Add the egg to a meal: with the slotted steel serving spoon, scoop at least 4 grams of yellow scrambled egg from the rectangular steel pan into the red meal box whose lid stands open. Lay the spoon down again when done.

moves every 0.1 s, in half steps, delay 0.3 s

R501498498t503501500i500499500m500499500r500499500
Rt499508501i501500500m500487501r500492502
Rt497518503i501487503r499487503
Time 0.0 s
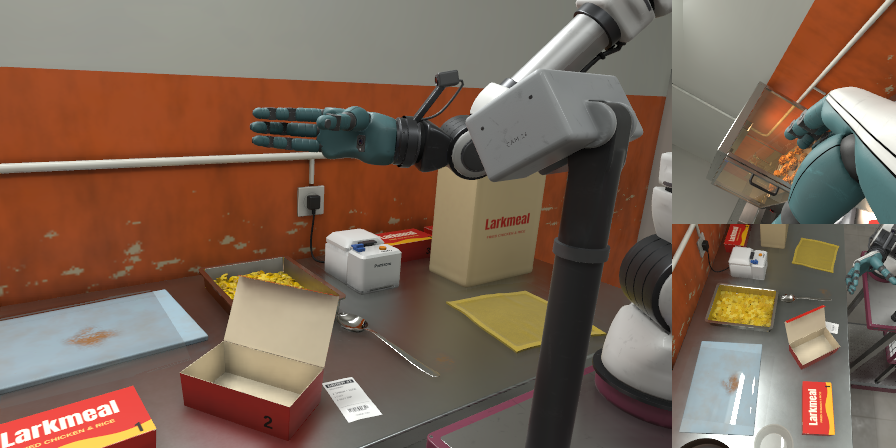C516 R488511400429491430429503571096t515488623i521606624m504606625r487607622e615456413

Rt497527502m499489501r499487502
Rt499526501i500487503m499487500r499487501
Rt501520499i499489501m500487499r500487501
Rt502513499i499491501m501487499r501487500
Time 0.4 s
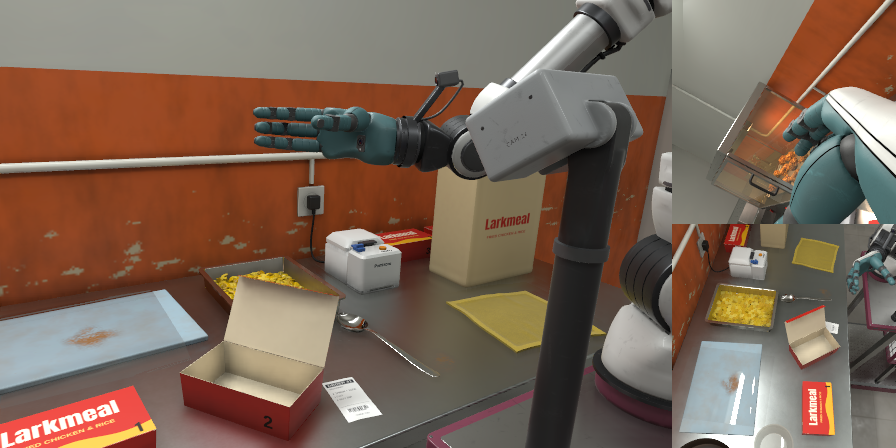C516 R488511400429491430429503571076t513504626i522596627m504594626r487595624e615456413

Rt501507499m501488498r501489499
Ri500495500m501488497
Rm501488497r500495498
Rm500489496r500496498
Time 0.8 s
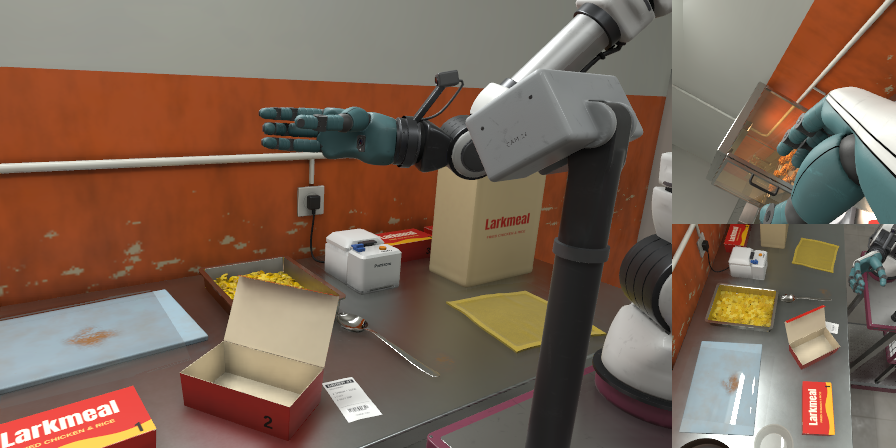C516 R488511400429491430429503571042t515525625i521585628m504579625r487580624e615456413

Ri500497500m500489496
Ri500497499m500489495r500498499
Rm500490495
Ri500498499m500490494
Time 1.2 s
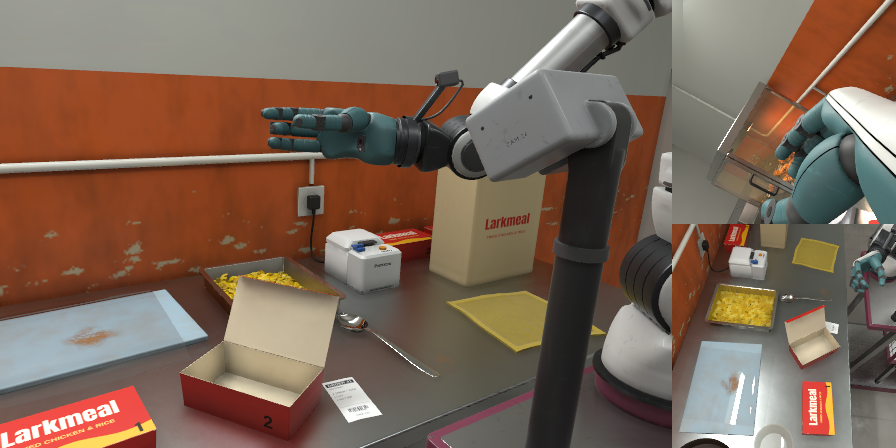C516 R488511400429491430429503571032t515526625i521581628m504564621r487574622e615456413

Ri500497499m500490494
R502496494i500496499m500491493
Ri500496499m501491493
Ri500497499m501492493
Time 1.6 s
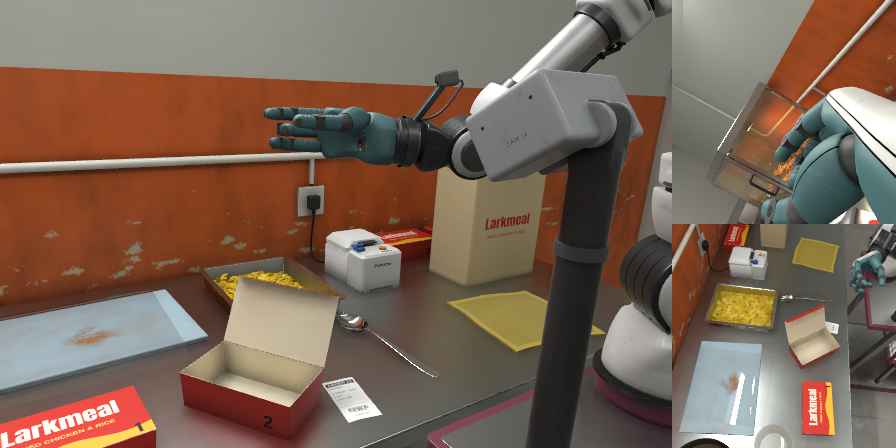C516 R488511400429491430429503571023t515526625i521577627m505551614r487573621e615456413

Rm502492492
Rm501493492
R501502503503500499500m500493492
R505516519512500497500m499494491
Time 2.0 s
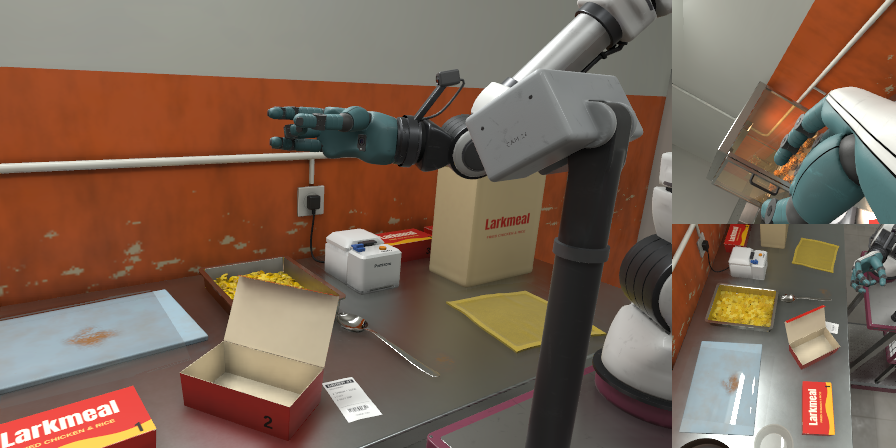C516 R488511399429491430429503571016t515526625i521573625m506541605r487573621e616456413

R513534540527500494500m499494491
R526556561545498491500m500495491
R536570574559496488500m500495491
R539576577567492485500m500497492
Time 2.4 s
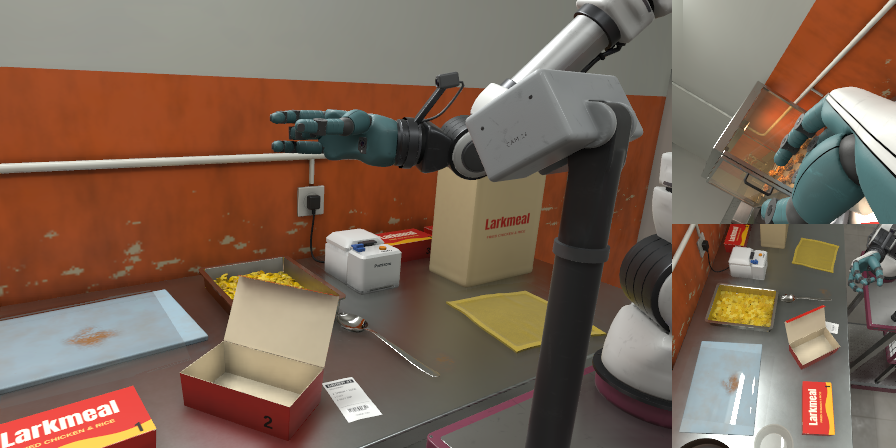C516 R489515404429499429429498571012t515526625i521572625m505533594r487573621e616456413

R538576575571488487500m500498493
R535572567571484487500m500500495
R533568560570480489500m500500496
R533564555567476490500m500501496
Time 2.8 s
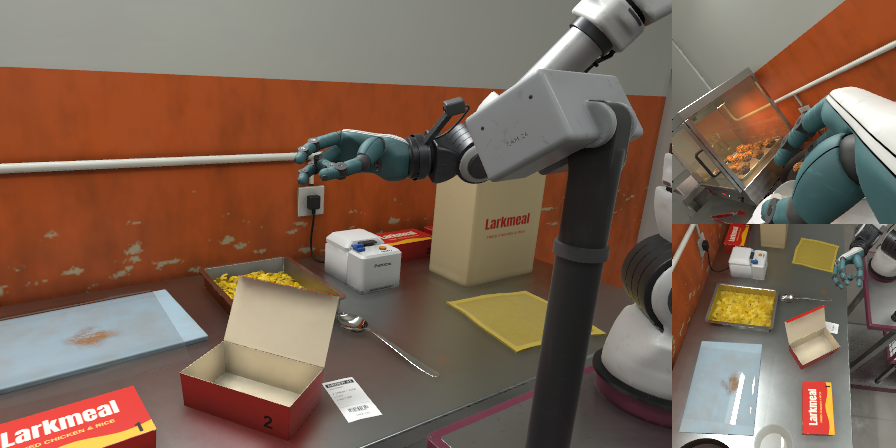C516 R497531419434537434425475561009t515526625i521572625m505528584r487573621e616456415

R535564552566472489500m500501496
R534564547563468490500
R536564544561466489500m500502497
R538566542559462488500m500502497
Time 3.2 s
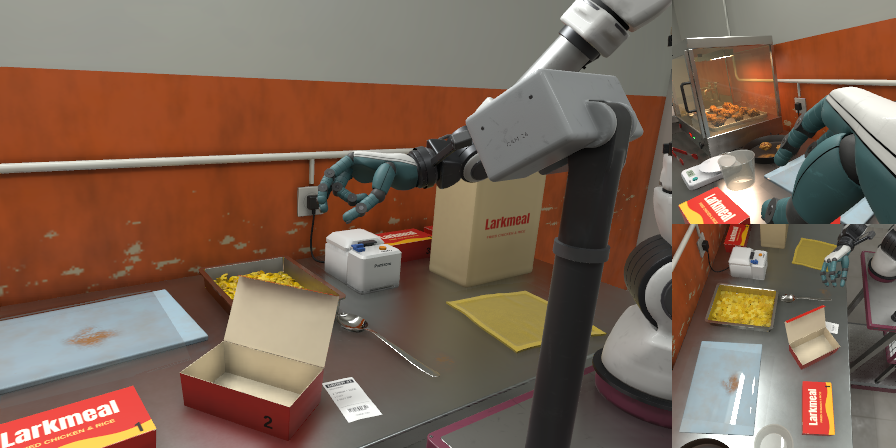C516 R505547432448570451414459531010t515526625i521572625m505529578r487573621e612456418

R541566541557458489500m500502497
R545572543555454489500m500502497
R548576540552452490500m500502497
R552580542548448490500m500502497
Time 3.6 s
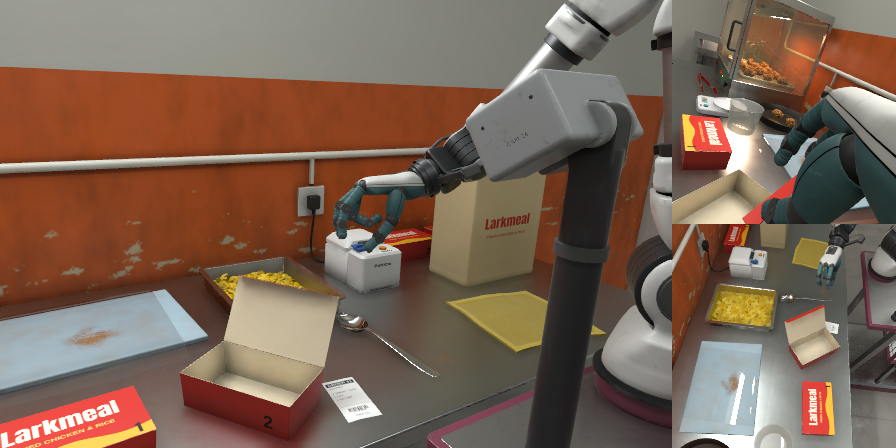C516 R514564444467592477409463483011t515526625i521572625m505531574r487573621e607457422

R556586543542446488500m500502497
R561594550537444485500m500502497
R562592548530450487500m500502497e426530547
R556578537520462489500m500502497
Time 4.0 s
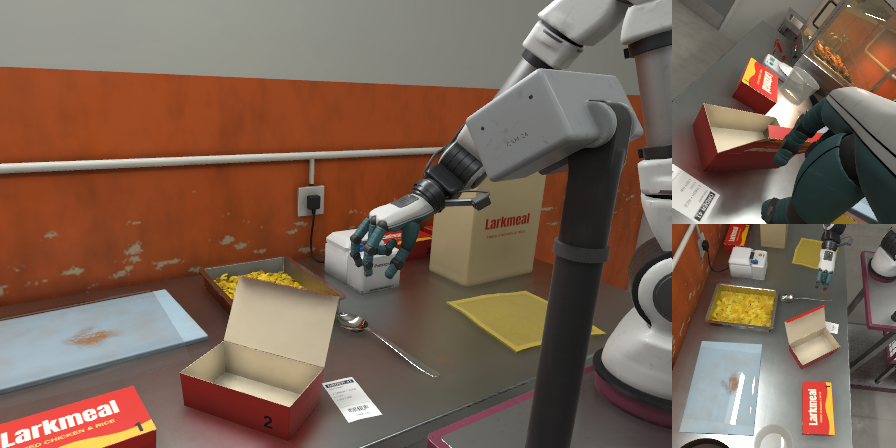C516 R525579452478597496418479446012t515526625i521572625m505534571r487573621e597460429

R543556522512474492500m500502498
R524528510m500503498
Rm500503498
R502498496501500498500m500503498
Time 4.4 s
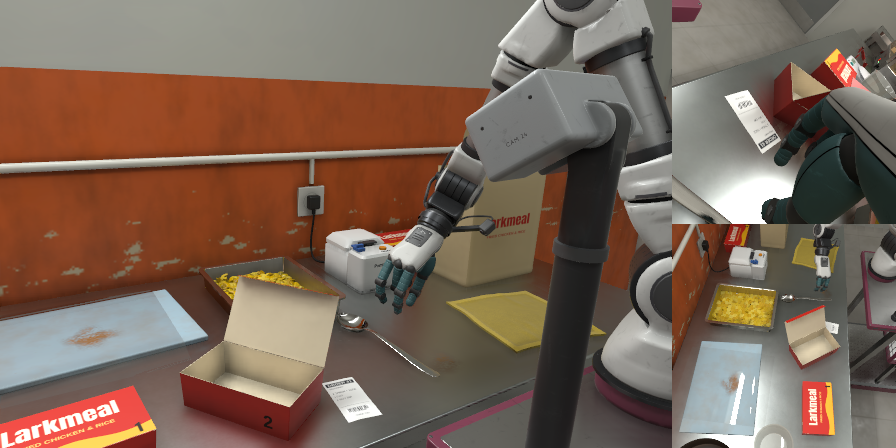C516 R536596461485599506436495423013t515526625i521572625m505536567r487573621e585465438

Rm500502498
hold
R498498499
R491508505496498494500
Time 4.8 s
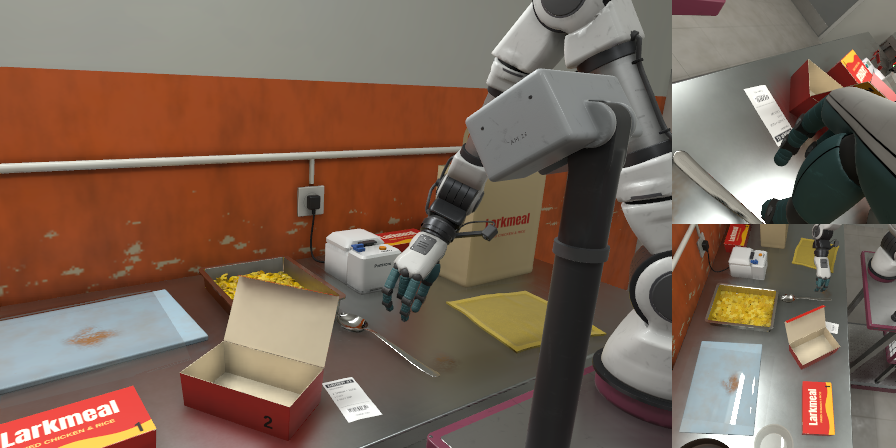C516 R537597461486599507438496422015t515526625i521572625m505540565r487573621e584466439

R482518512493498486500
R471532518490496478500
R466540523489494476500
R466546524487494475500
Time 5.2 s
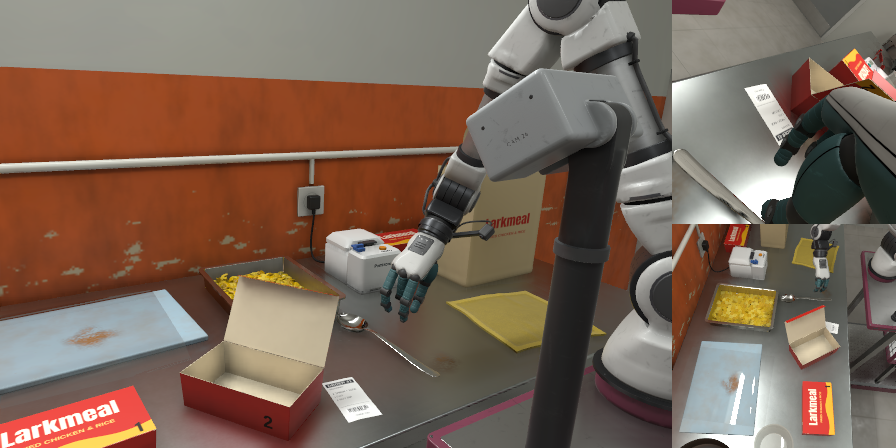C516 R536599462490599504438497421016t515526625i521572625m505540564r487573621e580468440

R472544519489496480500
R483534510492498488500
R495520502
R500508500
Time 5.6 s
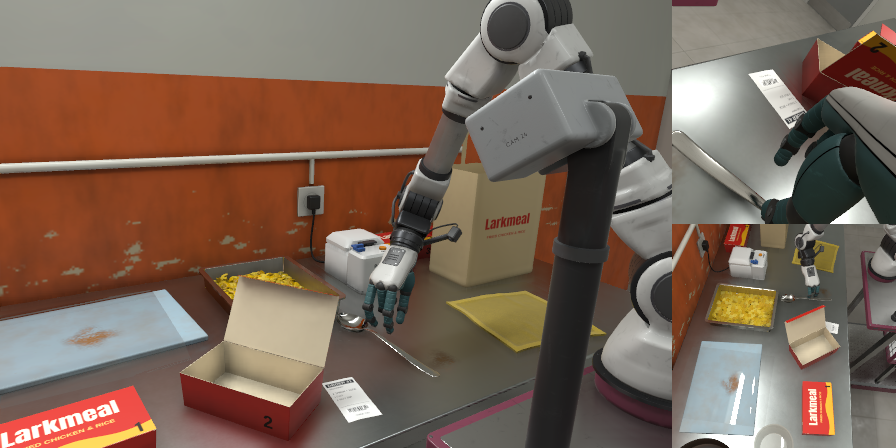C516 R530608467507600495441500419016t515526625i521573625m505540564r487573621e565479447

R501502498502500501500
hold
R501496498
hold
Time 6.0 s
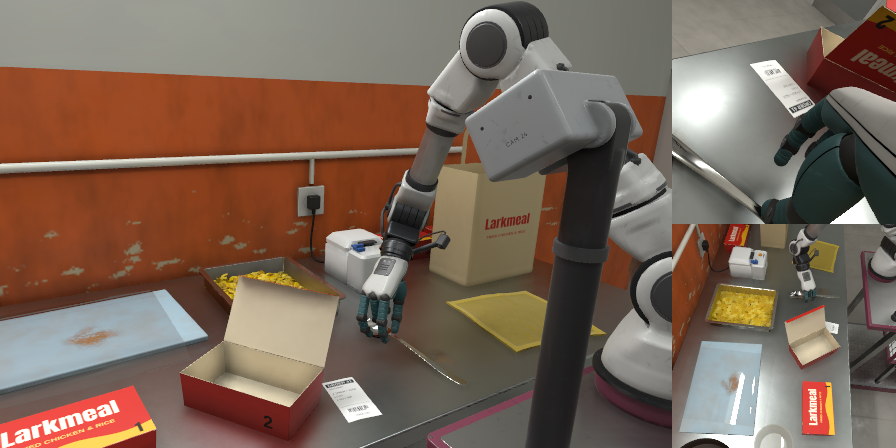C516 R529612468508599494441500419016t515526625i521572625m505540564r487573621e562482449

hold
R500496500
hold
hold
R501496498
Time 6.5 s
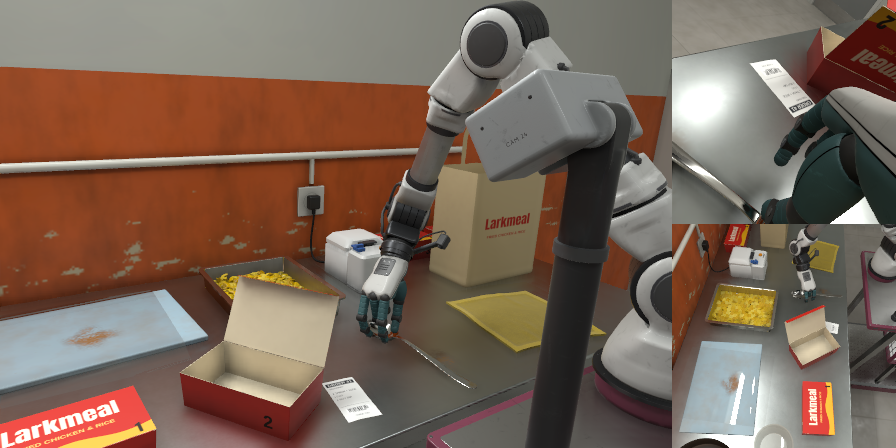C516 R529611468508599494441500419016t515526625i521573625m505540564r487573621e562481449

R506488496
R514480493
R533482484
R552490474500502500500
R561498469
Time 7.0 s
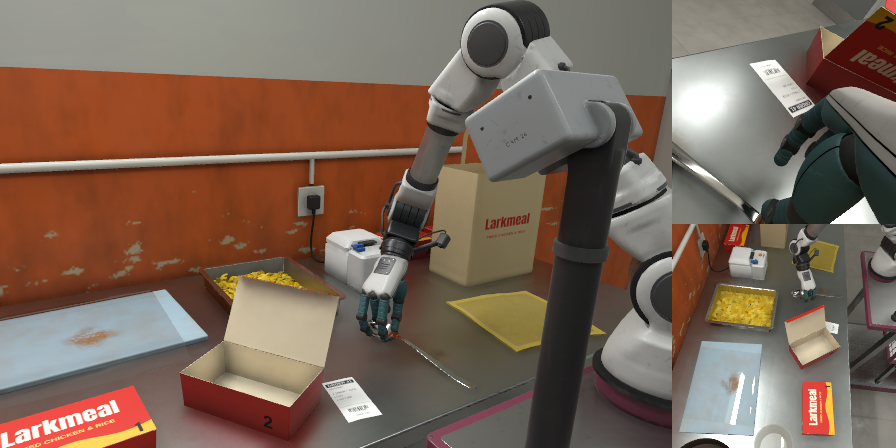C516 R530610468508599494441500419016t515526625i521572625m505540564r487573621e564480448

R555504473500502500500
R536512483
R514514493
R503510497
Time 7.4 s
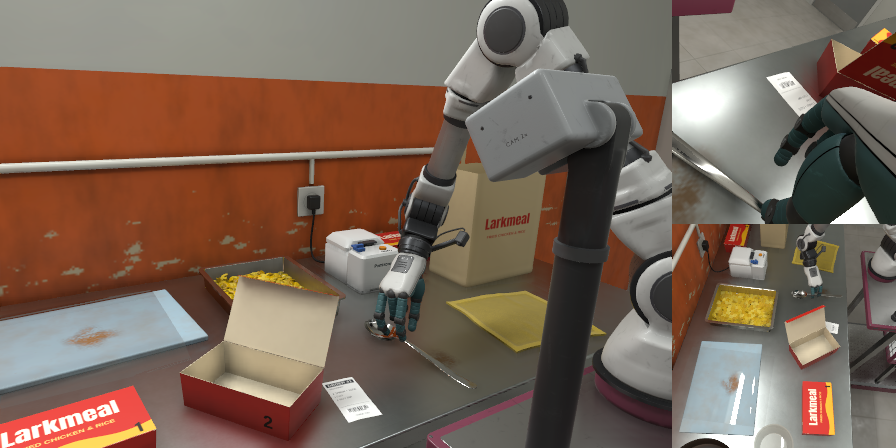C516 R540609463508600494440500420016t515526625i521572625m505540564r487573621e569476447

hold
R501498498
hold
hold
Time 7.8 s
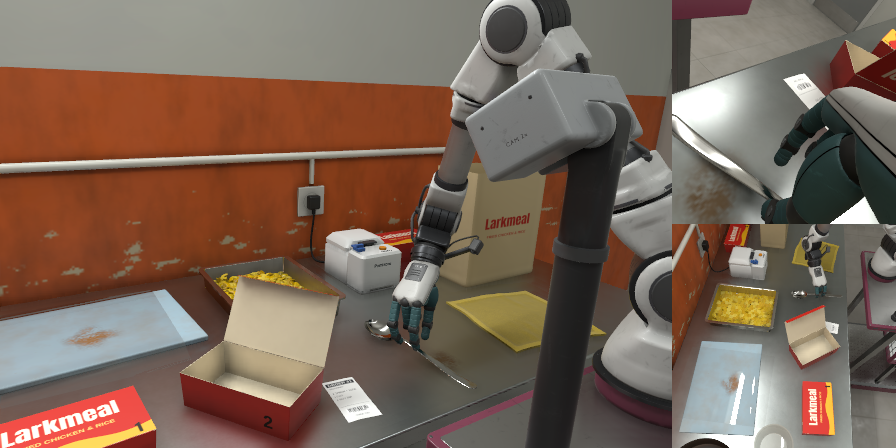C516 R543612461508599494440500420016t515526625i521572625m505540564r487573621e569477448

R502502496
R502506496
R502508496500498500500
R499508497
R499510497
R501510498
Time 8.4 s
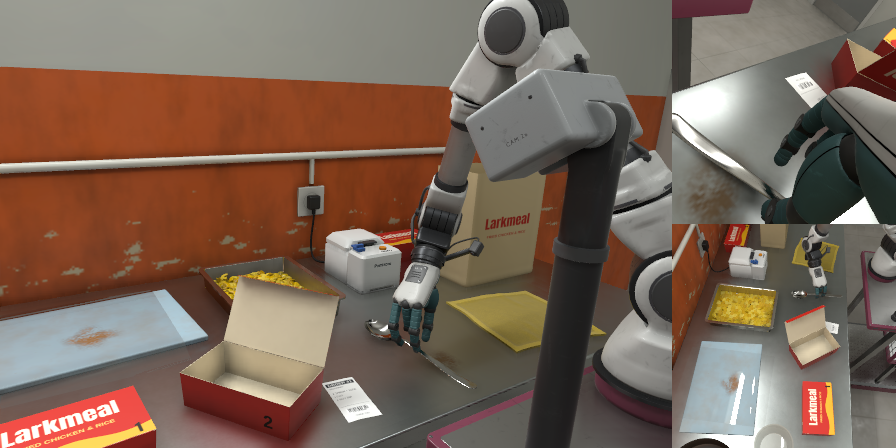C516 R543613461508599494440500420016t515526625i521573625m505540564r487573621e568477448

R503508499
R501508498
R501508498
R501510498
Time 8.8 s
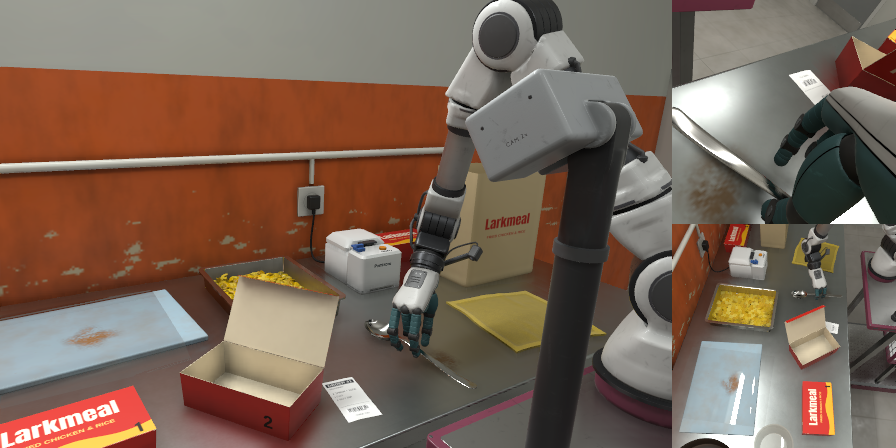C516 R543615461508599494441500419016t515526625i521573625m505540564r487573621e566479450

R501508498
R501508498
R501508498
R499510497
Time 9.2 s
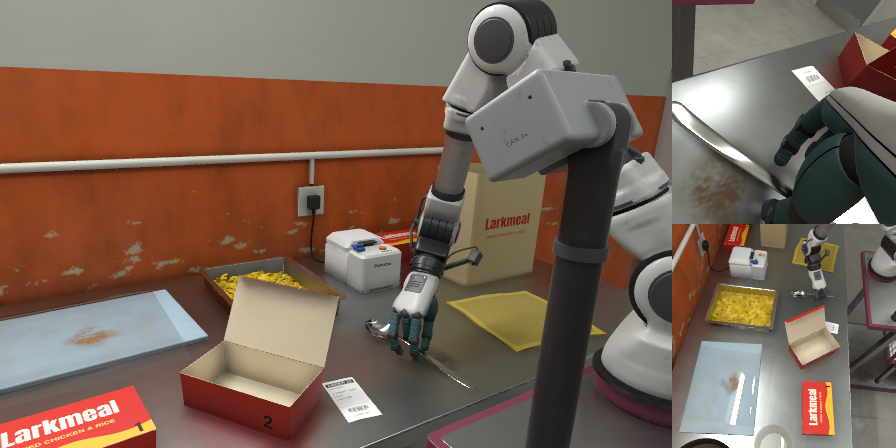C516 R543617461508599494441500419016t515526625i521572625m505540564r487573621e565480451

R499498497
hold
R501498498
hold
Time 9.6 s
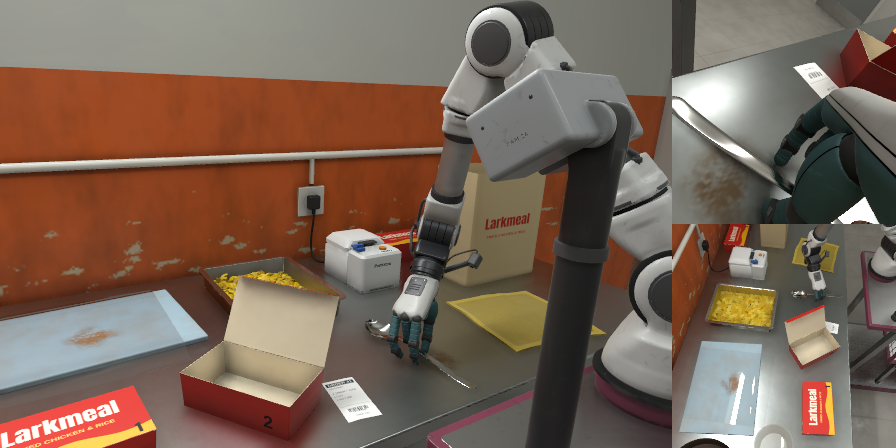C516 R543618461508599494441500419015t515526624i521572625m505540564r487573621e565481451

Rt501500500
Rt501501500
Rt501500500i500494501r499494501
Ri501488497r499488497
Rt500512500i501488497r500488497
Rt499515499i500488497r501489496
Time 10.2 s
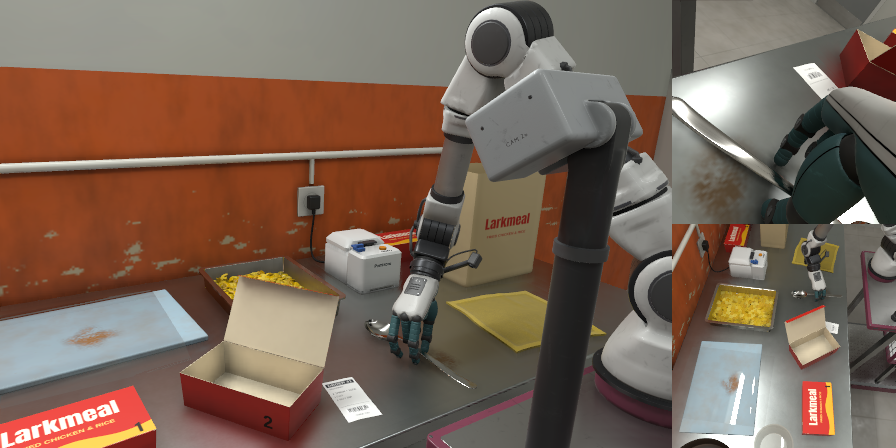C516 R543618461508599494441500419015t515526624i521572625m505540564r487573621e565481451

Rt498514499i499490497r501489495
Ri499490497r501489495
Ri499489495r501490495
Rt501503499i499489495r502490494
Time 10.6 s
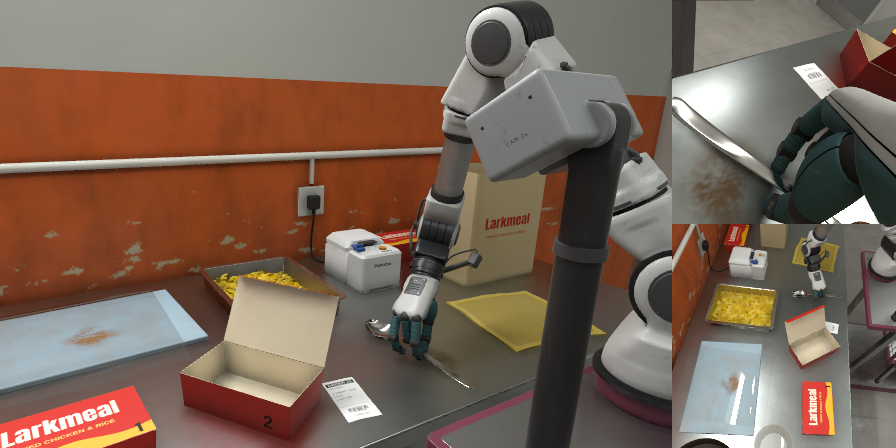C516 R543618461508599494441500419000t515536625i522559623m505540564r487559618e565481451

Rt503503499i499489494r502491494
Ri499491495r501491493
Rt502503499i499492496r501491493
Ri500494497r500492492
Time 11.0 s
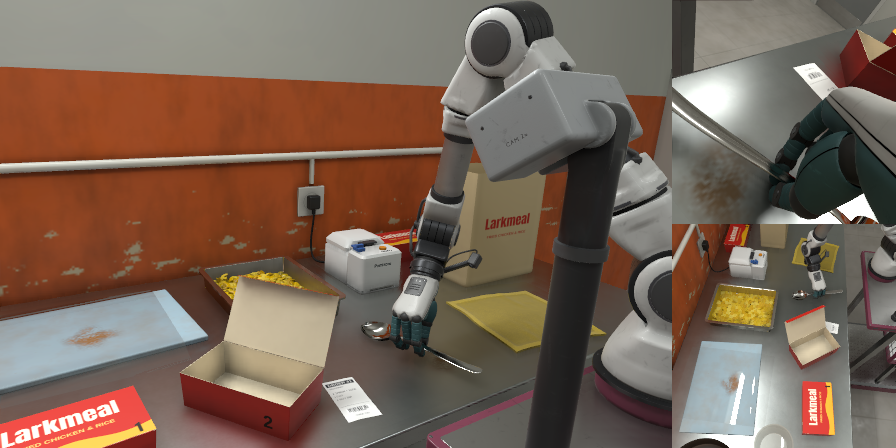C516 R543618461508599494441500419000t514539624i521548619m505540564r489546611e565481451

Rt502506499r501492492
Rt506519493i501511505r501499499
Rt507527487i500511505r500503504
Rt508527486i500511504r501495493
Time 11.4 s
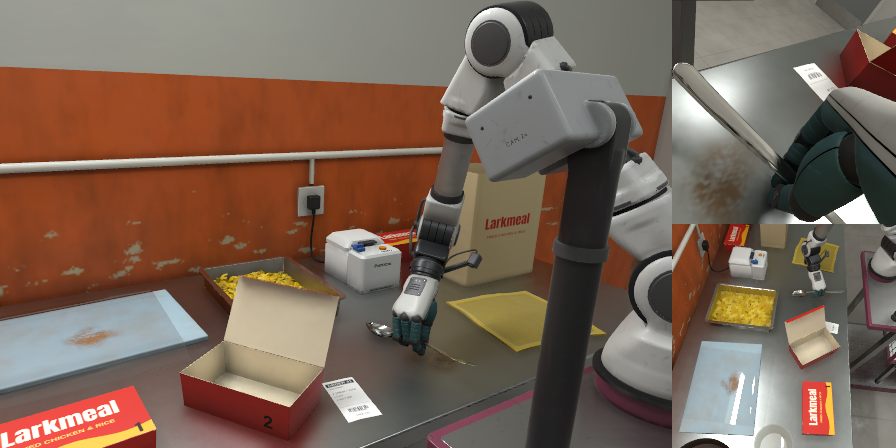C516 R543618461508599494441500419000t513538624i519546618m505540564r490536603e565481451

Rt507526484i500510502r500493492
Rt507523483i500508501r500493492
Rt506521482i500508500r499494491
Rt505520480i500505500m500499501r499494491
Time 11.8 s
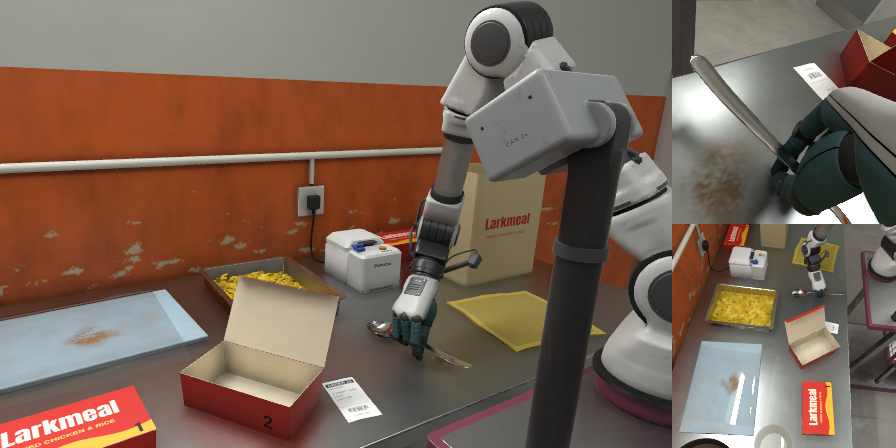C516 R543618461508599494441500419000t518555617i521563625m505540564r491533600e565481451

Rt504519480i500504500m500498501
Rt501516483i501502500m500497502
Rt500515485m500497502
Rt499514486i501498500
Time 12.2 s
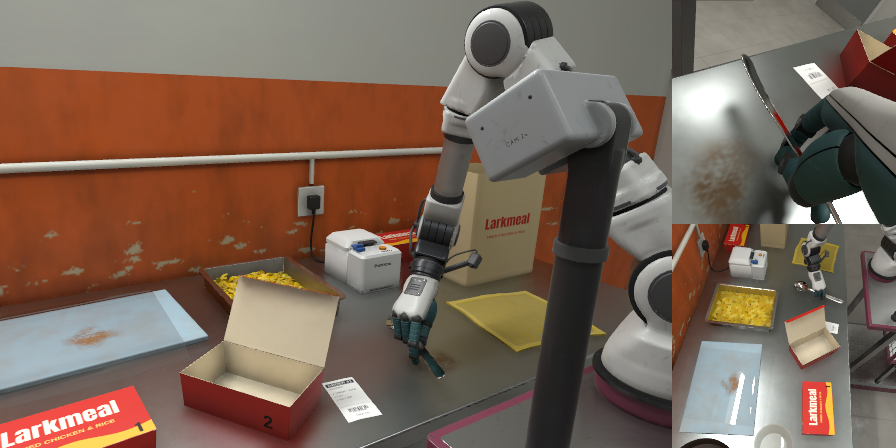C516 R543618461508599494441500419000t524569607i521574625m505541563r490528594e565481452

Rt500513487i501495500m500497501
hold
R501488498
R501470498t497513487i500497500m500500502
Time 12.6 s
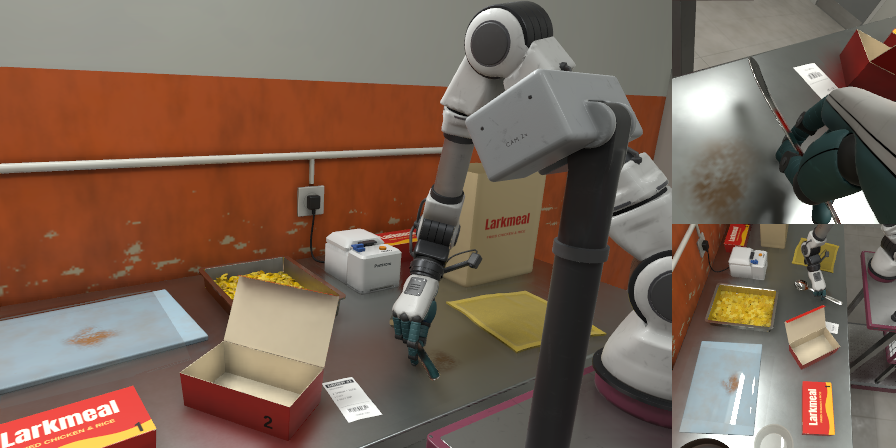C516 R543618461508599494441500419000t524571604i521577625m505541563r490527594e565481452

R488448503498504499500i499495500m500500503
R463430515490512498500i500496499m500500504
R434424528481522498500m500500505
R407428541476530501500i501497499m500500506
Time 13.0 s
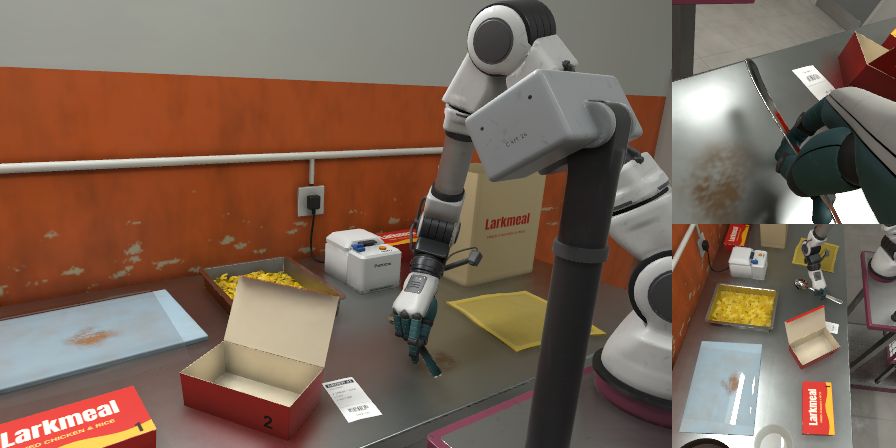C516 R543615461508599494441500419000t523572605i521577626m505540562r490527593e568478449

R392440545471536501500i501497500
R388444548469540502500
R389444546466542503500
R388442548465544505500
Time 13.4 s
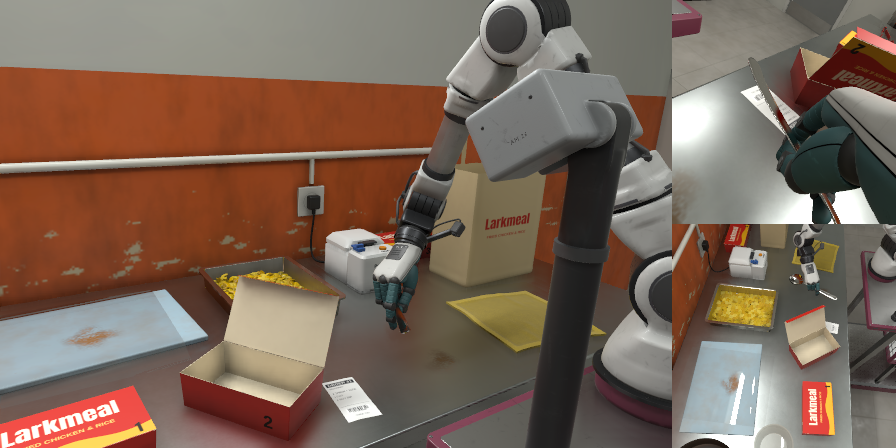C516 R528600467506598479428490431000t522573604i520577625m505541563r490527594e567478450

R388448548465546507500
R387454550463548510500
R383462550462550512500
R384472548464550513500
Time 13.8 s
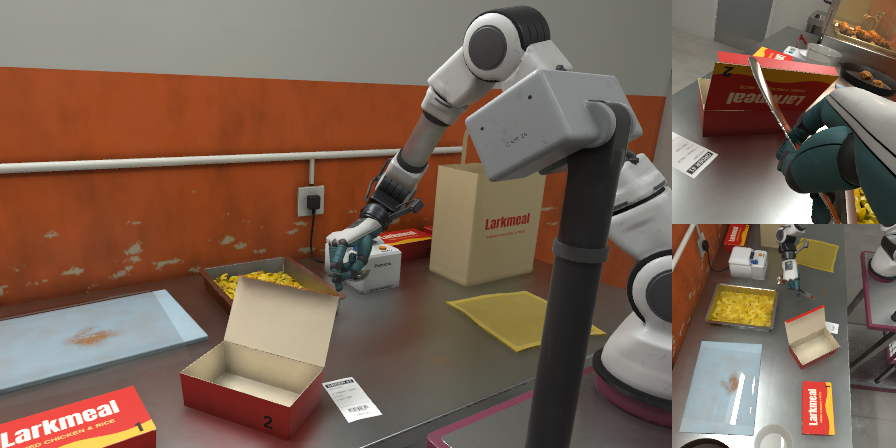C516 R505589477495590456412475459000t522573604i521578625m505541563r490527594e564484457

R382480548465550516500
R379490550467548516500e465552526
R379496549469546517500
R380502547471544518500i500495500m500499501
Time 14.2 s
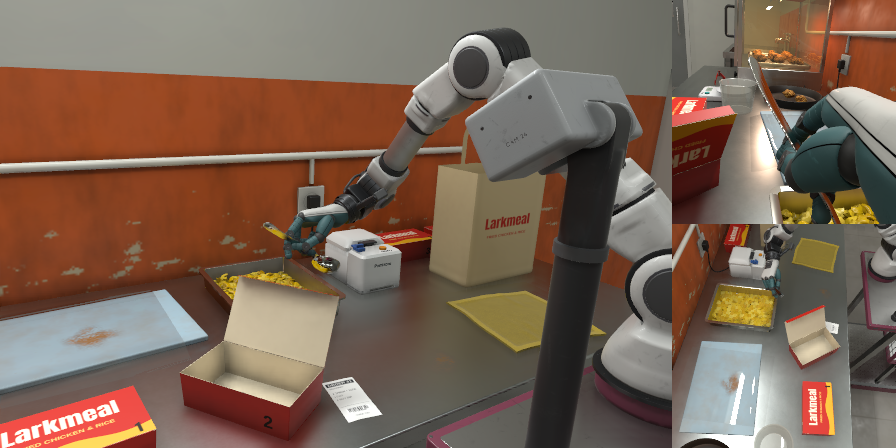C516 R480581487471574440407463498000t522573604i521578625m505541563r490527594e559493464

R380504547473544517500m500498501
R377506548476540516500m500497502
R387504541480534516500i501496500
R410502533486526512500m500498504
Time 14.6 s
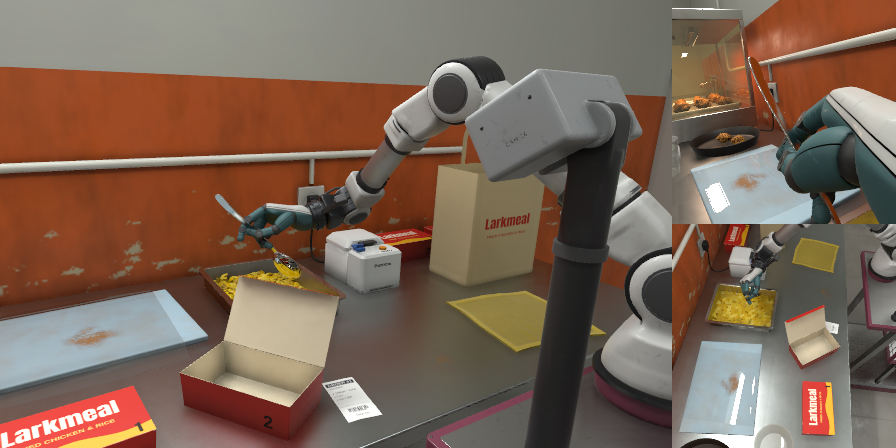C516 R455580497445556438417456534000t522573604i520577625m505541563r490527594e552505469

R441500521491518507500r500498495
R474500511
hold
hold
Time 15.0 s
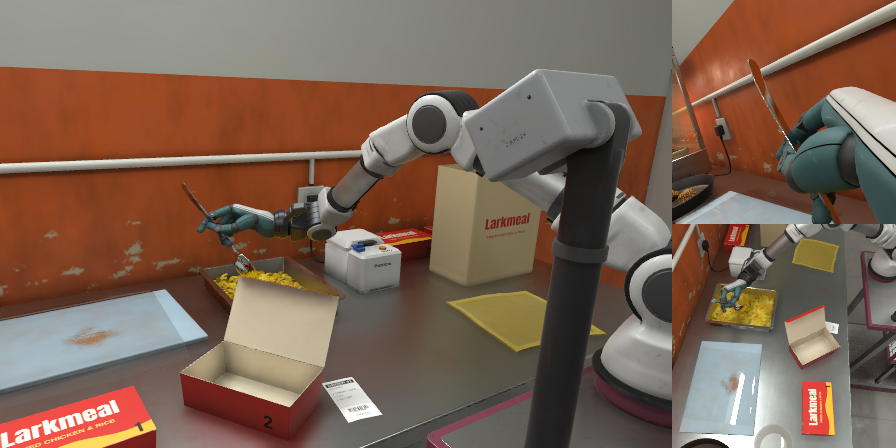C516 R433580506428542445430455556000t522573605i521577626m505539562r490527593e546516471

hold
hold
R503508499500498500500
R506520502497498501500
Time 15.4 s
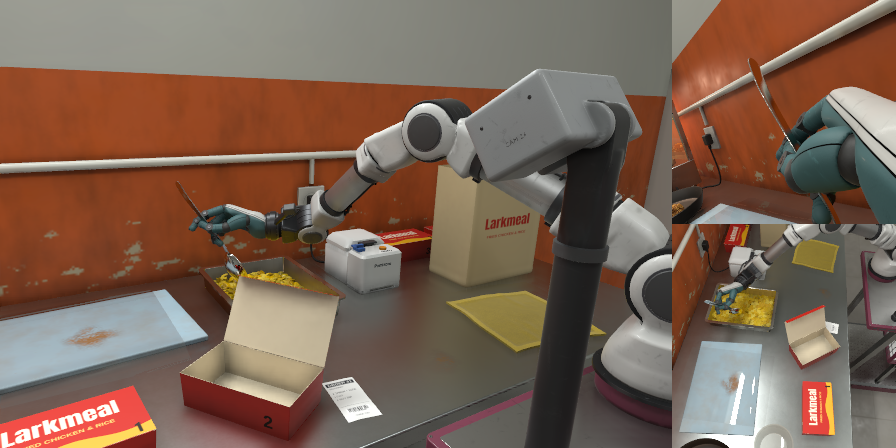C516 R431581507427541446432455558000t522573605i521577626m505540563r490527594e545517472

R509534508496496500500
R512538512496496500500e491538516
R516536518498496499500
R519530517
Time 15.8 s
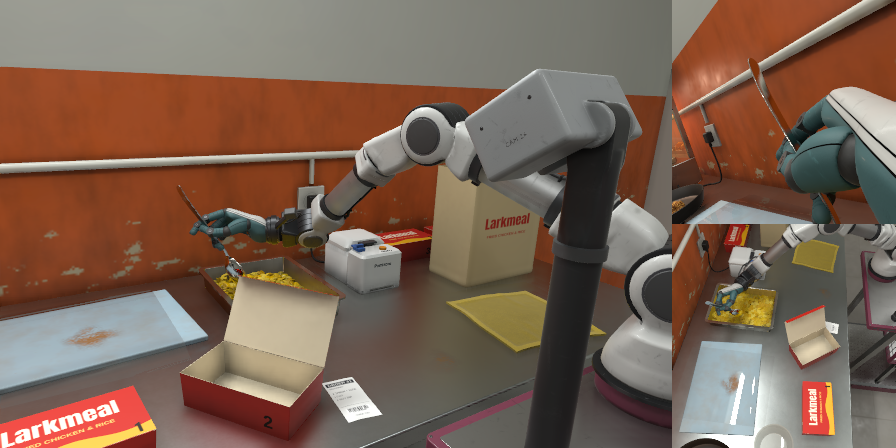C516 R432585507427540444431456558000t522573605i521577626m505540563r490527594e545520473

R524526515511496500500m500501502
R528526505521492502500i501492499
R530522495530492506500i501489499m500501503
R532514485535492509500i501488499m500499505
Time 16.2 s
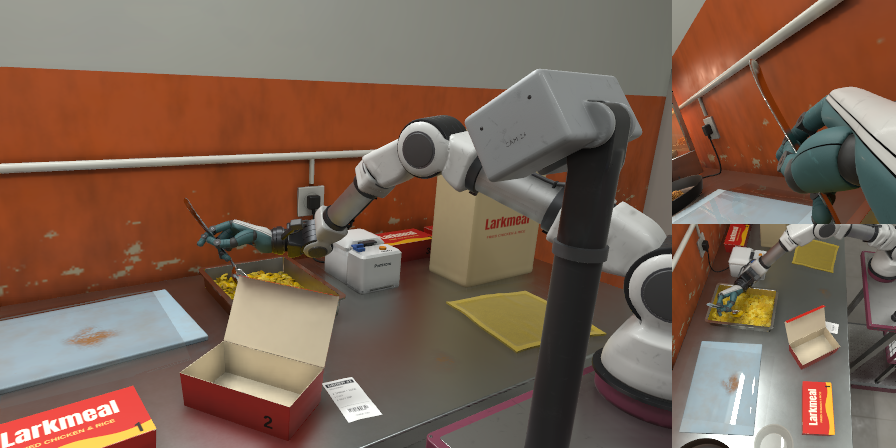C516 R436591511429541443430455555000t522573605i521578626m505540562r490527594e545525476

R534512482537492509500i502488498
R533514484537494509500i502488498r500499497
R529516484538494508500
R524518484539494506500
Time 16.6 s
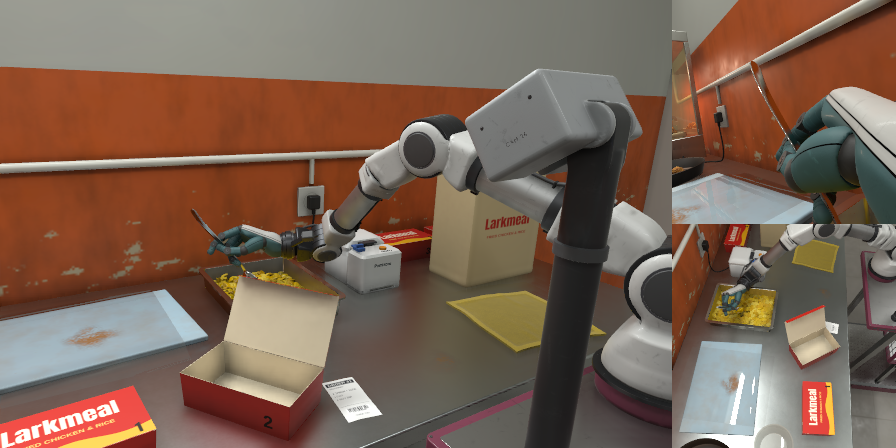C516 R442595509430551449429441539000t522572605i521576625m505541562r490526592e545523476

R522522485538496503500
R519522486538496499500
R512520488536496492500
R503516488535498484500e483482462
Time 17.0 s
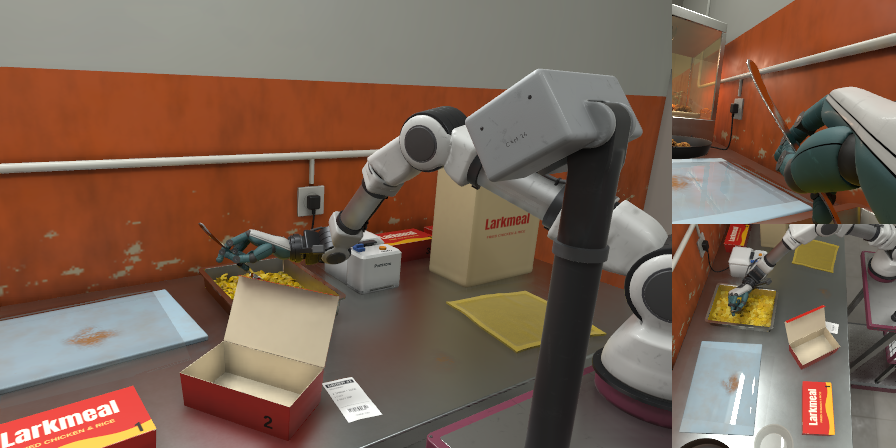C516 R447599507430561463430431519000t523572605i522575625m505541563r490527593e545520473

R498512490533500479500
R494508489534500477500
R495504491532500477500
R494502489532500477500
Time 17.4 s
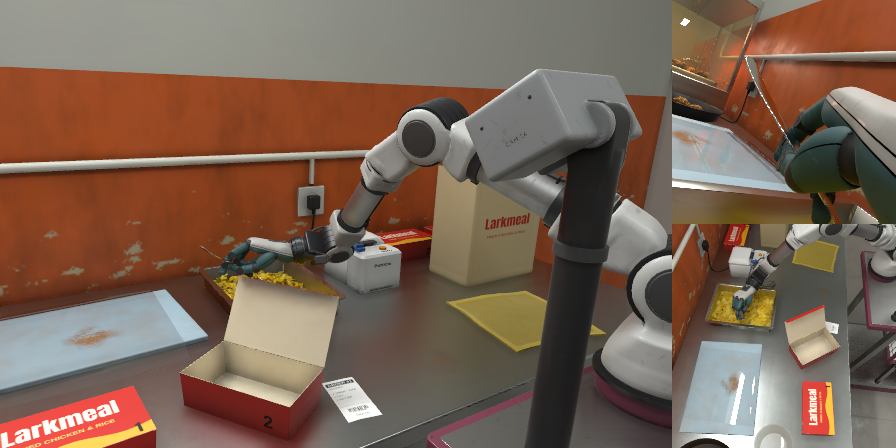C516 R448604505438575478423436502000t523572605i523575625m505541563r490527594e542516466

R498498490533500475500
R498494490532500477500
R497492492532500477500
R495490491532500477500
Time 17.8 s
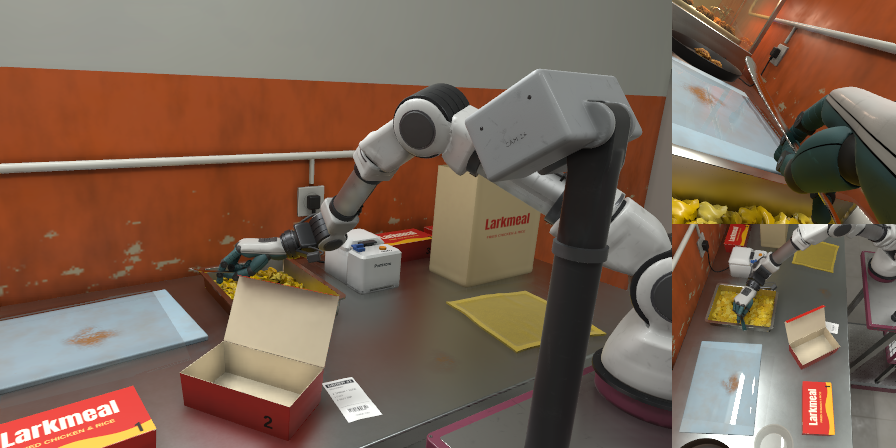C516 R447606504452587496413452489000t523572605i523575625m505541563r490527594e540511457

R495486491534500476500e488482441
R497480492532500477500e490484441
R497476492528500481500
R500480496519500486500
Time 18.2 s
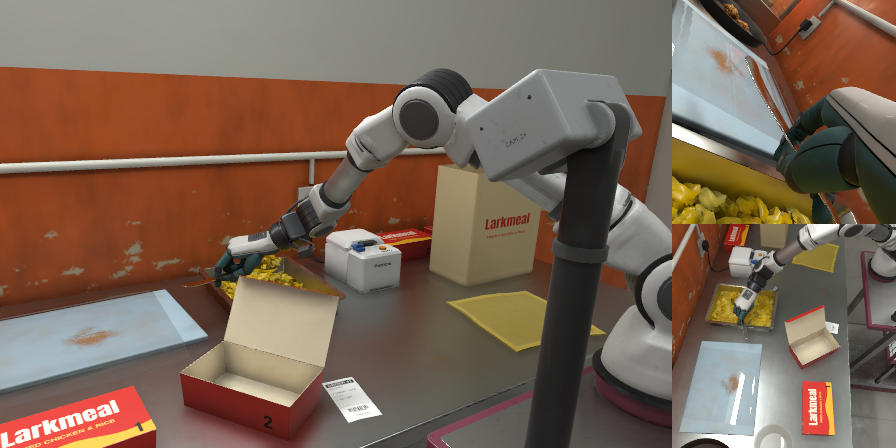C516 R447605504467593516407470480000t523572605i523575625m505541563r490527594e538506447

R501488498510500491500
R501492498
hold
R503496499502500501500
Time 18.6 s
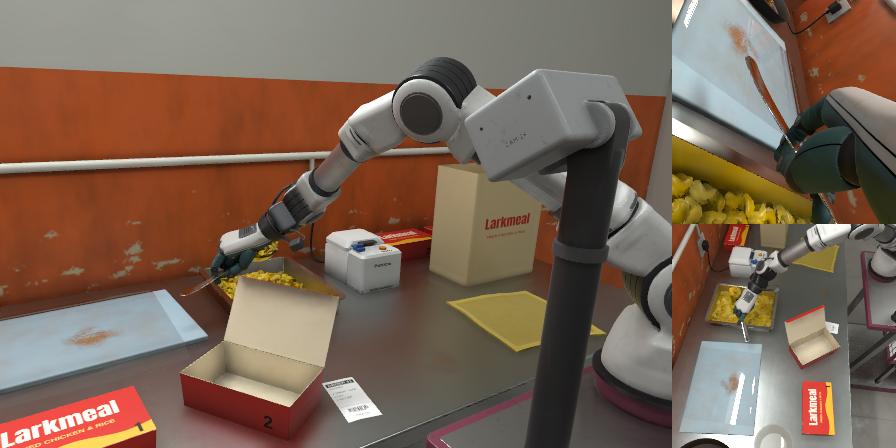C516 R447602504477593529404483477000t523572605i523575625m505541563r490527594e537504439

hold
R501496498
R501496498
hold
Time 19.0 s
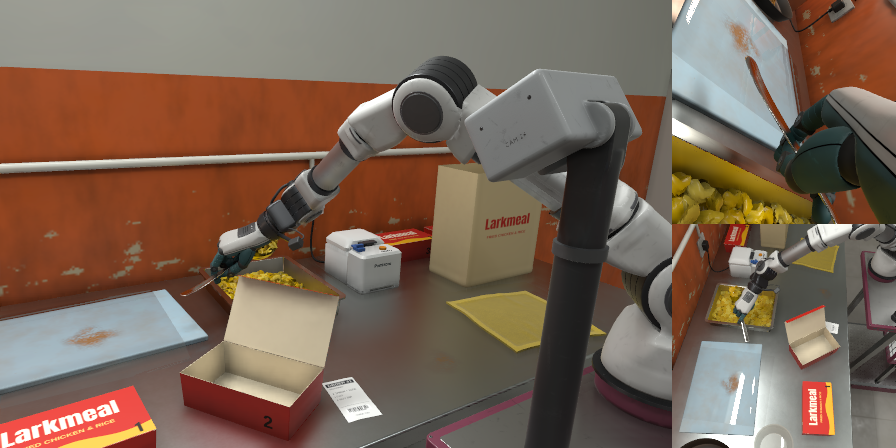C516 R447602504477593530404484477000t523572605i523575625m505541563r490527594e537504439

hold
hold
hold
R502494496
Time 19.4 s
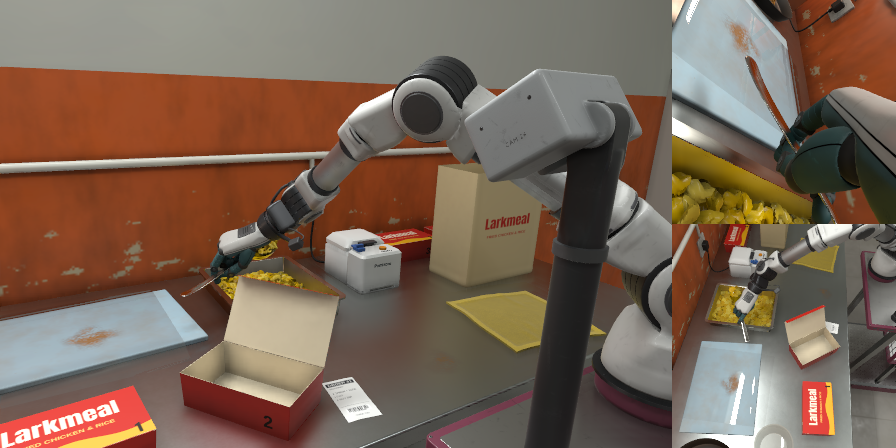C516 R447602504477593530404484477000t523572605i523575625m505541563r490527594e537504439

R500490485
R499480471500498500500
R497466446500494500500
R495452424500490500500
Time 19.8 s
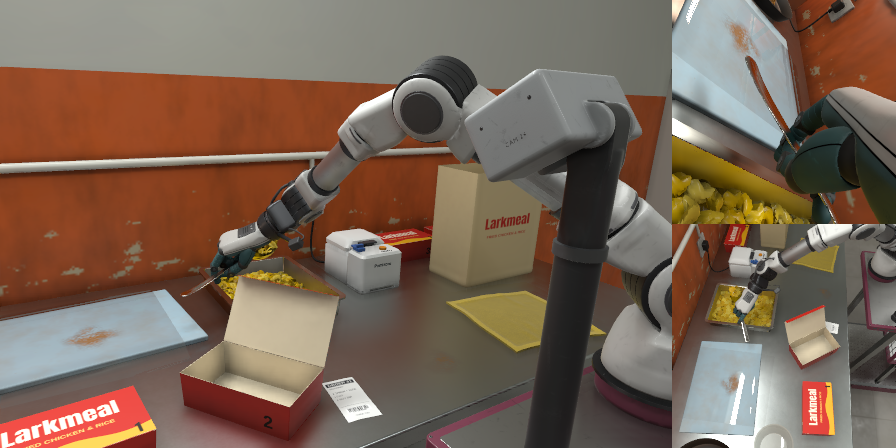C516 R447601503477593530404484477000t523572605i523575625m505541563r490527594e537503439

R494446413500488500500
R495446411500488500500
R497450410500488500500
R501454405500486500500e524464454
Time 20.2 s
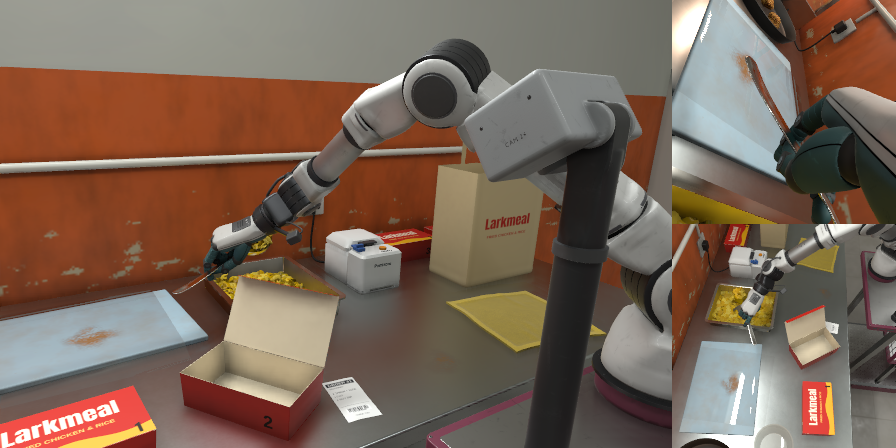C516 R445593489475593528406483471000t523572605i523575625m505541563r490527594e541496432

R503462406501486498500
R507468403501484498500
R511474403500484500500
R514480401500484500500
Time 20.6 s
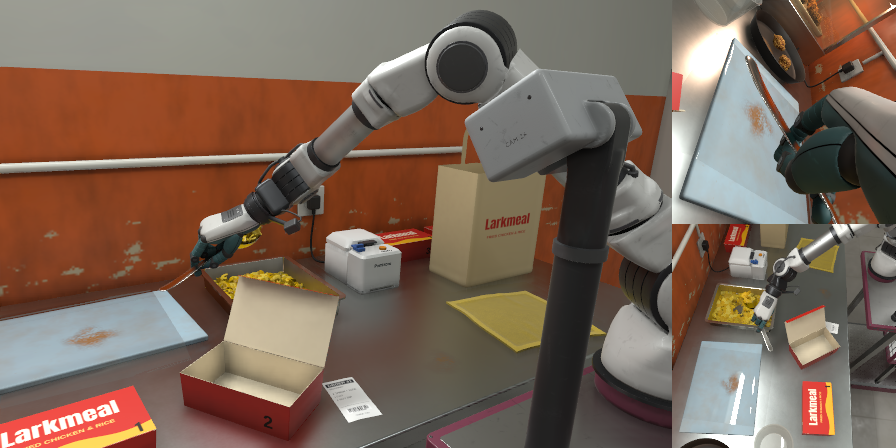C516 R444585470473593526409484462000t523572605i523575625m505541563r490527594e546488422

R517488399500484500500
R521492400500484500500
R523496399498484499500e520482467
R523498401498484499500e519486467
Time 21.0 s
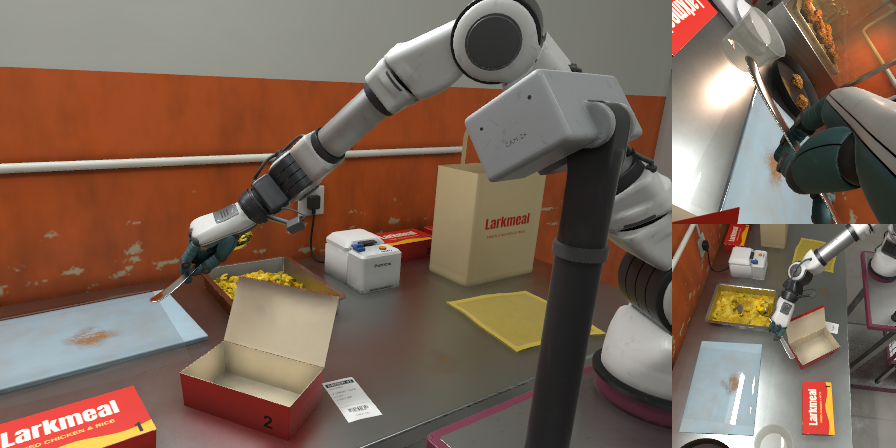C516 R446581450470592523414484452000t523572605i523575625m505541563r490527594e552482416

R526504403500484500500e518488468
R531506402500484500500
R534512406500484500500
R538516405500486500500
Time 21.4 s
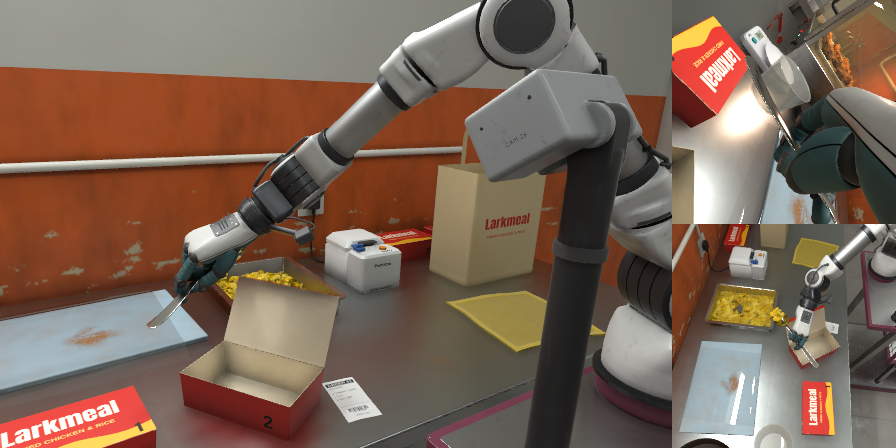C516 R451582427467593519421483442000t523572605i523575625m505541563r490527594e556478409

R541520409500486500500
R545524410501486498500e513496464
R546528413501488498500
R546528417500490500500
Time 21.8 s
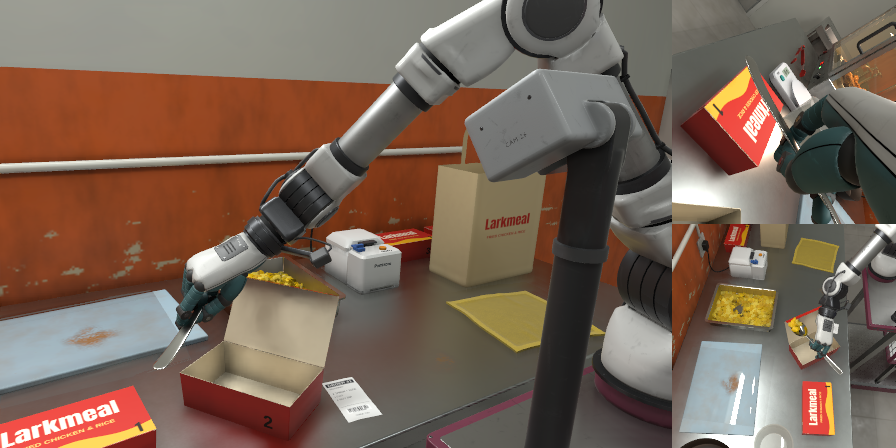C516 R458586408465593515427483434000t523572605i523575625m505541563r490527594e560476404

R538520436500492500500
R526512455
R514504478500498500500
hold
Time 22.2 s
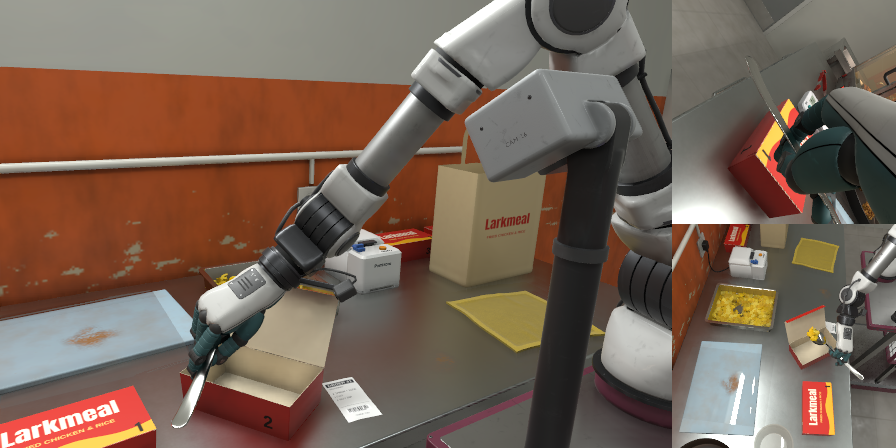C516 R465591394465593513431484429000t523572605i523575625m505541563r490527594e562475396

hold
hold
R496494498493502501500
R494492499483506504500
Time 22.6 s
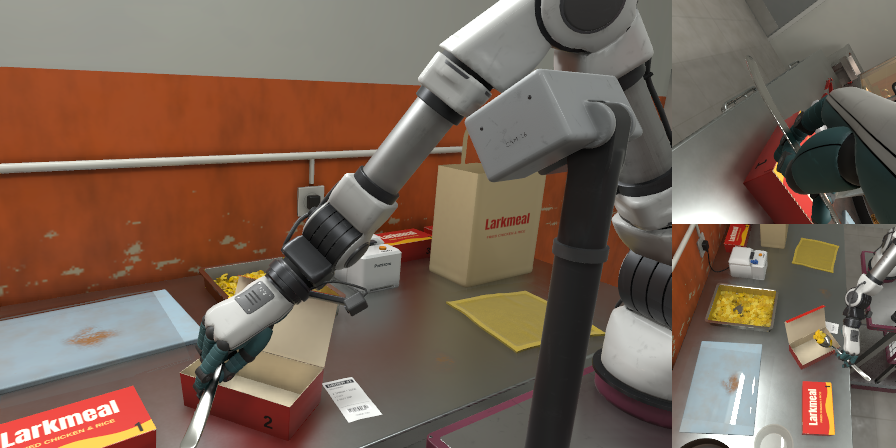C516 R467592391465593513432484429000t523572605i523575625m505541563r490527594e563475395

R490490502474512504500
R487486501468514504500
R485486500465514505500
R487488501465514507500e480514511
R487488501465514507500e479514508
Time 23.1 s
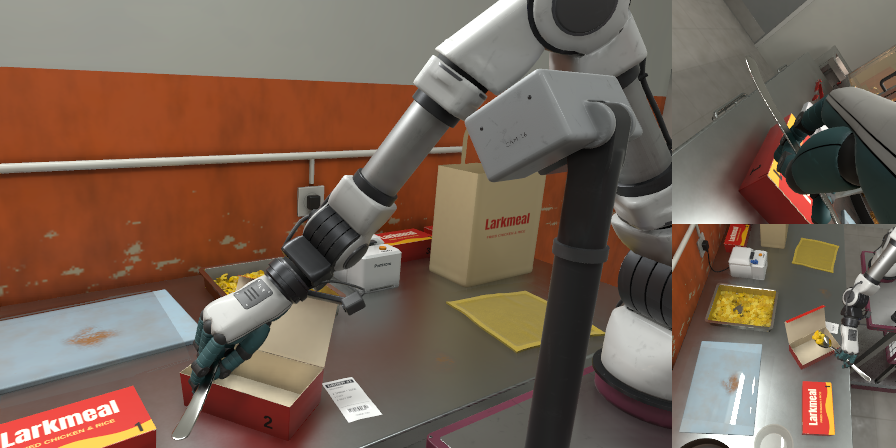C516 R465591391463593502428473436000t522572605i523575625m505541563r490527594e561476398

R487488501465514505500
R487488505467516506500
R486490512469520506500
R484488517471524507500e483510519
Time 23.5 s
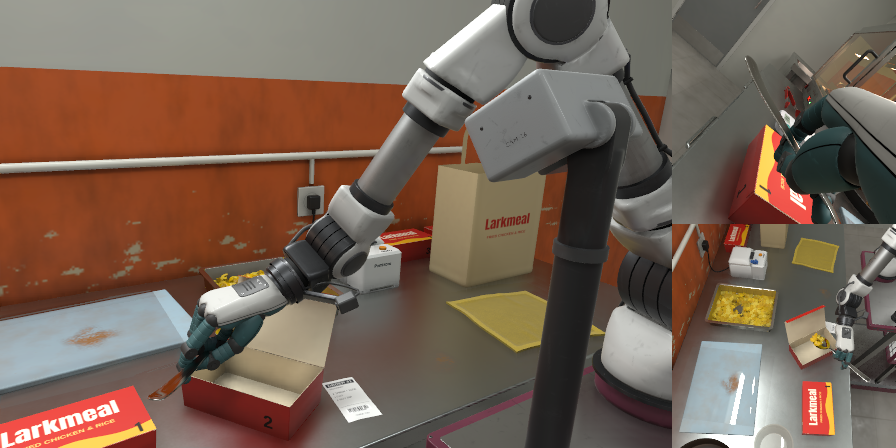C516 R461588390458589483424455452000t522572605i523575625m505541563r490527594e557479401

R484490522475526507500e487508525
R484490528478528506500e488508519
R484490528478528506500e488510508
R484490523477528508500
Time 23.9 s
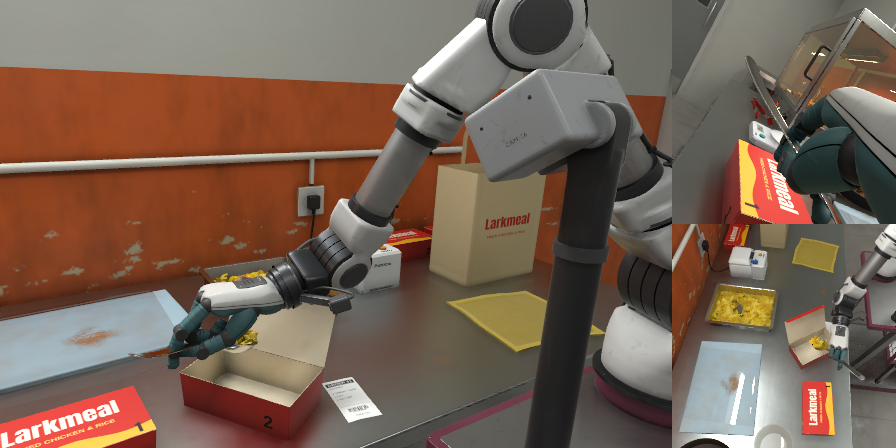C516 R458586393451582471421444475000t522572605i523575625m505541563r490527594e553481405

R483490525475530507500
R483490525475530507500e488510512
R483490525476528505500e488510523
R485490526478528506500e488510517
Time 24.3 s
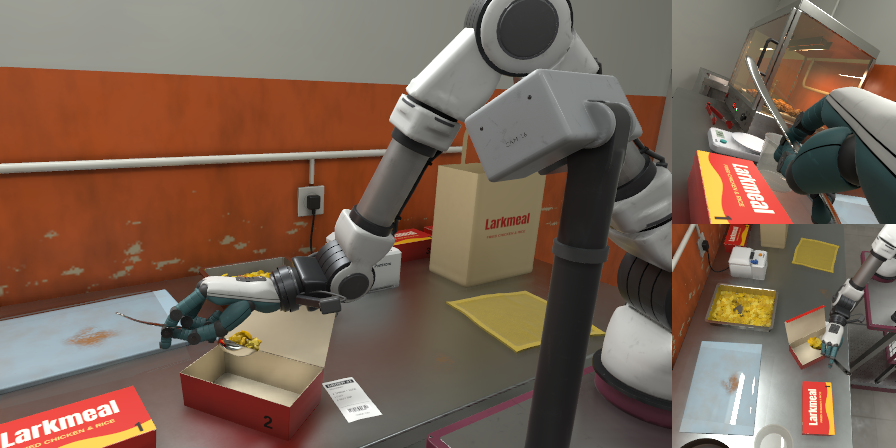C516 R454585398441574468422438501000t522572605i523575625m505541563r490527594e551483406

R487488525477528508500
R494488524478530510500
R502488527481528514500e490510504
R509488530482530516500e489510506
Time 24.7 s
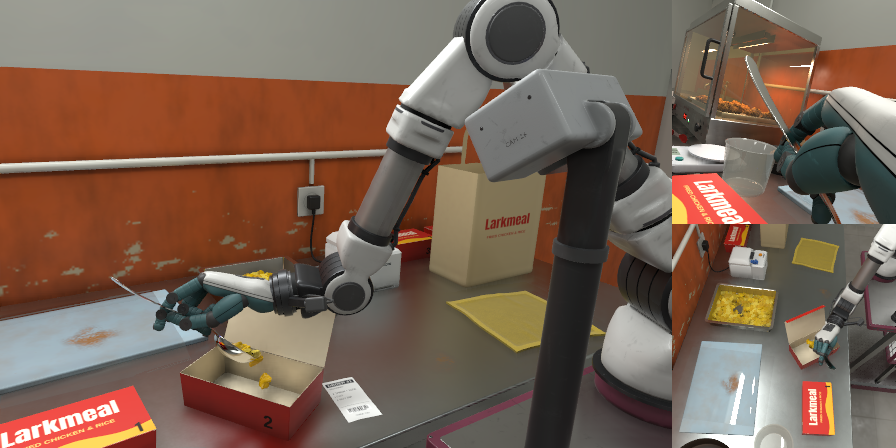C516 R450583404431566469427437528000t522572605i523575625m505541563r490527594e549485409

R515486532482530516500e489510506
R517486531482530516500e488510508
R516486533482528516500e488512508
R515488530482528516500e486514503
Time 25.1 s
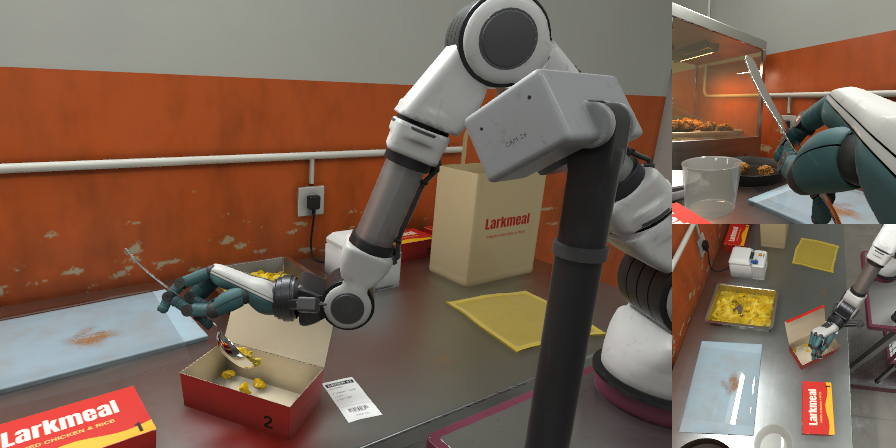C516 R450581410420554476442436550000t522572605i523575625m505541563r490527594e547486410

R515486530484530517500
R515486530484530517500
R515486530483530519500e485514509
R516486529483530519500e486516513
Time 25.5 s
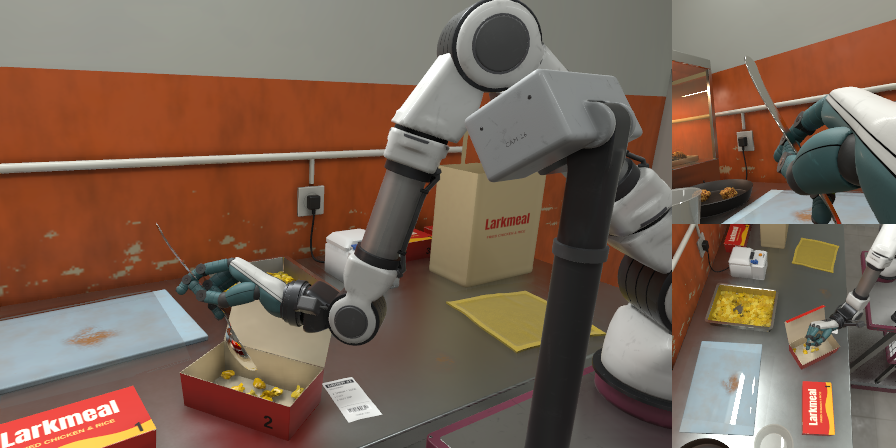C516 R452578417410542487461438568000t522572605i523575625m505541563r490527594e545488410

R519486526483528519500e487514505
R528484521484526523500
R535484515485524526500
R537484511487524525500
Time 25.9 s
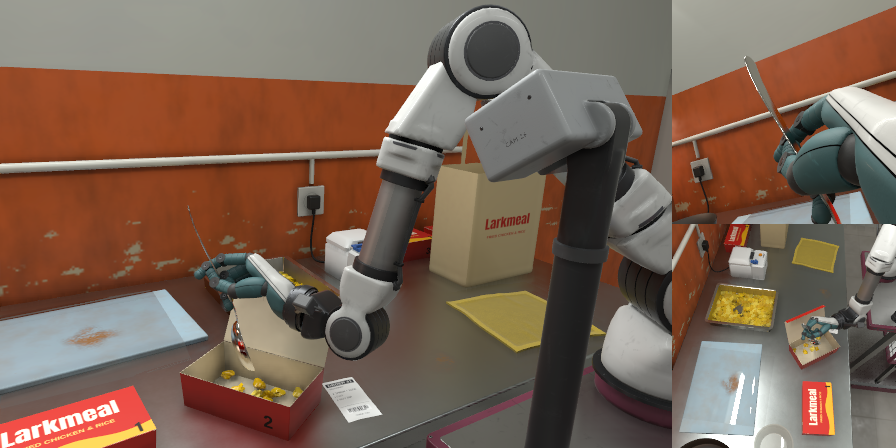C516 R455575424404529503485443581000t522572605i523575625m505541563r490527594e543491412

R537482511489524526500
R531484509491520522500
R524488506493514517500
R513492501496508509500
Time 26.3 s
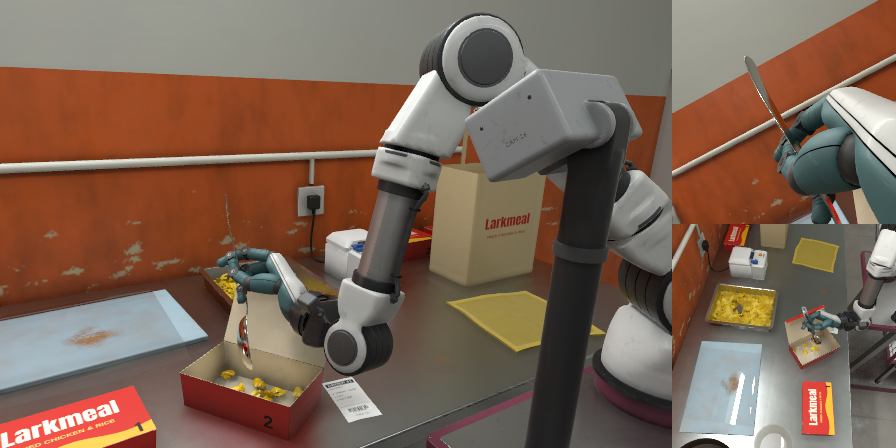C516 R462572428402513518509451587000t522572605i523575625m505541563r490527594e540494411

R504496500
hold
hold
R503476499501498498500
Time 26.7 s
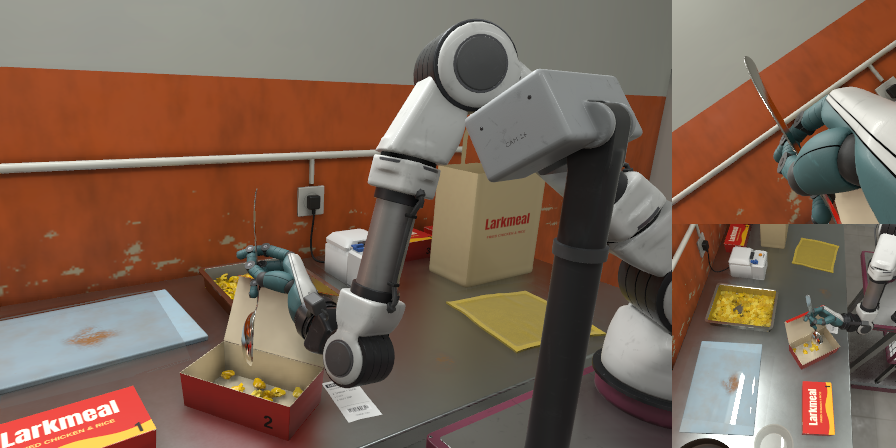C516 R466570430403504526521456587000t522572605i523575625m505541563r490527594e539495410

R504452495502498490500
R513428486508490471500
R524422475514484452500
R540428478520478443500
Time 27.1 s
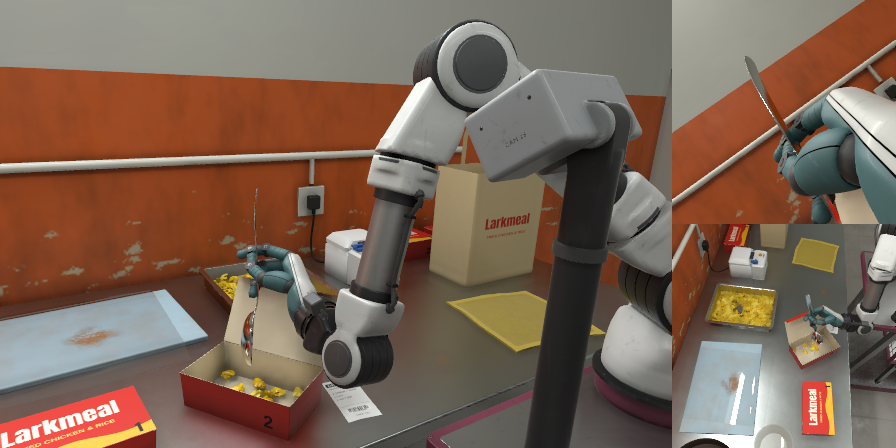C516 R466567430403505525520456587000t522572605i523575625m505541563r490527594e543491411

R548444484525478441500
R553460499530478441500
R553472509531478442500
R553480518532478444500
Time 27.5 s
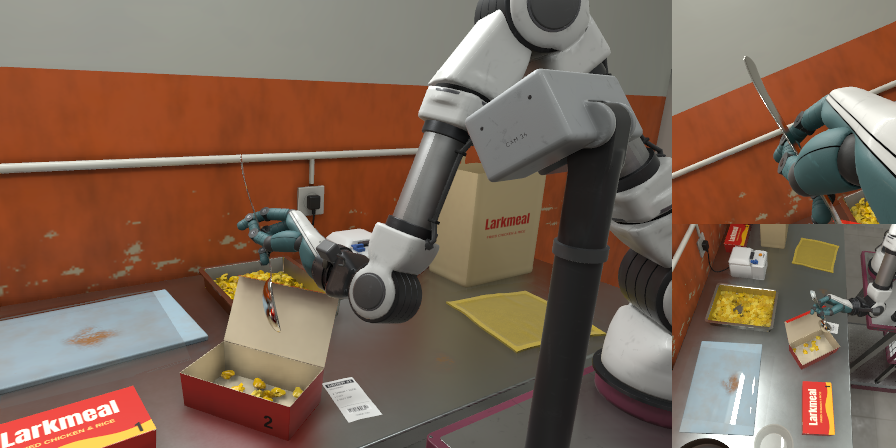C516 R471555425408535516493445583000t522572605i523575625m505541563r490527594e568470412

R552484520534476445500
R546490520533474447500
R545490521535470448500
R543494521535468450500
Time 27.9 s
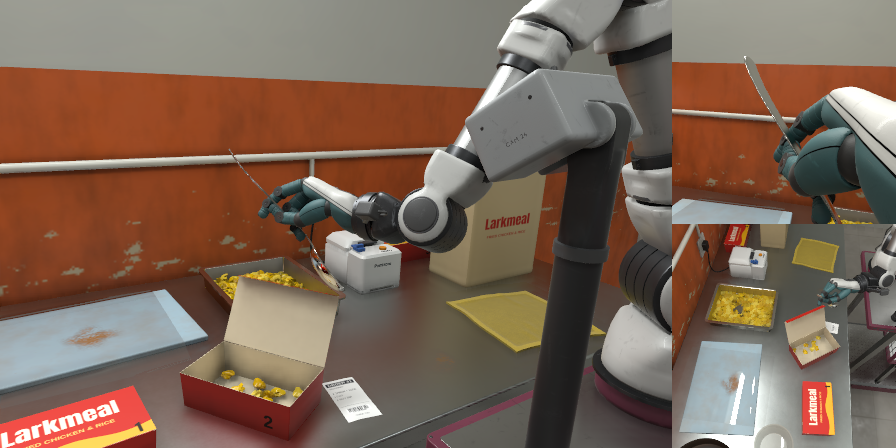C516 R482551427426566515458438566000t522572605i523575625m505541563r490528594e593459413

R543498522536466452500
R539502521533462453500
R537506520532460455500
R535508519532458455500
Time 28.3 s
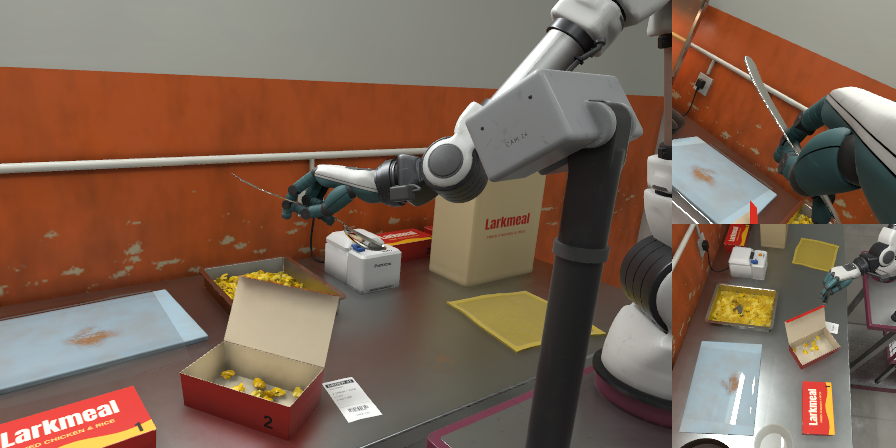C516 R492551432450585520425447539000t522572605i523575625m505541563r490528594e610456413

R535514519530456456500
R533516519526452459500
R533520520524450460500
R531522520521450461500
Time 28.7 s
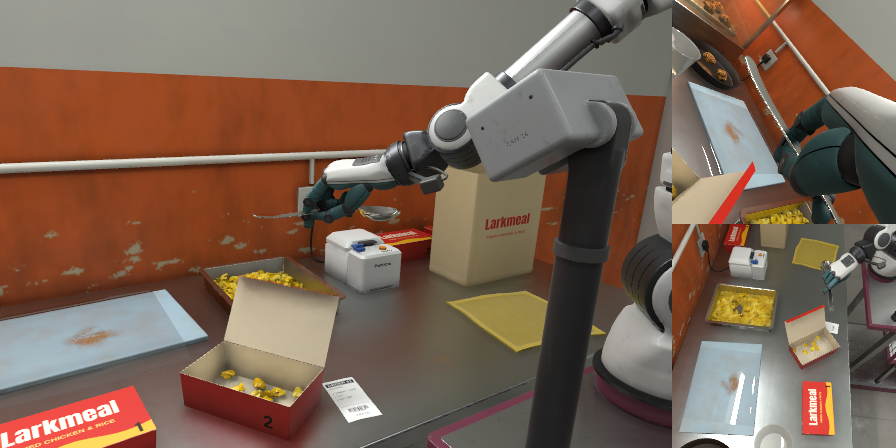C516 R501553437472591529405469504000t522572605i523575625m505541563r490528594e617456413

R529524519518448462500
R527526518516446463500
R526530520513444464500
R526532520508440466500
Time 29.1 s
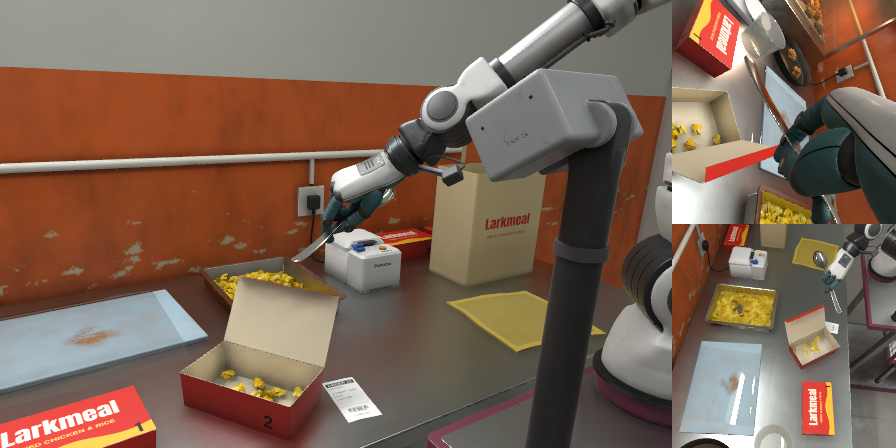C516 R508558442486592537406499467000t522572605i523575625m505541563r490528594e616456415

R526534520501440468500
R526534522495438472500
R526536522491440475500e429516524
R527538524484440480500e423520528
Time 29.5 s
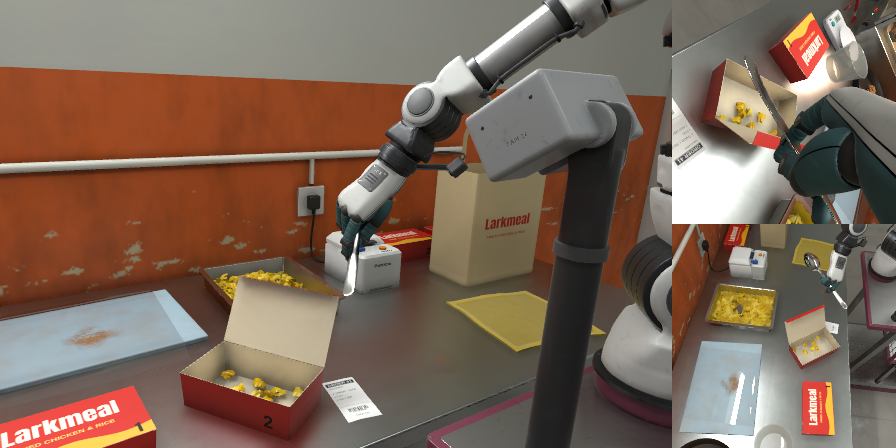C516 R514564446493592539429523433000t522572605i523575625m505541563r490528594e606457418

R527542524477438482500
R529546530469442487500
R530548532464448487500
R524544530460466481500
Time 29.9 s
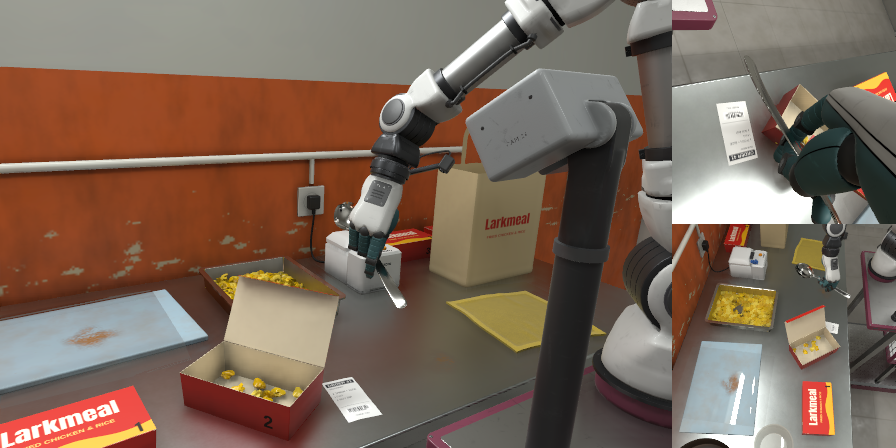C516 R519573450493596528468525408000t522572605i523575625m505541563r490528594e592460425

R518538525461486470500
R521544526467500464500
R530556532477506468500
R544578540487506479500
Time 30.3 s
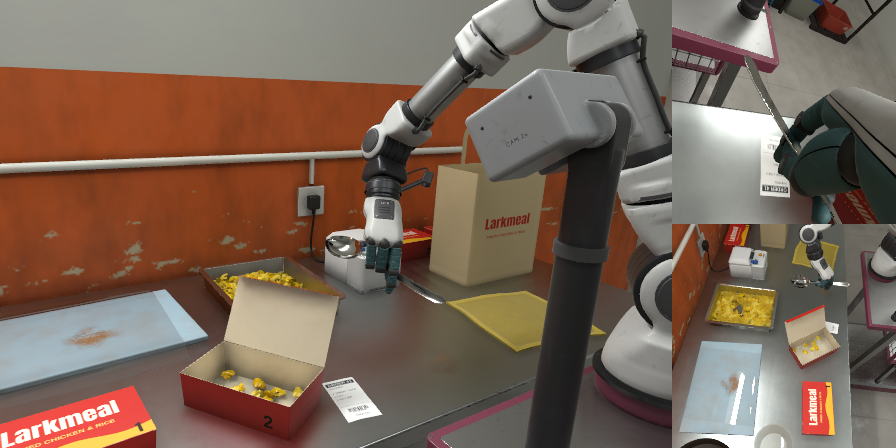C516 R525582456500600501500501400000t522572605i523575625m505541563r490528594e574470439

R551594543
R542598533
R526588520
R512570507
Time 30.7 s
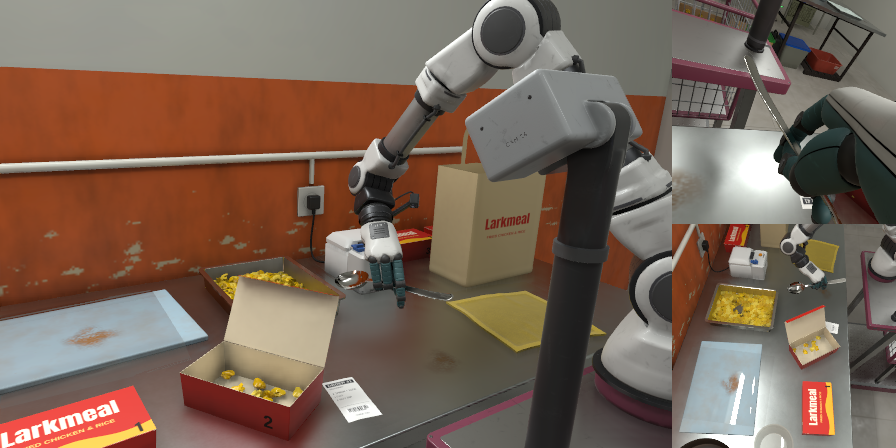C516 R532596462518597485496486401000t522572605i523575625m505541563r490528594e563482452

R504554502
R501534498
R501518498
R501504498
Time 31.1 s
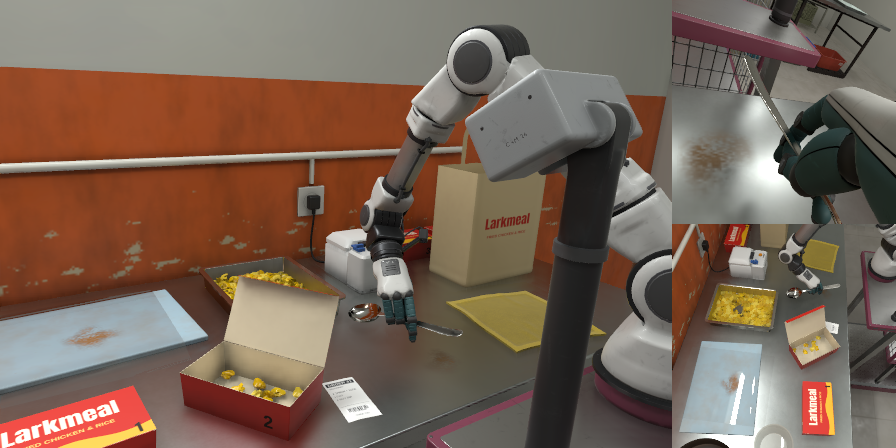C516 R537614467518597485496486401000t522572605i523575625m505541563r490528594e558491460

hold
hold
Rt495480515i500512501m500498501r500507508
Rt495475516
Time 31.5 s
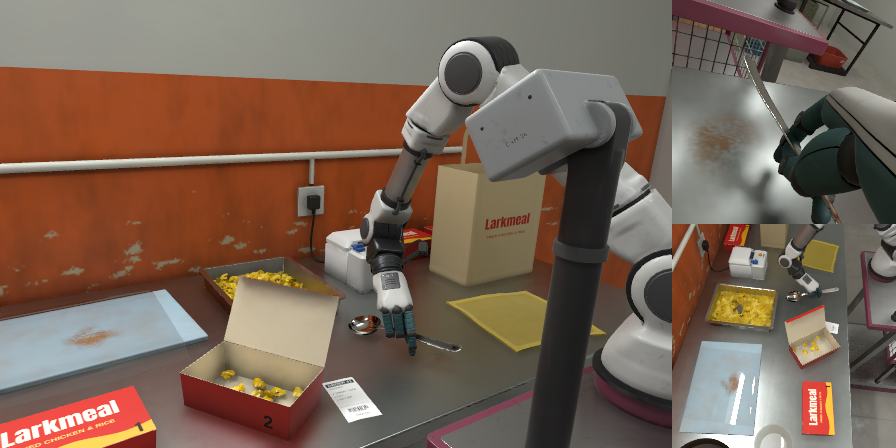C516 R537618467518597486496486401000t522572605i523575625m505541563r490528594e557492461

Rt495474516i499513500m501497501r499507508
R501498498t496473511i500511499m501499500r500508508
Rt497476506i500506499m500501500r500508507
Rt497479504i501502500r501509507
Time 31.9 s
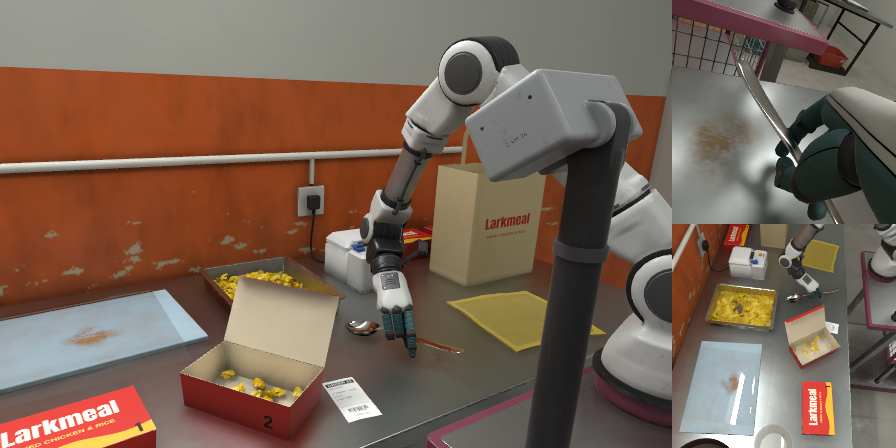C516 R537617467518597486496486401000t518551619i523586626m505539564r490534602e557492461

Rt497481501r501509507
Rt495476500r500510506
Rt494476500r499510506
Rt494476498r499511505
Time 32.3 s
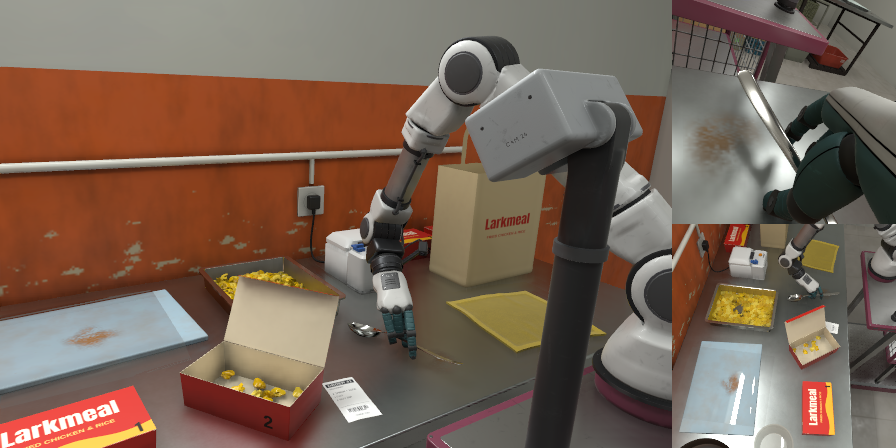C516 R537617466518597486496486401021t515530625i523591625m505540564r490545611e557492461

Rt494478497r500511505
R500504500t494481497r500511504
R500500500t505495500i498497500m500499517r498528504
R500486500t507487501i498509500m499527554r498537502
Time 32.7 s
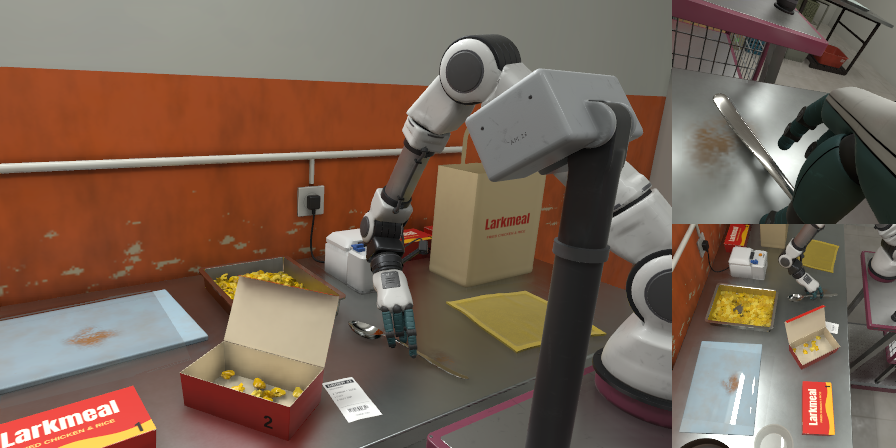C516 R537617466518597486496487401039t511511624i523591626m505540564r489558618e558492460

R500466500t507480498i498515499m499561559r498537501e507484488
R503438497501500503500t503483498r500520499e524462473
R504420495506500507500t500492498r500510499e544444464
R509414495511500515500m500519499r500506499e564430458
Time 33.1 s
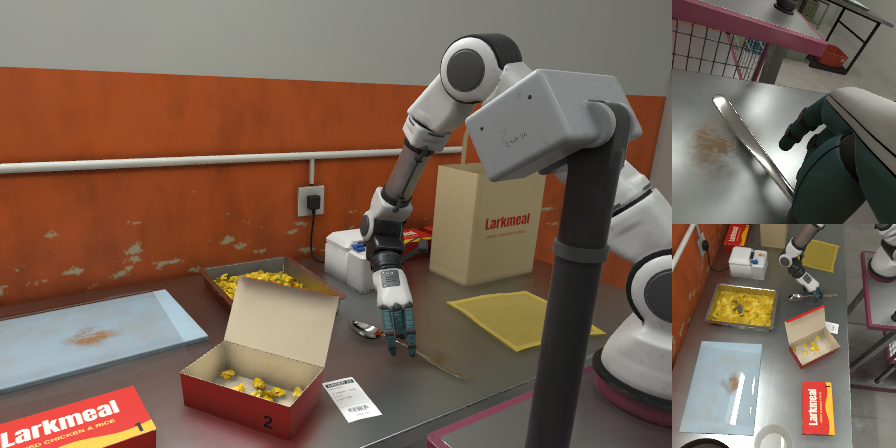C516 R537614467518597486496487401069t516495624i522599626m505559614r488595623e559490459

R510420491516500524500t499502501i500501500e575428452
R513426490519500528500e581428448
R513432490521500528500
R513434490521498528500
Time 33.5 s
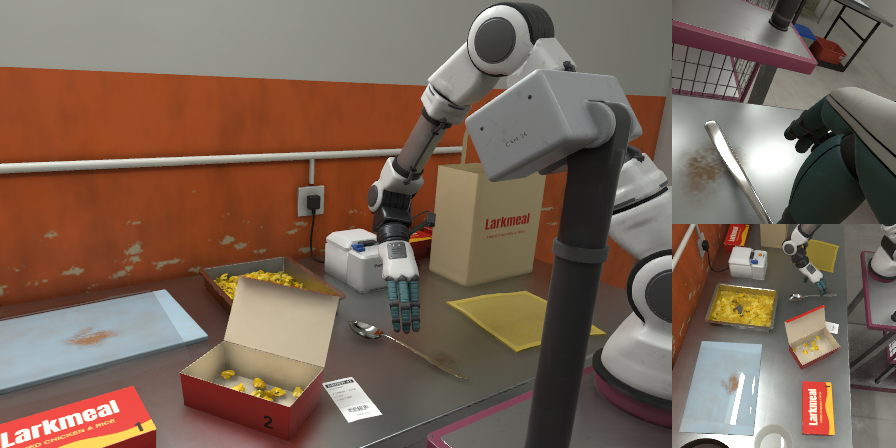C516 R538598466507600493497494400096t516487623i521605624m504604625r488606622e570476450

R513436490519498528500
R509448493515500522500
R507460494510500517500
R504478495507500509500
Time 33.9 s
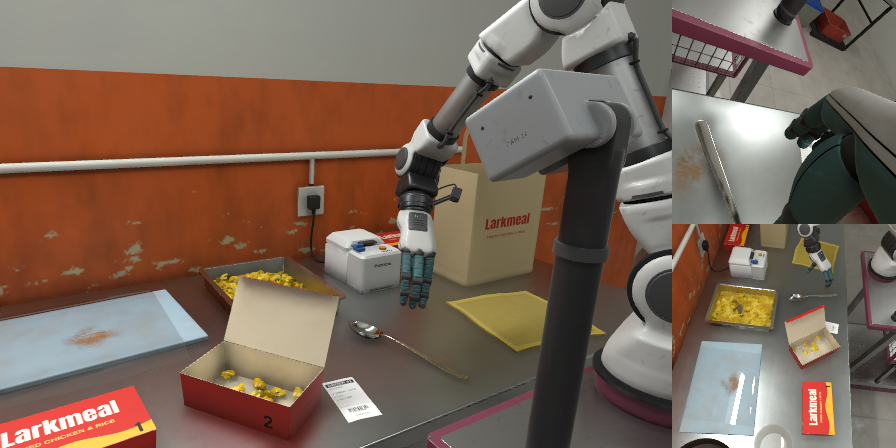C516 R540585465488599508498508400096t515488623i521606624m504606625r488607621e588464439

hold
hold
hold
hold
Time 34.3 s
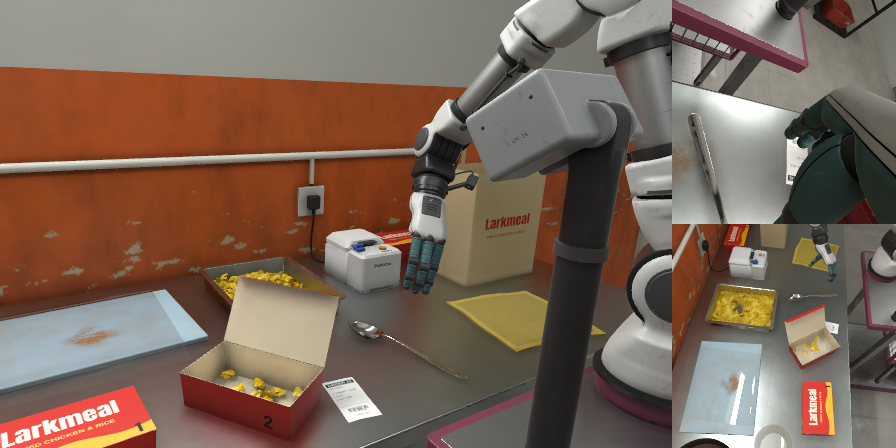C516 R541580465480597513496513401096t515488623i521606624m504606625r488607621e595461434

hold
R499498497
hold
hold
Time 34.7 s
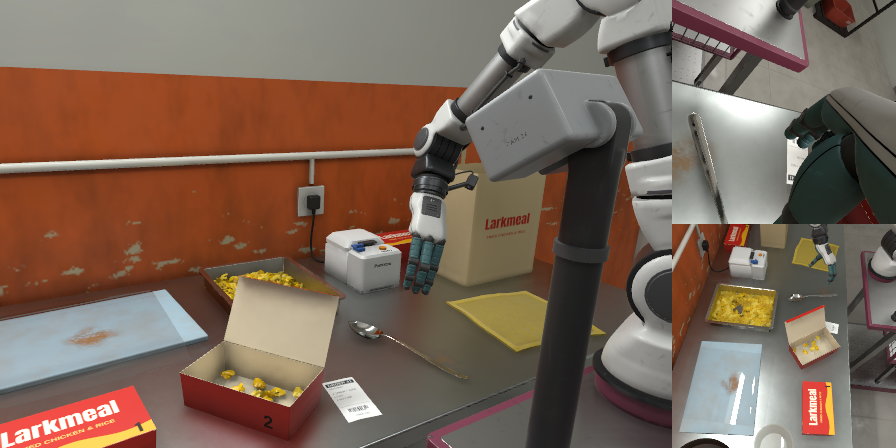C516 R541580465480597513496513401096t515488623i521606624m504606625r488607621e595461434

hold
hold
hold
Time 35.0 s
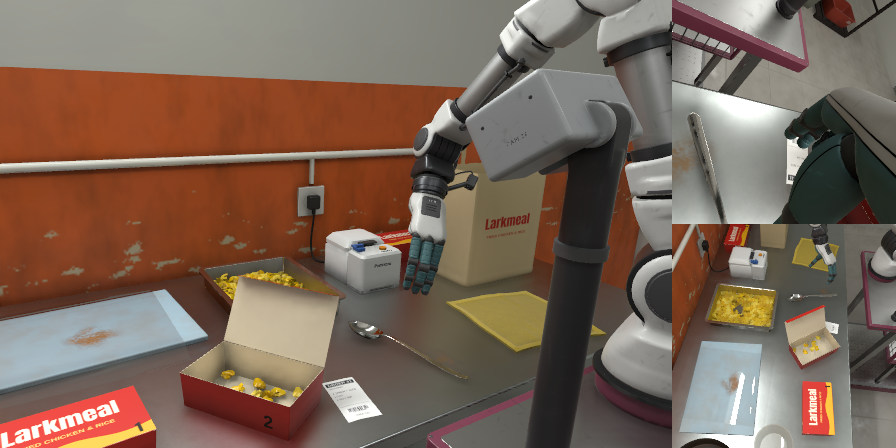C516 R540580465480597513496513401096t515488623i521606624m504606625r488607621e595461434

hold
hold
hold
hold
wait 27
done
